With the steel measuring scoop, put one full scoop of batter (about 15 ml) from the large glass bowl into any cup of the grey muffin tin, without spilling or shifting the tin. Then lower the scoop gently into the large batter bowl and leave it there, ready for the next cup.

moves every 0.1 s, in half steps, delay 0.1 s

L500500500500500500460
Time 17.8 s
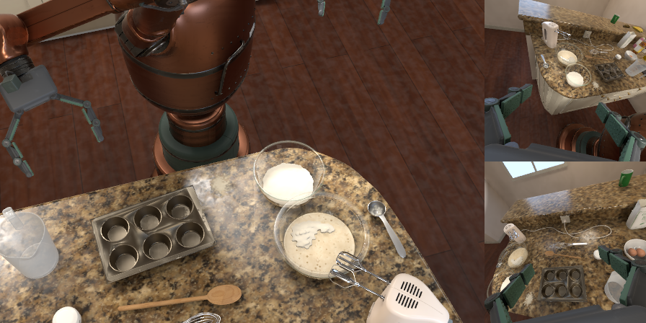C556 R408729409542566437415503447138e466664467 L564745524483567428402494518138e586766628

L501502494500498500460
L502508483500496500460
L505518462499494498460
L511530440499490498460
L514542416496486498460
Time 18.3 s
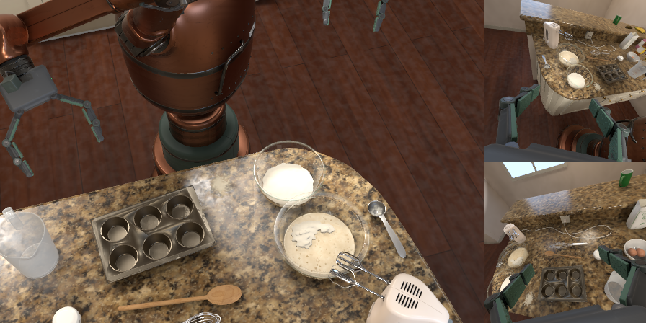C556 R408729409542566437415503447138e466665466 L564747521485567427401494515109e586766627

L518550398495480497460
L519556387495478497460
R498500501 L520560381495476497463
L520560378495476497500
L520562378493476498500e488528422
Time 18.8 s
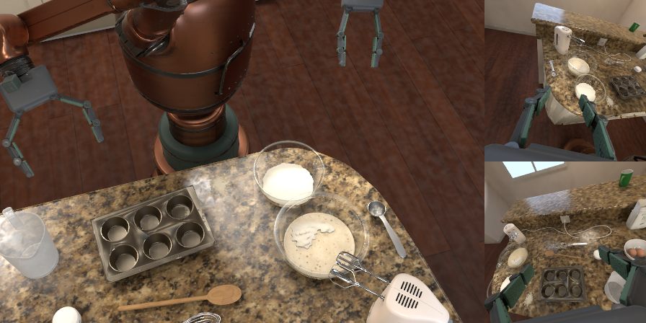C556 R408729409542566437415503447138e466665467 L568758499496565424400496502064e586769616

L520560378492476496500e484528420
L520560378493478495500e482528417
R500498500 L520560378493476495500
L520560378495476497500
L520560378495476497500
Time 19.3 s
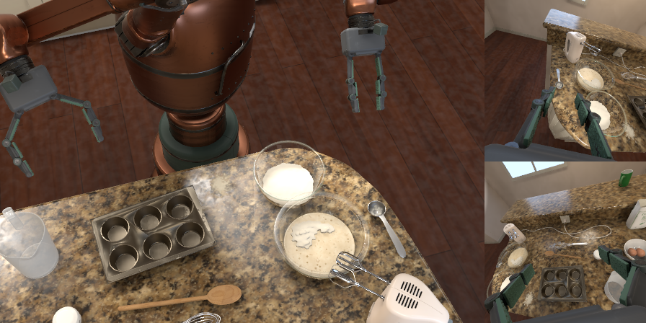C556 R408729409542566437415503447138e466665467 L573771474510563423401498486050e583774599

L520560378493476495500
L520562381493476495500
L518564382493478495500
L517570391495480497500
L517578401495482497500
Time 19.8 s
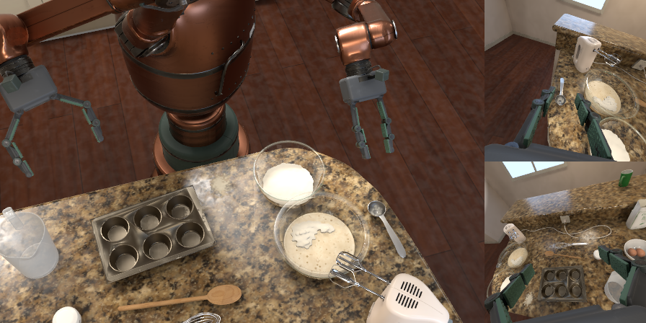C556 R408729409542566437415503447138e466665467 L577784449523560423404499470050e577777581

L517586416495484497500
L517590429
L516592441
L518590446497496500500
L518584452
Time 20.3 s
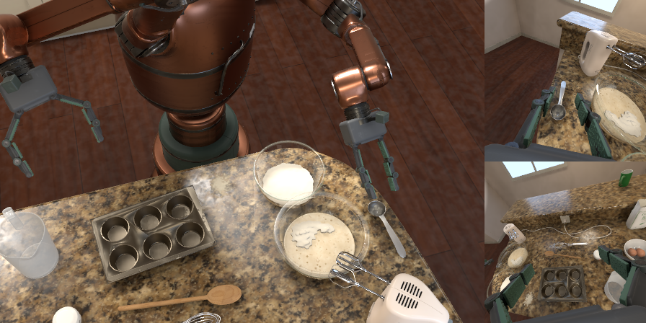C556 R408729409542566437415503447138e466665467 L581801433530558424407500463050e568782569

L518576459
L513560469
L511544478
L507526487
hold
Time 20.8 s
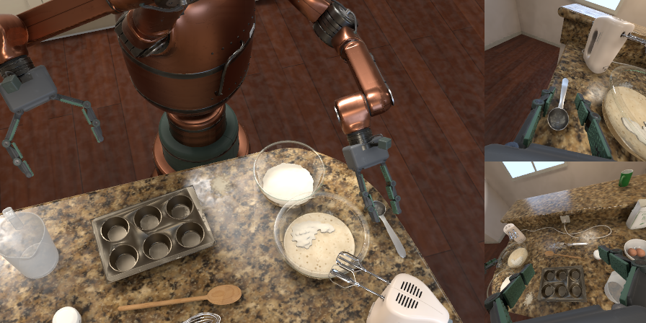C556 R408729409542566437415503447138e466665467 L584815425531557424408500462050e562785563

hold
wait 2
L503502500
L503506497
L503508497
L502510496
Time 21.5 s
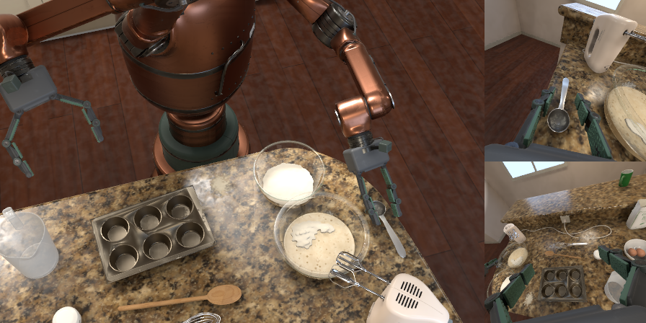C556 R408729409542566437415503447138e466665467 L584816424531557424408500462050e562785562

L503510495
L505512496
L505512496502500499500
L503512495
L503510495
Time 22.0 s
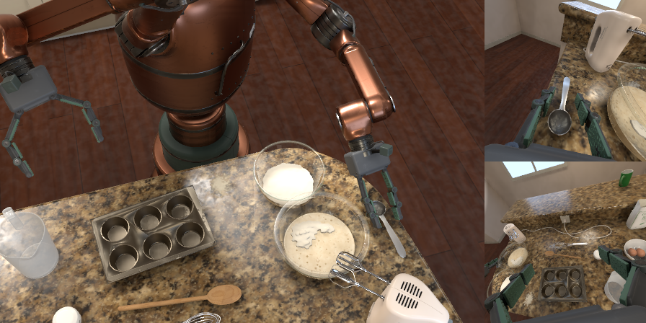C556 R408729409542566437415503447138e466665467 L585819423531557424408500462050e561785561

L503510495
L503510497
L502512499
L501514502
L501514502
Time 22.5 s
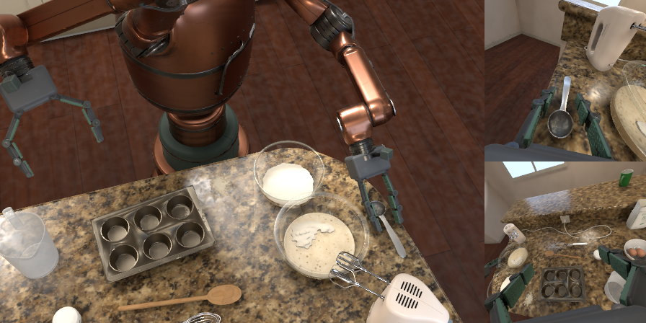C556 R408729409542566437415503447138e466665467 L586821422531558425408501462050e560785560

L500514500
L500512500
L498512501
L500512503
L500500500
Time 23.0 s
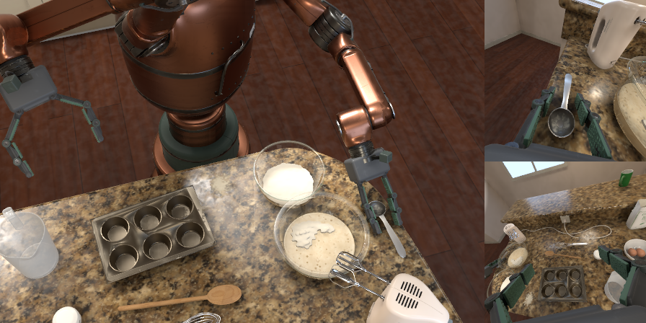C556 R408729409542566437415503447138e466665467 L586824422531557424408500462050e559786560

L501498502
hold
hold
hold
hold
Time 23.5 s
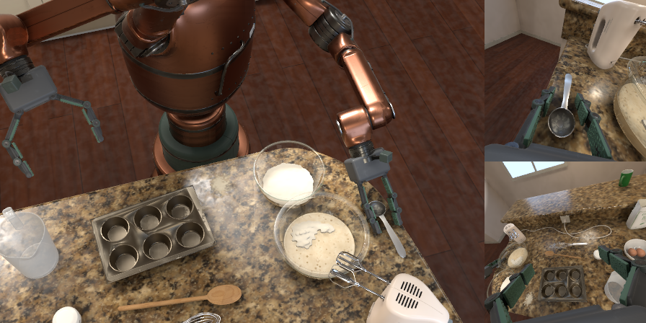C556 R408729409542566437415503447138e466665467 L586824422531558424408500462050e559786560

L498494501
L498490501500500500460
L498490501500500500460
L500494500500500500460
L500498500500500500460
L500498500500500500466
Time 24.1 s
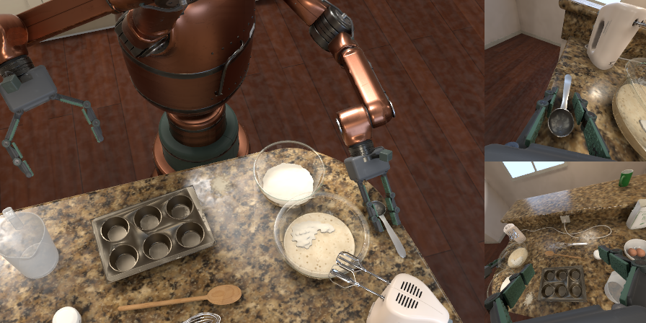C556 R408729409542566437415503447138e466665467 L585822423531558425408500462034e559786560

hold
hold
hold
hold
hold
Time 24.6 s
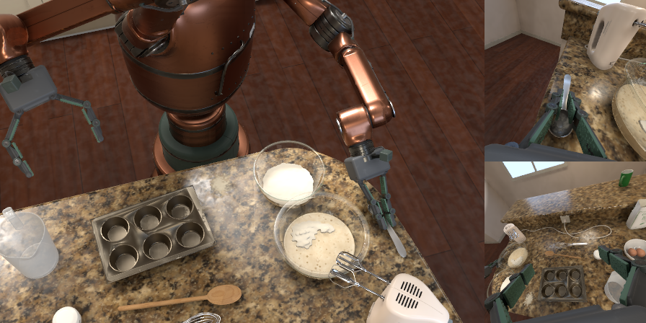C556 R408729409542566437415503447138e466665467 L585822422531558425408501462012e559786560

hold
hold
R510500500500496500460 L500492503
R525500495500490500460 L498484504
R548502489500482500460 L498466507
R571506486497472500460 L498452510
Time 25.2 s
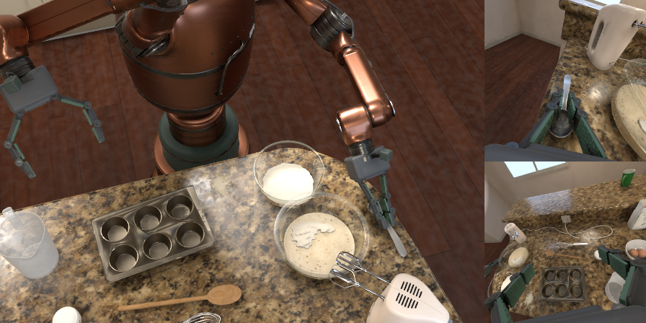C556 R409729409543566438416503445134e467665467 L585821423531558425408500462012e560785560

R594510483497464500460 L494436512500504500500
R611514482497458500460e507480543 L490426513500508500500
R620516483497454500460e504476546 L484418513500516500500
R624518487497452500460e505482537 L479416512500524500500
R625522492497452500460e514496520 L475418510500532500500
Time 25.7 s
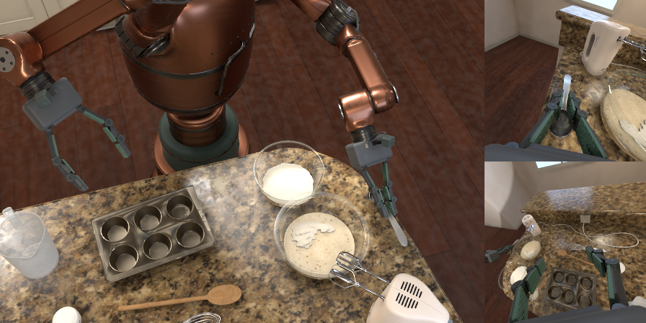C556 R428732405557565450432503426091e469663472 L584809425529557423406501465012e564781562

R625528492497452500468 L471424508501540502500
R626532496497452500500 L469430507500544503500
R625536502497452500500 L468436508498546501500
R623538506498452501500 L465450511498548501500
R623540509498452501500 L466462512498548501500
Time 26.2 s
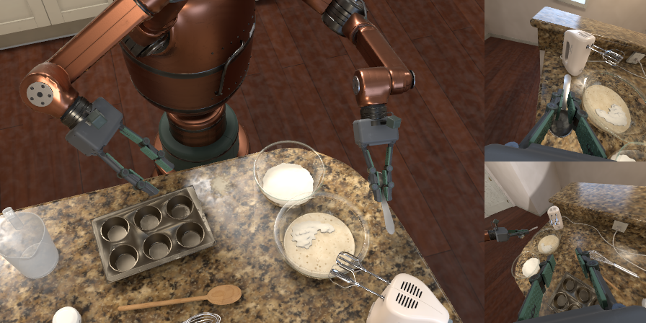C556 R454737404571565471461501408050e473663475 L578794427507558419400500491012e568776565

R624544510498452501500 L466472512498546501500
R624546513500452500500 L466478512498546501500
R623548516500452500500 L464480513497546500500
R622548517500452500500 L466480515500548500500
R622550517497452500500 L467482516500548500500
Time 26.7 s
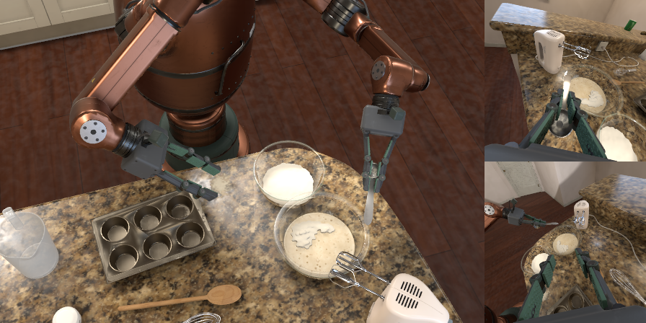C556 R480746406576565497495501400050e480668474 L571787429480558421403500524012e567774563

R622552517498452501500 L468482518500546500500
R623554519498452501500 L467484519500546500500
R622554520498452501500 L468482518500546500500
R622554520498452501500 L471482518500542500500
R622554520500454500500 L474484516500538500500
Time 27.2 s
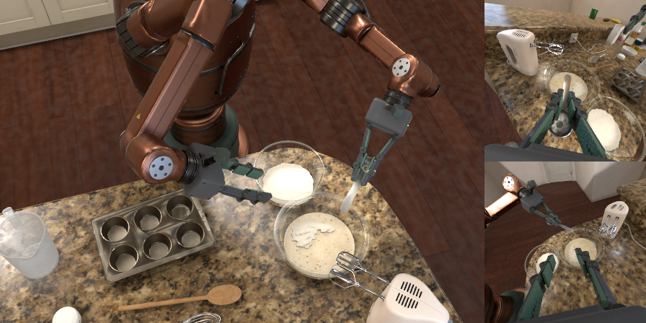C556 R505757409571566522530500405050e488676471 L565784432455557431416500555012e564768556

R622554520500454500500 L480488514500528500500
R620554521500454500500 L486492511500520500500
R610550519499456498500 L493496508500512500500
R598544516499462498500
R574534512499472498500
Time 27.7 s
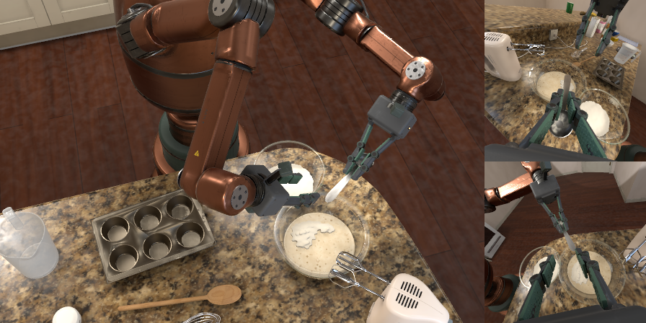C556 R530768414559567545560501420050e497688466 L561782435443557441429500570012e561761550

R552524510499480498500e529546495
R528512506e520530499 L498498501
hold
R503500500500500500500
hold
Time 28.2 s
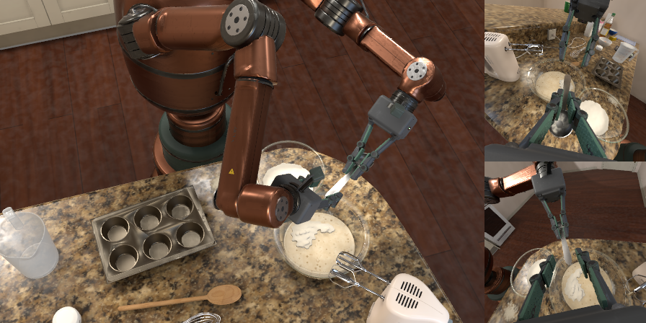C556 R541773415552567553571500430050e502696464 L561782435442557442429500571012e560760549

hold
hold
R503502503
R505506506
R510514512
R517522517
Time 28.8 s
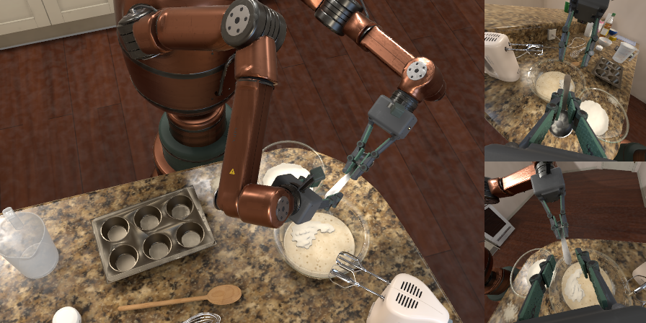C556 R541773416552567553571500429050e502696464 L560782435442557442429500571012e560760549

R523528525
R527532527
R527532527
R523530525498502501500
R518522519
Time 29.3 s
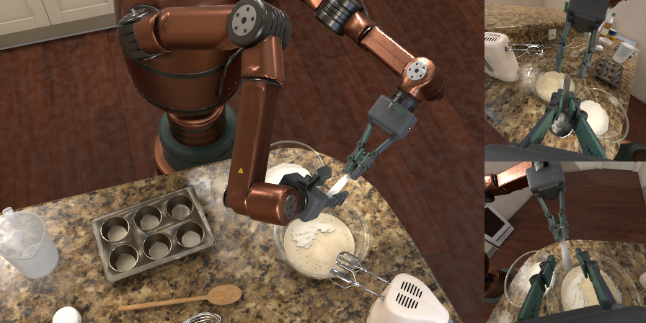C556 R546779420552567553571500429050e505698467 L561782435442557442429500571012e560760549

R511516514
hold
hold
hold
R500500500500500500460
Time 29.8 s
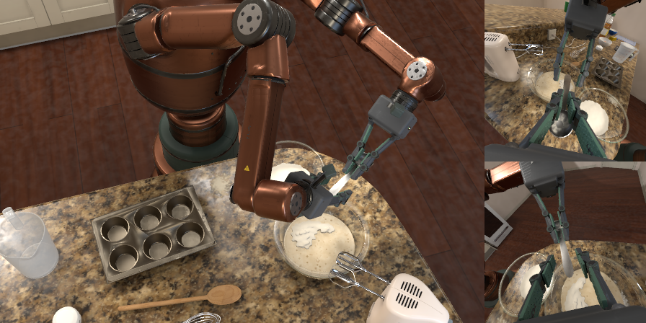C556 R548782423553567552570500429050e507699469 L560782435442557442429500571012e560760549

R500498500500500500460
R500498500500500500460
R500498500500500500460
R498500501500500500467
hold
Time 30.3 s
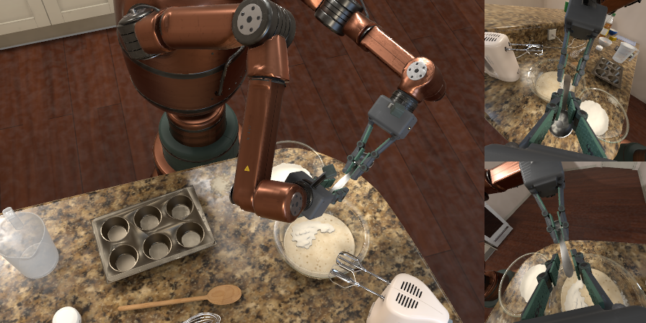C556 R548782423553567552570500429025e507699469 L561782435442557442429500571012e560760549

hold
hold
hold
hold
hold
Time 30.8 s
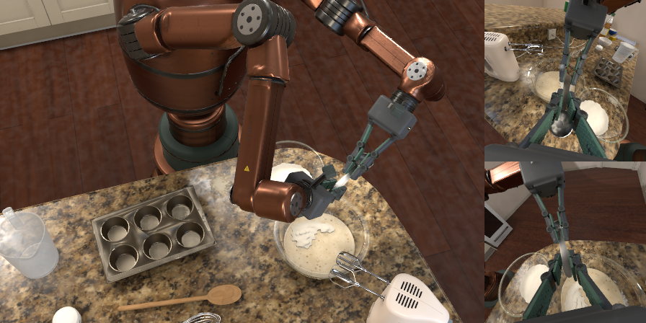C556 R548782423553567552570500429018e507699469 L560782435442557442430500571012e560760549

hold
R498498501
hold
hold
L500498500500498500538
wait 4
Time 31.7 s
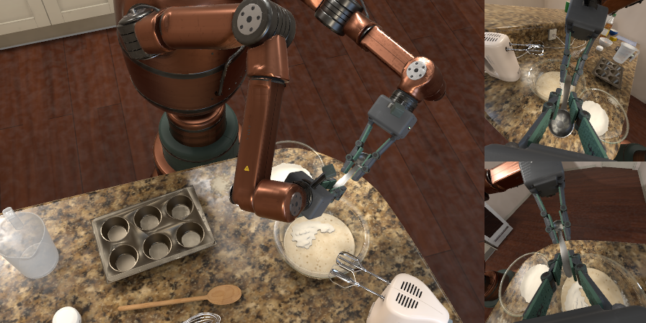C556 R548782423552567552570500429018e507699469 L561781435442557442429500570024e561761550

hold
hold
hold
L501496504
L508492509
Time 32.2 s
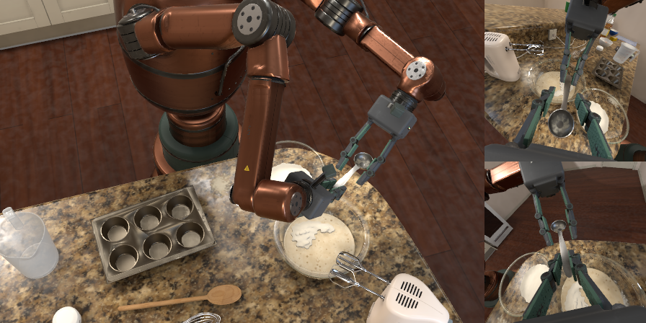C556 R548782423552567552570500429018e507699469 L560782435442557442429500570050e561761550

L517480517
L527468527
R496500498 L537454539
R491500492498504501500 L546444553
R479500481497510503500 L547444567
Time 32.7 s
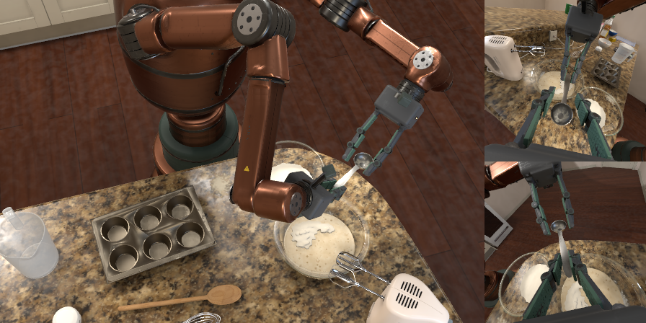C556 R548782423552567552570500429018e507699469 L565776440442557442429500570050e563759552

R465502466495518507500 L548448582
R454504453493526511500 L545460600
R442506441492530512500 L540468617e551540588
R437506435491534515500 L538476629
R436506434490536516500 L536482636
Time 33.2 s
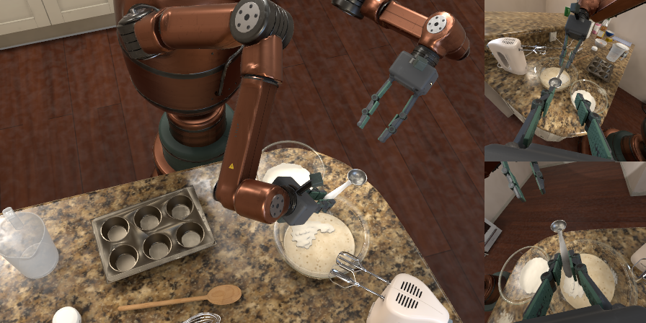C556 R540783414556572541559501419018e506698469 L574767458443557441429500570050e573761566

R440506435490536516500 L533484630
R447506440490532513500 L530486620
R457506453493526511500 L524488599
R468504464493520508500 L516492574
R480502478497514505500 L509496546
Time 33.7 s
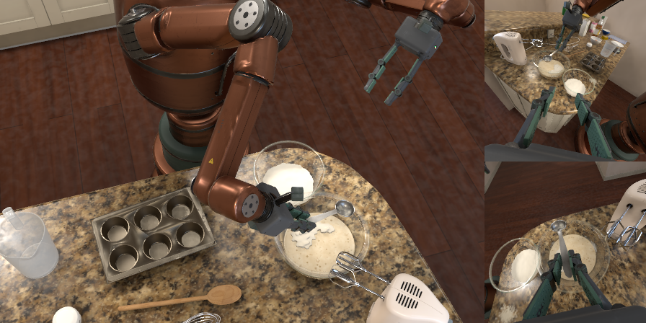C556 R529785402556580524539500408018e505698468 L581764483443557441428500570050e581769586

hold
hold
L500498503500502500500
hold
hold
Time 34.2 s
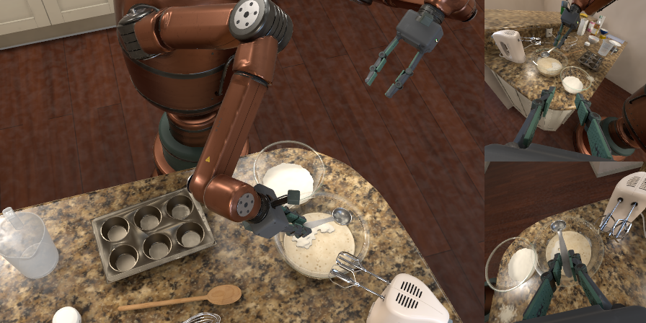C556 R527785399555581520534500406018e505698468 L582764487442557442429500570050e582770590

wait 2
R500506500500500503500
R503516500498500507500
R506530501494500515500
R510542502492500522500
R510550502490500526500e543546534
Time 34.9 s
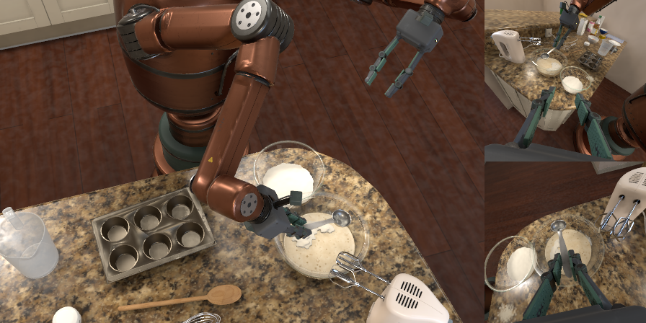C556 R527787399553583519534500406018e507699469 L582763487442557442429500571050e582770590

R511554504490500526500e550564537
R510554502492500519500e544562532
R507550502496500514500
R503544500
R497540500498500501500e514540499
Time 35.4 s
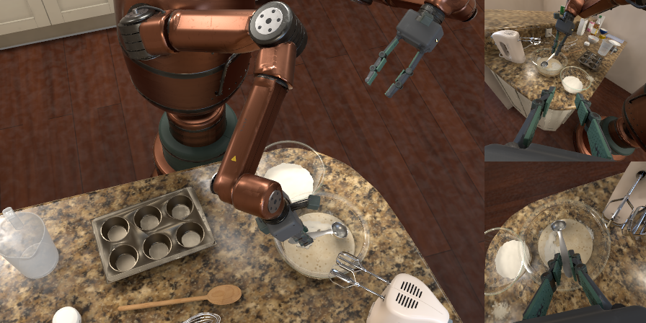C556 R530798400539591514534500406018e515710475 L582764487442557442429500571050e582770590

R497538500500500497500e516550497
R497538500e513548494
R497536500500500497500e508534494
R497532500502500496500e502524490
R497524500501500494500e501522489
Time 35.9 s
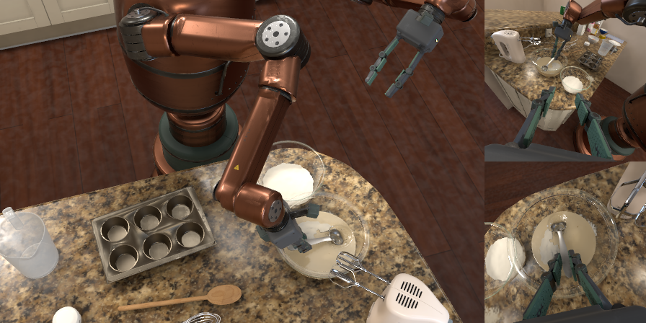C556 R529806400539591515535500406018e518719474 L582763487442557442429500571050e582770590

R498516501502500493500e504528492
R500508500502500490500e505526496
R500502503502500490500e503524495
R498498501504500489500
R500494500504500489500
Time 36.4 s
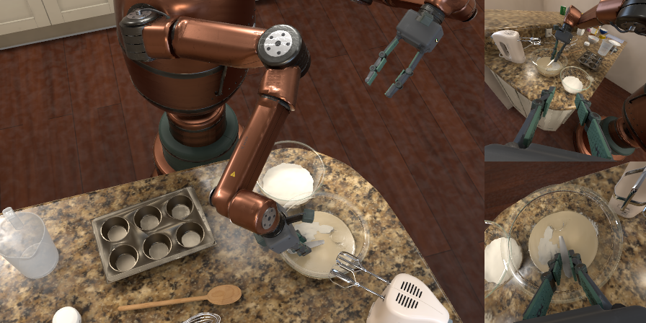C556 R529810400543589516535500406018e519724473 L582764487442557442429500571050e582770590

R500490500506500485500
R501488502506500479500
R501484502509500472500
R501478502512500467500
R500466500512500470500
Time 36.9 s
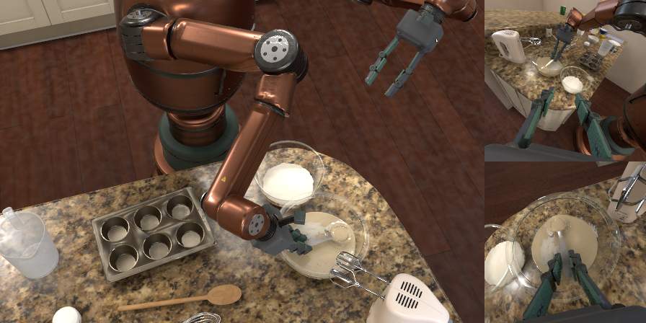C556 R529808400553582519535500406018e516723469 L582763487442557442429500571050e582770590

R500454500510500474500
R496440498506500482500
R492432499504500489500
R490440498e482458494
R490454498e481456495
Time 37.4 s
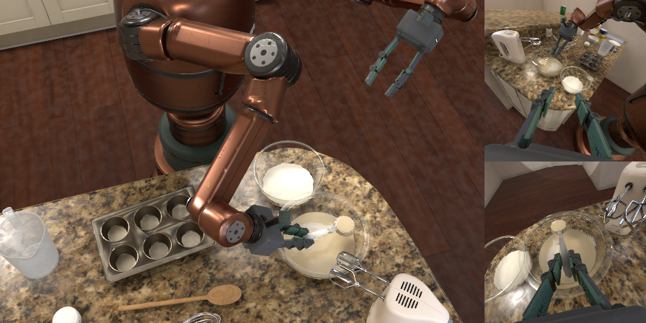C556 R529799400566571524534500406018e512718463 L582763487442557442429500571050e582770590

R494474499
hold
hold
hold
hold
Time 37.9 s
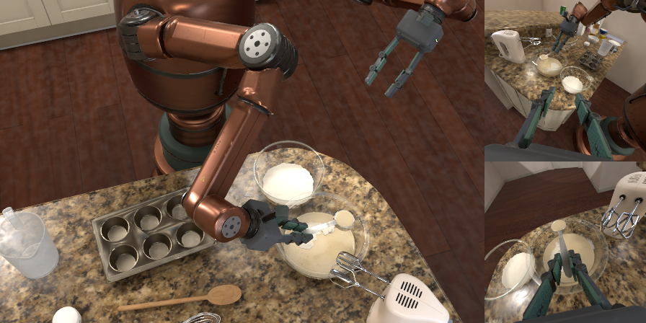C556 R528793399566571524534500406018e509712462 L582763487442557442429500571050e582770590

hold
hold
hold
hold
hold
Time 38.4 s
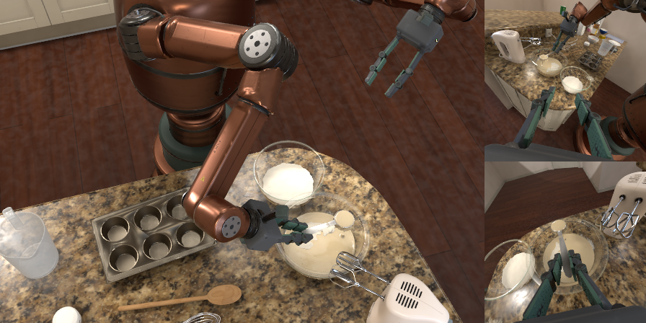C556 R528793399566571524534500406018e509712462 L582763487442557442429500571050e582770590

hold
hold
hold
hold
hold
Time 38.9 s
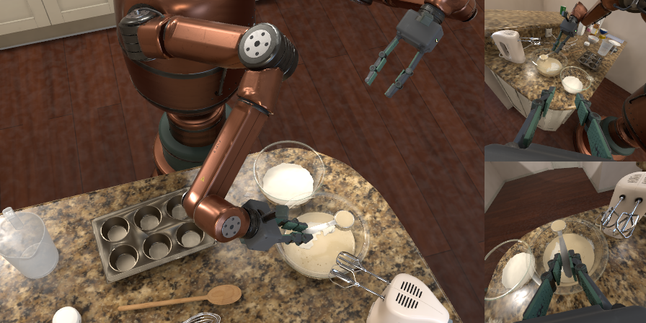C556 R528793399566571524534500406018e509712462 L582763487442557442429500571050e582770590

hold
hold
hold
hold
hold
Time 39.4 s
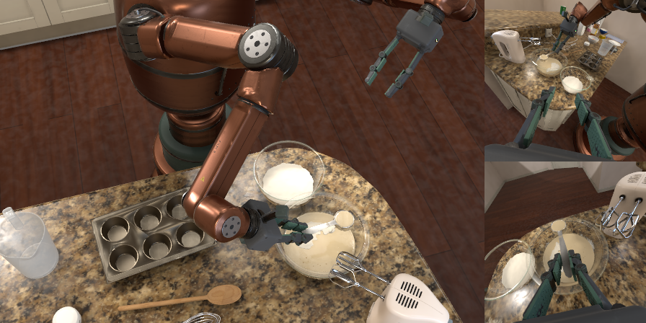C556 R528793399566571524534500406018e509712462 L582763487442557442429500571050e582770590

hold
hold
hold
hold
hold
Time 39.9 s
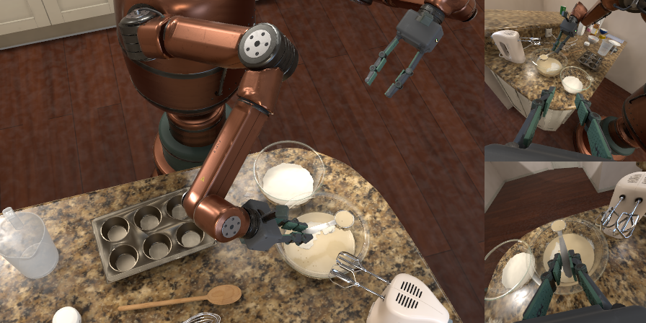C556 R528793399566571524534500406018e509712462 L582763487442557442429500571050e582770590

hold
hold
hold
hold
hold
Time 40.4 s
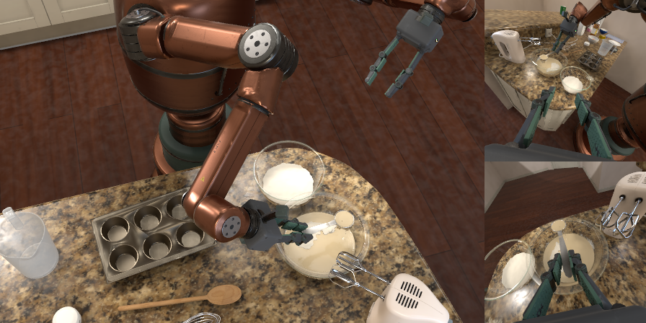C556 R528793399566571524534500406018e509712462 L582763487442557442429500571050e582770590

hold
hold
hold
hold
hold
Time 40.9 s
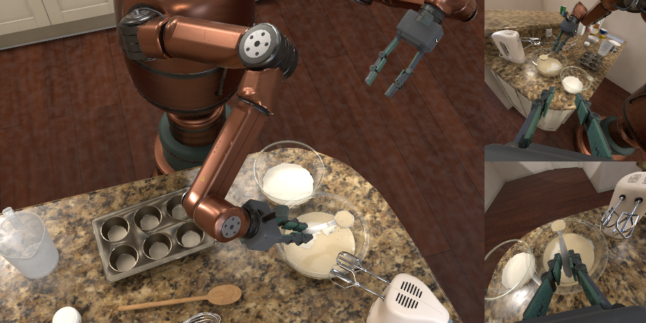C556 R528793399566571524534500406018e509712462 L582763487442557442429500571050e582770590

hold
hold
hold
hold
hold
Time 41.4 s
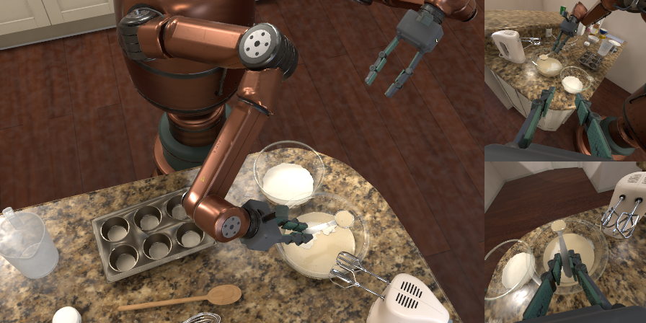C556 R528793399566571524534500406018e509712462 L582763487442557442429500571050e582770590

hold
hold
hold
hold
hold
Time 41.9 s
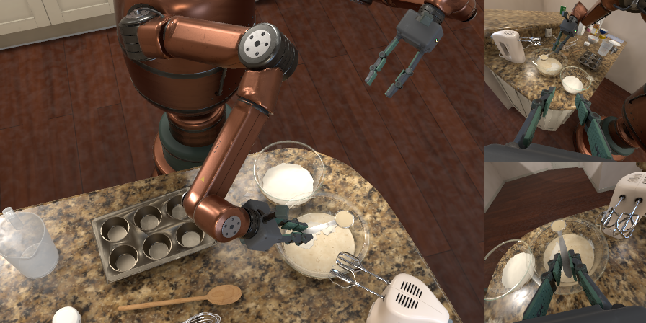C556 R528793399566571524534500406018e509712462 L582763487442557442429500571050e582770590

hold
hold
hold
R497498500
R494496499500500497500
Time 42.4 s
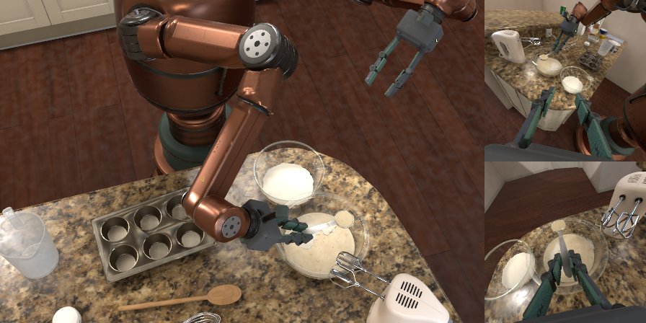C556 R528793399566571524534500406018e509712462 L582763487442557442429500571050e582770590

R490494500
R486494501502498496500
R481494502
R477494500
R473494501500498497500
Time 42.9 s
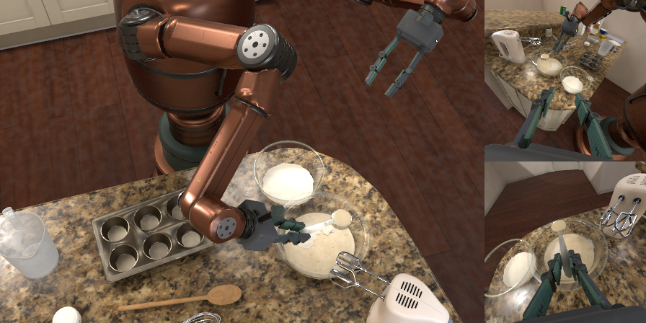C556 R526792399567569525535500406018e508712461 L582763487442557442429500571050e582770590

R467494501
R460494502502498496500
R456492500
R452492501503498497500
R446492500502496499500
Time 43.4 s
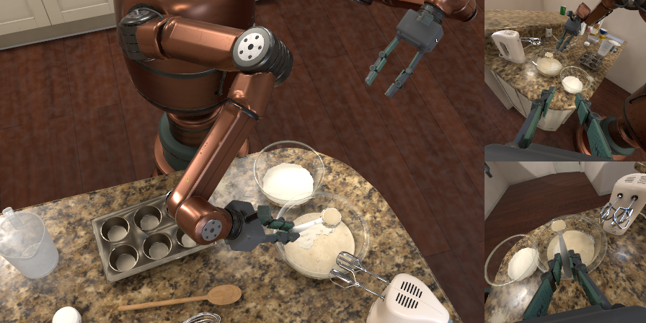C556 R519791399568568526536500407018e506711458 L582763487442557442429500571050e582770590

R440494502500496497500e466478471
R437494502500496497500e454466465
R432496501502496496500e443458461
R426498501e436454462
R422500502502496499500e430458459
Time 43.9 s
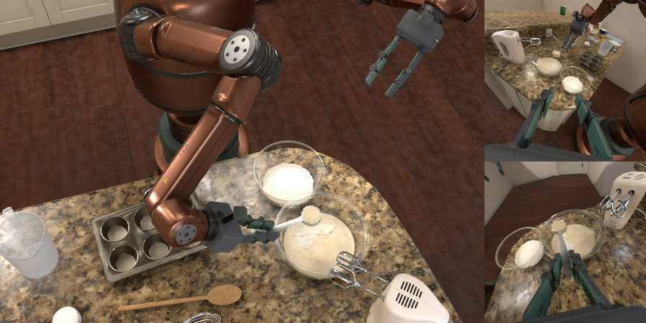C556 R507790399569567528538500408018e499707452 L582763487442557442429500571050e582770590

R419502501502496499500e422458458
R417504503502494499500e429470460
R416508501e426476460
R416512501500496500500e424480461
R416516501500496500500e427484464
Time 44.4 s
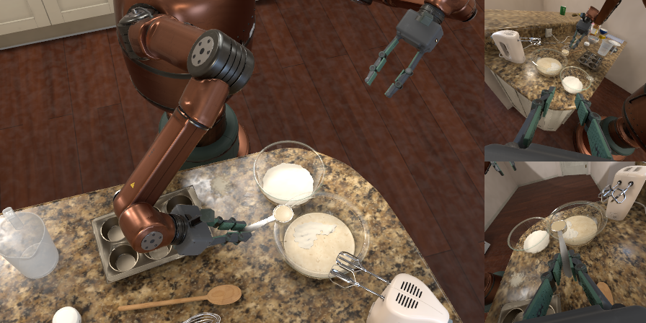C556 R491791399569565531541500409018e484699443 L582763487442557442429500571050e582770590

R417518503500496500500e420482465
R416520501500494500500e418486466
R417522503e402480468
R417524503500494500500e389480471
R419526501e379480475
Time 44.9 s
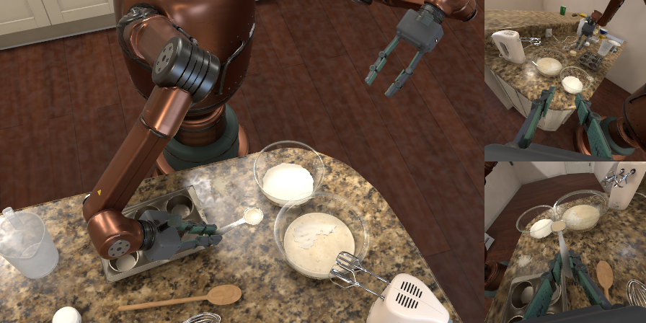C556 R473795399568565533544500410018e467696436 L582763487442557442429500571050e582770590

R419528501500496500500e380488476
R422530502500496500500e388496480
R424530502498496501500e397504483
R430530503498496501500e407508487
R434528502500496500500e417514490
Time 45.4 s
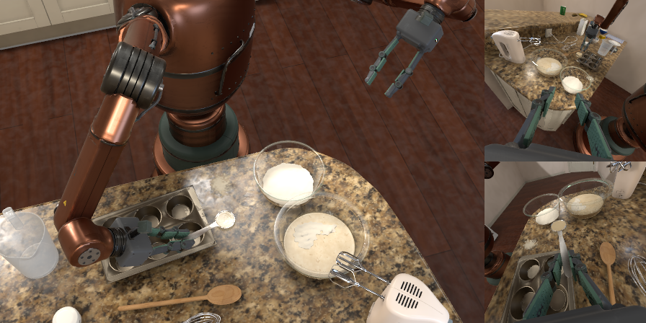C556 R457801399567565535546500411018e443693431 L582763487442557442429500571050e582770590

R440526502e426516491
R443524503500498500500e434518492
R447524502500498500500e441518494
R453520502e447518494
R457518501500498500500e445516498
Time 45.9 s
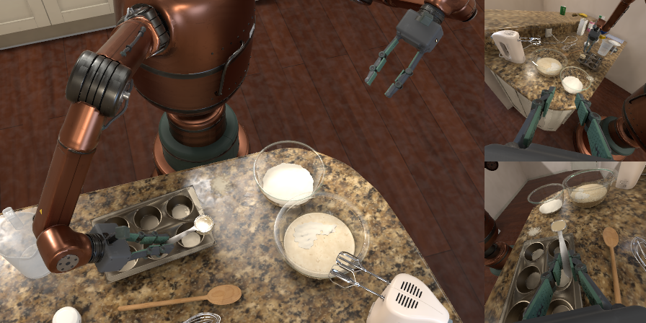C556 R444806399566565537548500412018e428697429 L582763487442557442429500571050e582770590

R462516500500498500500e443512503
R466514502e446512503
R471512503500498500500e451512503
R476510502e461510503
R483508501e467510504
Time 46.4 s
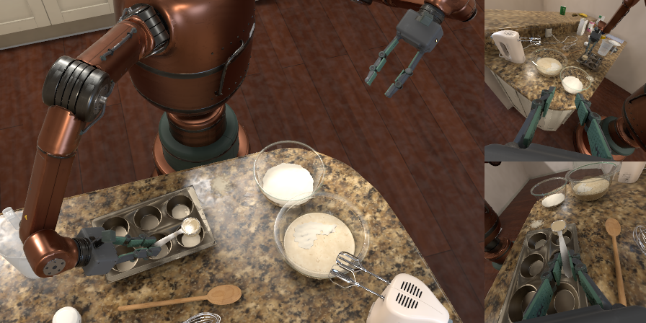C556 R437810399566565537550500413018e417699429 L582763487442557442429500571050e582770590

R486506501e473506504
R490504500e475506505
Re483502504
hold
hold
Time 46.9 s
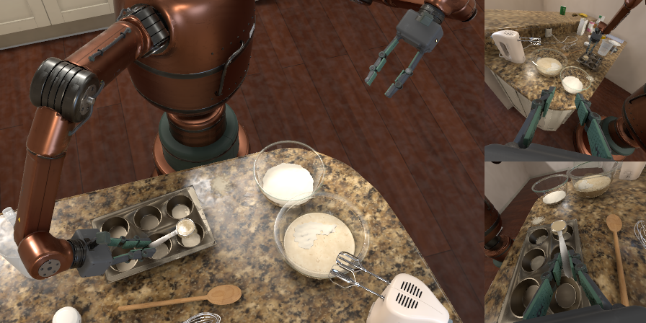C556 R434811399566565538550500413018e411701430 L582763487442557442429500571050e582770590

hold
hold
hold
hold
hold
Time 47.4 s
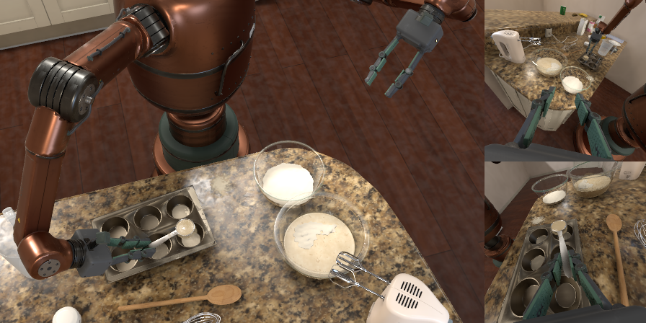C556 R434811399565566538550500413018e411701430 L582763487442557442429500571050e582770590

hold
hold
R500498500500498503500
R500498500499498508500e505490503
R501492502498498517500
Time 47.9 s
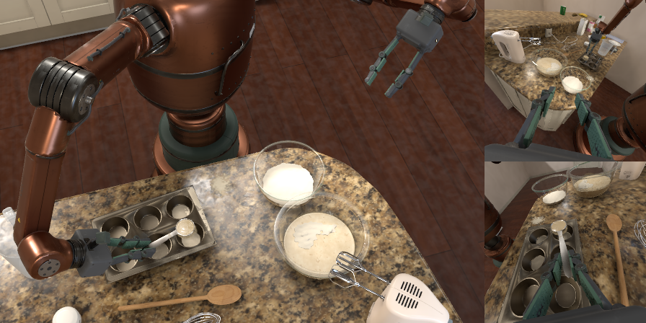C556 R434811399565566538550500413018e411701430 L582763487442557442429500571050e582770590

R503484503500500526500
R506474501499500534500
R508468501500500541500
R510464500499500547500
R513462500501500548500
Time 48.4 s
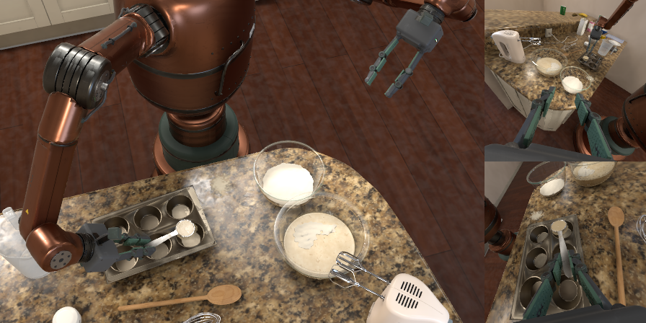C556 R434808399552577537550508414018e421692432 L582763487442557442429500571050e582770590

R514462501501498548500
R518462501502498547500
R521464501501500546500
R524466501501500546500
R525468503501500546500
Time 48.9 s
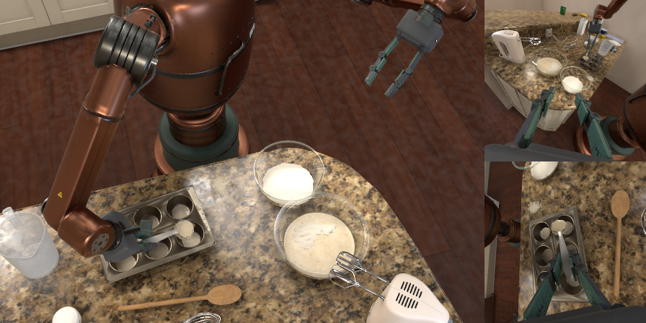C556 R437801399523590537544525414018e446683438 L582763487442557442429500571050e582770590

R528468503502500547500
R530470502501500548500
R533472499501500548500
R533476499499498547500
R534478501501500546500
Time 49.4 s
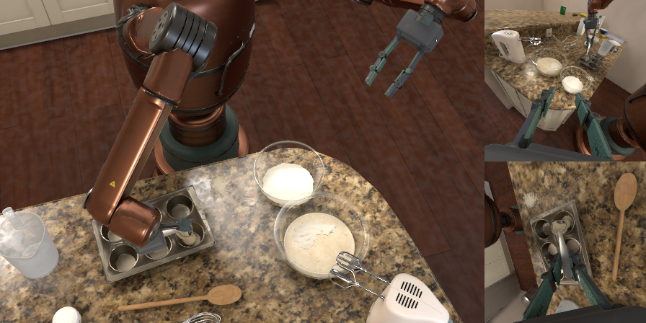C556 R443794399492593537533538413018e471685446 L582763487442557442429500571050e582770590

R537480501501500546500
R538482500502500547500
R540486501501500548500
R540488501501500548500
R540490501500500544500
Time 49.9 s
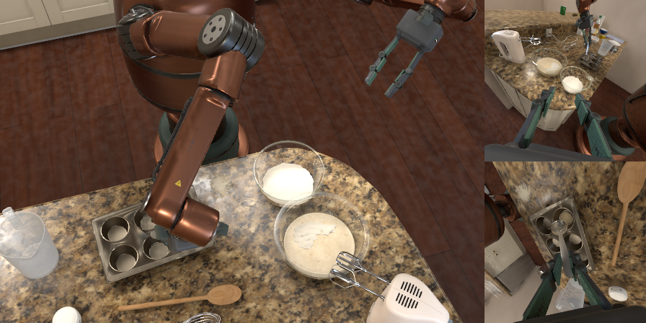C556 R451790399461585537519547414018e493696453 L582763487442557442429500571050e582770590

R537492501500500541500
R530496502501500533500
R521498501502500524500
R511500501501500514500
hold
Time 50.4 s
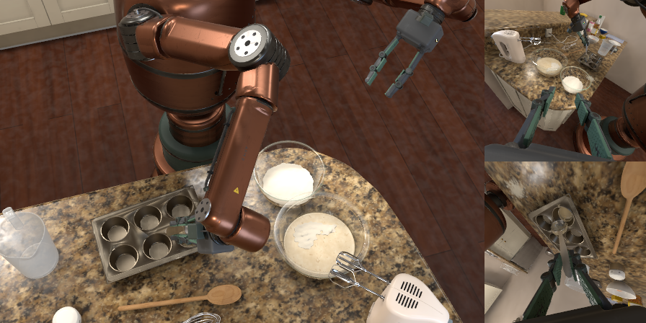C556 R458789400440571537506550414018e505710458 L582764487442557442429500571050e582770590

R500498500500500503500
hold
R500498500
hold
hold
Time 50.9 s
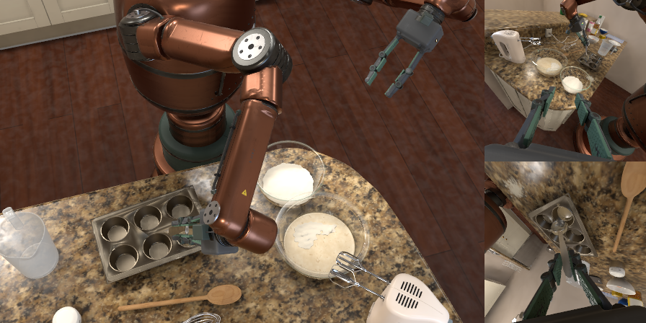C556 R459789399437569537504550413018e506712458 L582763487442557442429500571050e582770590

hold
hold
hold
R496500501499500496500
R491500502500500490500
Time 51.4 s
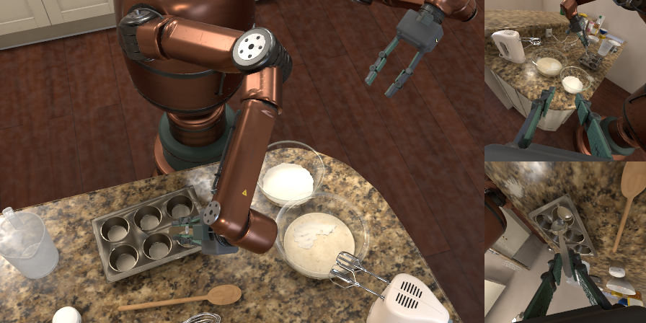C556 R459789399437569537504550413018e506712458 L582763487442557442429500571050e582770590

R483500501501502482500
R474502500500502472500
R466504499499502464500
R462506500499500457500
R460508502499500454500
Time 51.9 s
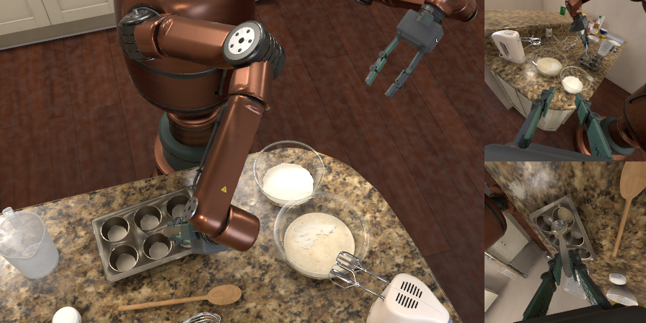C556 R455790399448577537510549413018e501704456 L582763487442557442429500571050e582770590

R460510502499500454500
R460512502499500454500
R463512502499500454500
R473508504499500454500
R487502503498502456500
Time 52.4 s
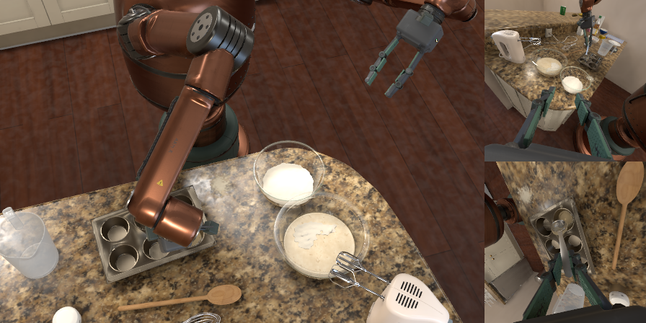C556 R447792399475589537525543413018e483690450 L582763487442557442429500571050e582770590

R511492501495506463500
R538480503492508468500
R567468503491512474500
R586460505491514479500
R600454506491516482500
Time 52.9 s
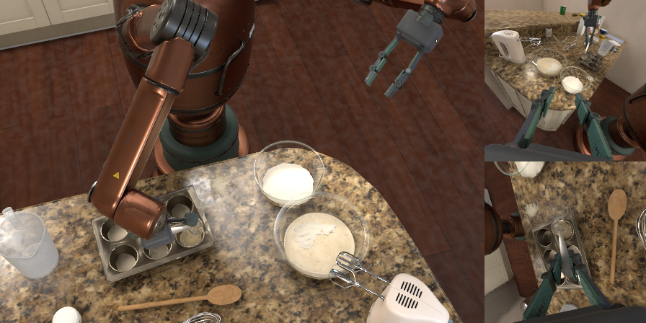C556 R450790400501594534532532411018e469680449 L582763487442557442429500571050e582770590

R605454505489516483500
R607454506489516483500
R607456506489518480500
R610462506489518480500
R610472506489518480500
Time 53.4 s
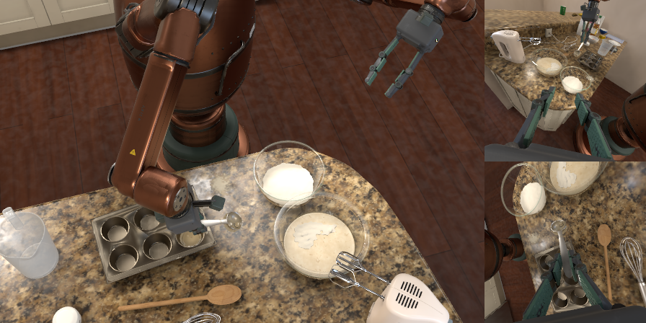C556 R471781401516595526525522406018e471672459 L582763487442557442429500571050e582770590

R614484508488518482500
R617494508488518482500
R620502508488518482500e525492534
R622508507489518480500e531498532
R622512507489518480500e557514539
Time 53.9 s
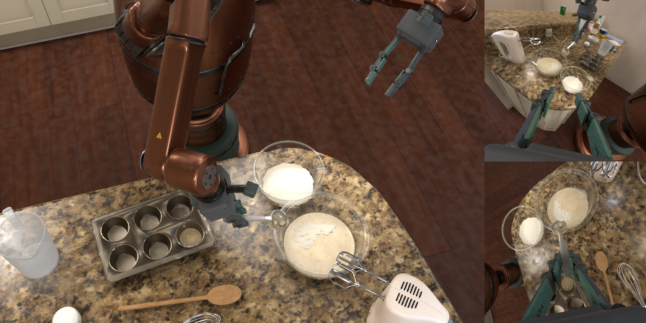C556 R495778402531594515515511402018e475668468 L582763487442557442429500571050e582770590

R620516505488518482500e586530549
R613516506488516482500e602544556
R600514506489514483500e602552556
R578512504491512486500e581546545
R552510501e556536534
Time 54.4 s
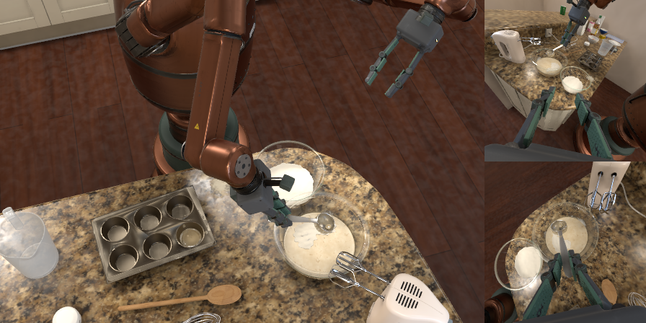C556 R519780404544590504504503400018e491674477 L582763487442557442429500571050e582770590

R530504502496504495500e531520519
R513502500497502497500
hold
hold
R498500501
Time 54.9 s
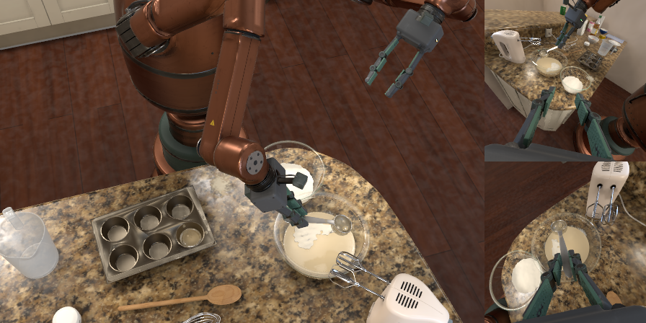C556 R527782404548588500500500400018e498679482 L582763487442557442429500571050e582770590

hold
hold
hold
hold
hold
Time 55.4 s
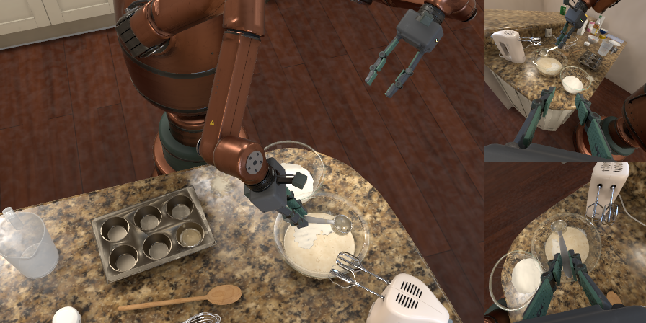C556 R526782404548588500500500400018e498679482 L582763487442557442429500571050e582770590

hold
hold
hold
hold
hold
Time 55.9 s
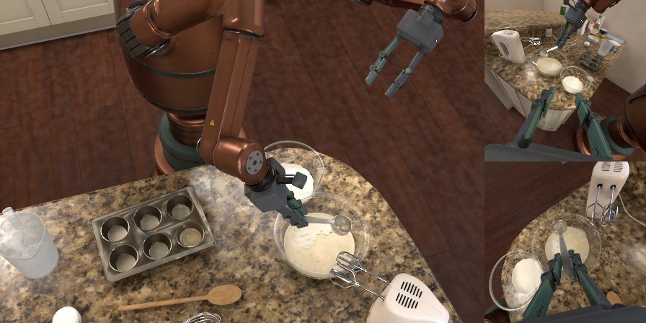C556 R526782404548588500500500400018e498679482 L582763487442557442429500571050e582770590

R500506500e510510502
R500514500501500502500e521522504
R503530500500500503500e538540505
R503544500499500506500e552558507
R506560501499500506500e566580508
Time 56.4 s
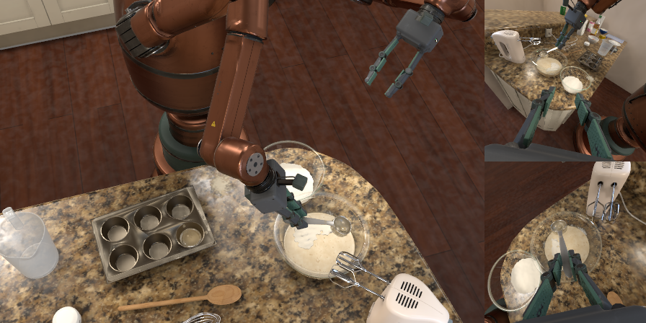C556 R527784404547588500500500400018e501682482 L582763487442557442429500571050e582770590

R504568502499500506500e573598510
R504570502499500506500e566600508
R503564500499500506500e556594509
R501556502e545584508
R500546500e538576508
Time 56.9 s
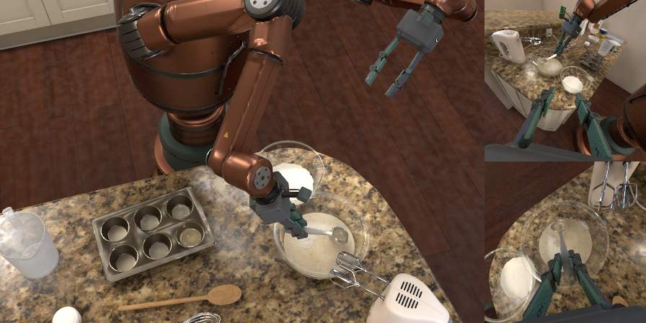C556 R527797404543590500500500400018e514700484 L582764487442557442429500571050e582770590

R498540501e529568504
R497536500e524558504
R497532500e520554502
R498530501e516548500
R498524501e513542500
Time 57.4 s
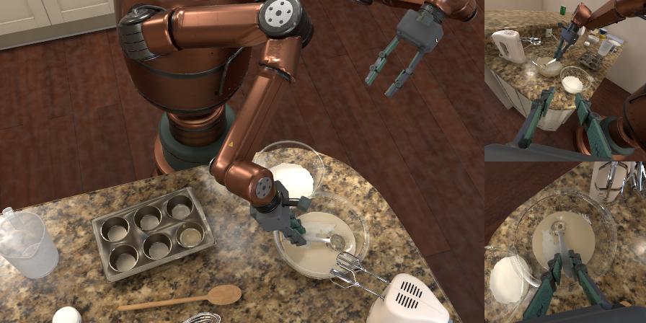C556 R527806404542591500500500400018e520713485 L582763487442557442429500571050e582770590

R500520500e511538501
R500514500e510534502
R500510500e511534507
hold
hold
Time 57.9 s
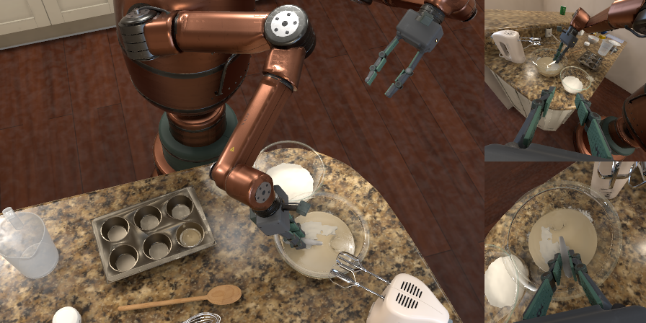C556 R527810404542591500500500400018e523721486 L582764487442557442429500571050e582770590

hold
hold
hold
R498500501500500500518
hold
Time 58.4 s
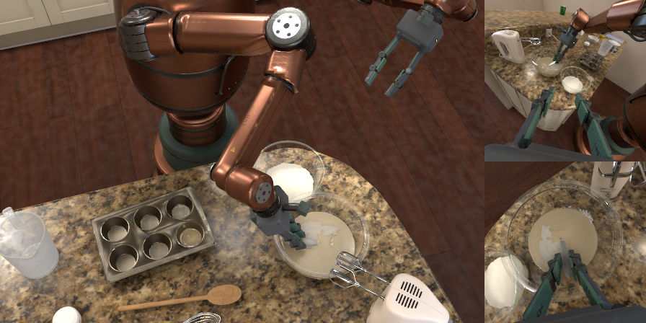C556 R527810404542591500500500400018e523723486 L582763487442557442429500571050e582770590

hold
hold
hold
hold
R500496500
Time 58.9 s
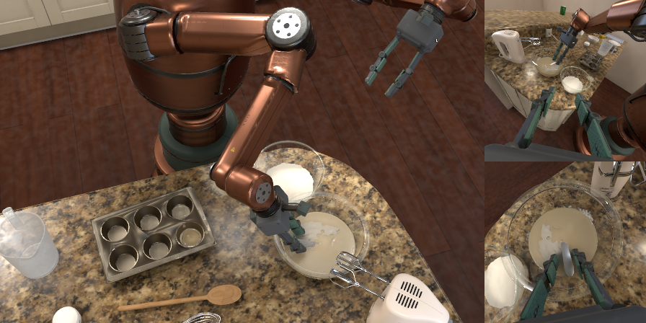C556 R527810404542591500500500400036e523723486 L582763487442557442429500571050e582770590

R497492500
R497484500
R496472501
R493458501
R493444501
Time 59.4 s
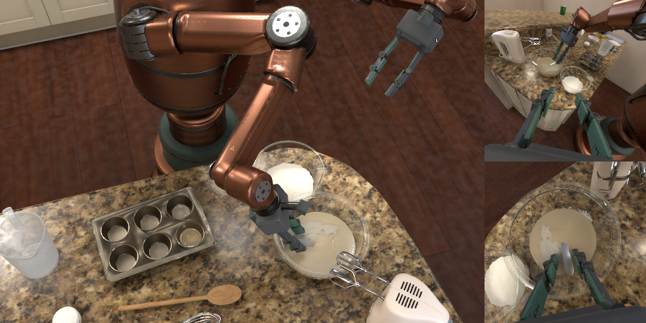C556 R527808404542591500500500400036e523722487 L582763487442557442429500571050e582770590

R490436500
R488432502
R488430504
R483424511
R481418518e485446520
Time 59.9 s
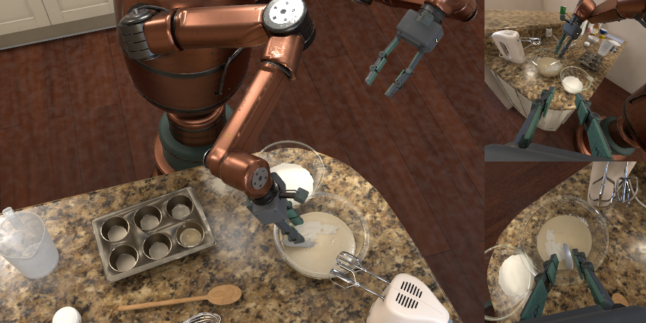C556 R525796404542591500500500400036e522715488 L582763487442557442429500571050e582770590

R473410527
R470406532
R471410534
R474422531
R480442524
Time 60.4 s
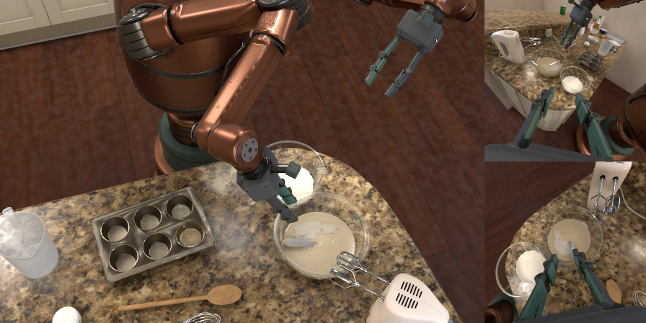C556 R520778409542591499500500400036e519704494 L582763487442557442429500571050e582770590

R485460517
hold
hold
hold
hold
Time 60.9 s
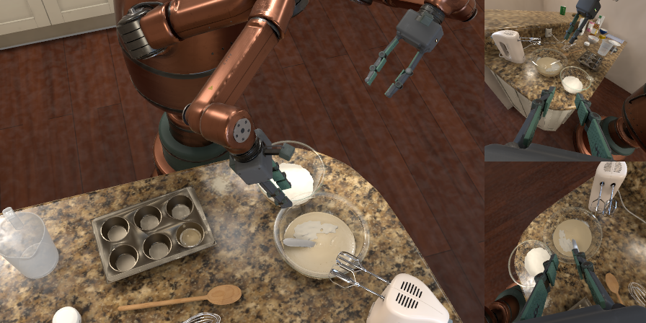C556 R517770413542591500500500400036e517699498 L582763487442557442429500571050e582770590

hold
hold
hold
hold
hold
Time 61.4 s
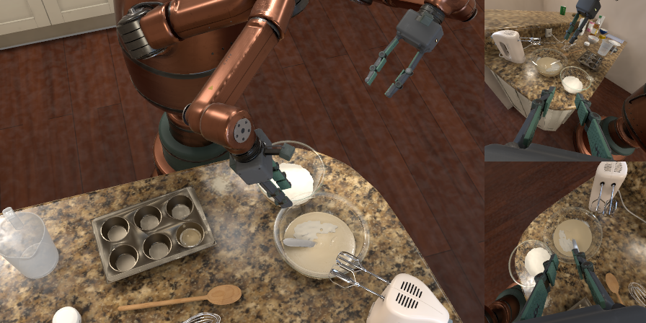C556 R517770413542591500500500400036e517699497 L582763487442557442429500571050e582770590

hold
hold
hold
hold
hold
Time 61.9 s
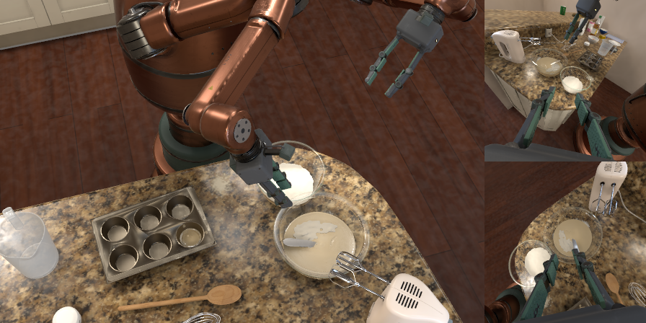C556 R517770413542591500500500400036e517699497 L582763487442557442429500571050e582770590

hold
hold
hold
hold
hold
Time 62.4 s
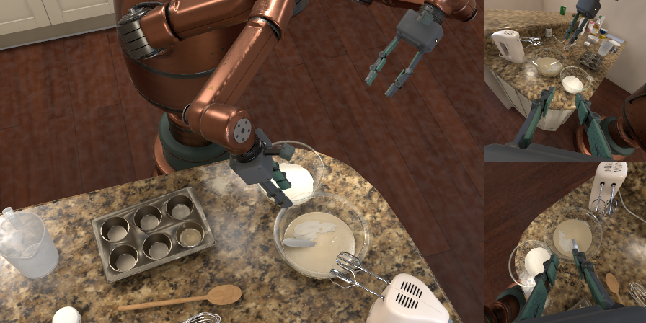C556 R517770413542591500500500400036e517699497 L582763487442557442429500571050e582770590

hold
hold
hold
hold
hold
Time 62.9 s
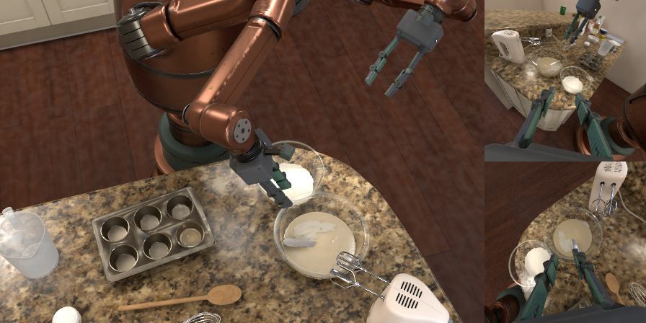C556 R517770413542591500500500400036e517699497 L582763487442557442429500571050e582770590

hold
hold
hold
hold
hold
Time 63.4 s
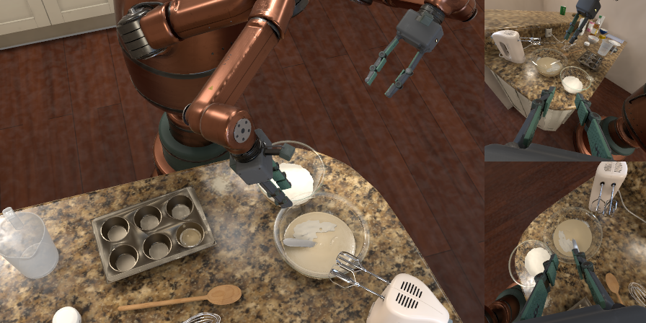C556 R517770413542591500500500400036e517699497 L582763487442557442429500571050e582770590

hold
hold
hold
hold
hold
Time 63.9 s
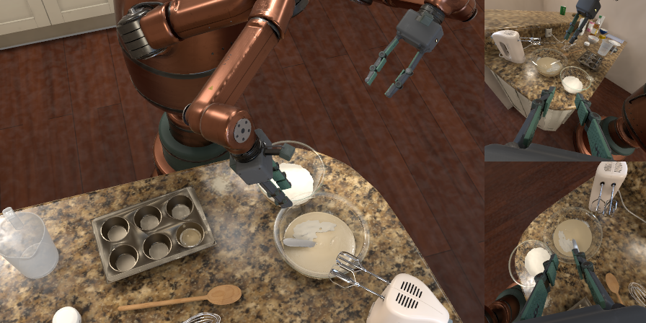C556 R517770413542591500500500400036e517699497 L582763487442557442429500571050e582770590

hold
hold
hold
hold
hold
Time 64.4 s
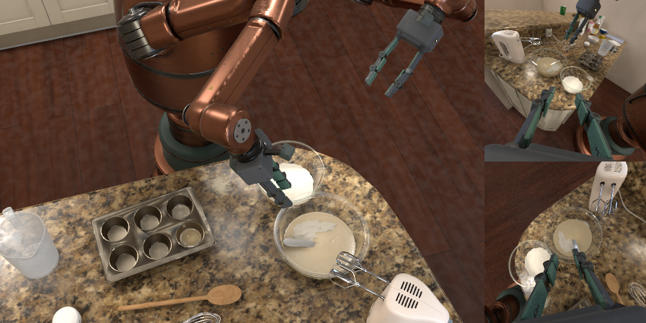C556 R517770413542591500500500400036e517699497 L582763487442557442429500571050e582770590

hold
hold
hold
hold
hold
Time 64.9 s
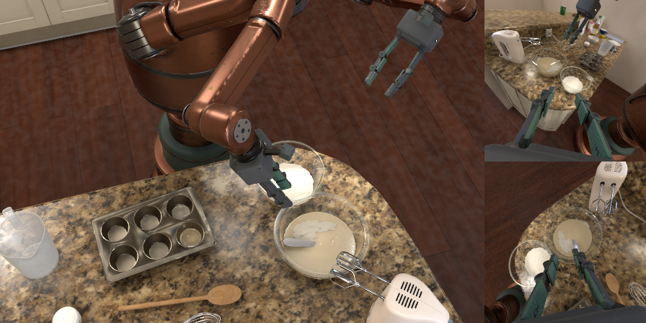C556 R517770413542591500500500400036e517699497 L582763487442557442429500571050e582770590

hold
hold
hold
hold
hold
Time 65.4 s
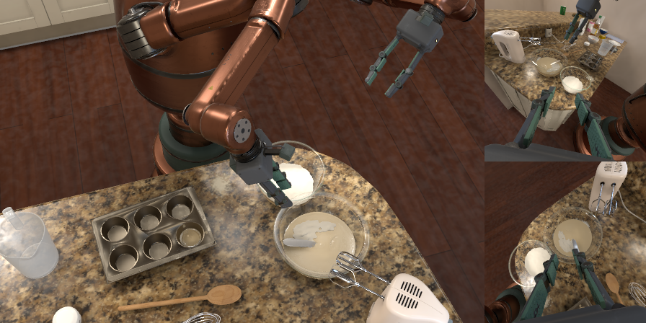C556 R517770413542591500500500400036e517699497 L582763487442557442429500571050e582770590

hold
hold
hold
hold
hold
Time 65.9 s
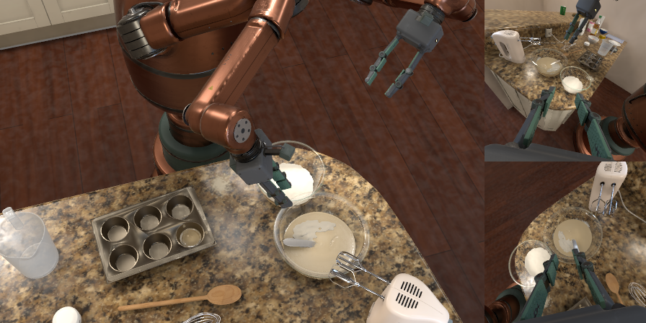C556 R517770413542591500500500400036e517699497 L582763487442557442429500571050e582770590

hold
hold
hold
hold
hold
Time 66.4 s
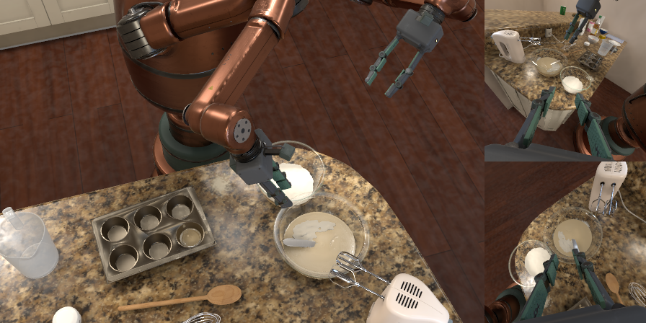C556 R517770413542591500500500400036e517699497 L582763487442557442429500571050e582770590

hold
hold
hold
hold
hold
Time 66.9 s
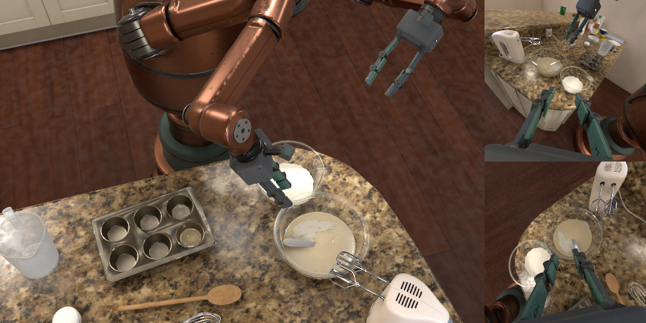C556 R517770413542591500500500400036e517699497 L582763487442557442429500571050e582770590

hold
hold
hold
hold
hold
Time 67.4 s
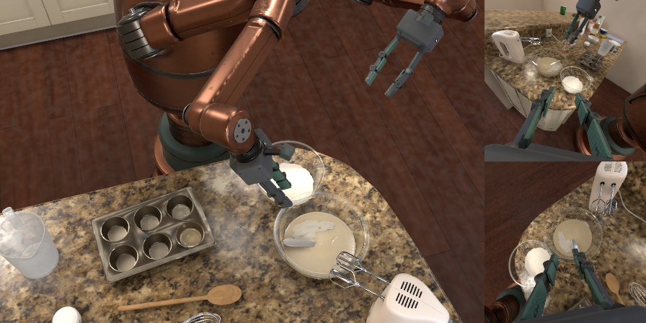C556 R517770413542591500500500400036e517699497 L582763487442557442429500571050e582770590

hold
hold
hold
hold
hold
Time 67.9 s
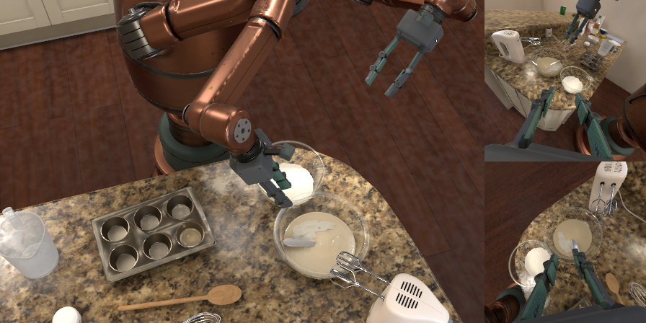C556 R517770413542591500500500400036e517699497 L582763487442557442429500571050e582770590

hold
hold
hold
hold
hold
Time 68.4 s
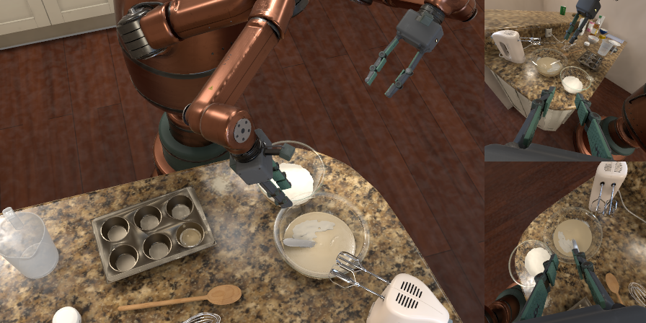C556 R517770413542591500500500400036e517699497 L582763487442557442429500571050e582770590

hold
hold
hold
hold
hold
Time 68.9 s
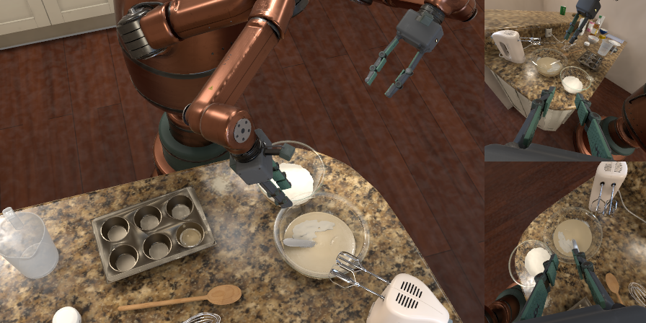C556 R517770413542591500500500400036e517699497 L582763487442557442429500571050e582770590

hold
hold
hold
hold
hold
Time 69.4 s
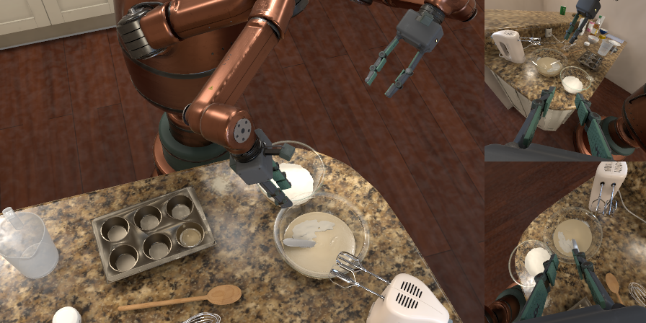C556 R517770413542591500500500400036e517699497 L582763487442557442429500571050e582770590

hold
hold
hold
hold
hold
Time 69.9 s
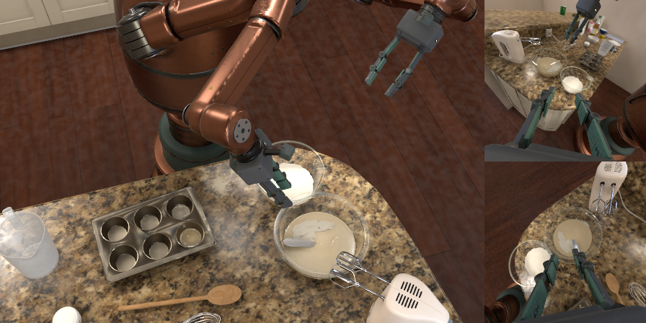C556 R517770413542591500500500400036e517699497 L582763487442557442429500571050e582770590

done
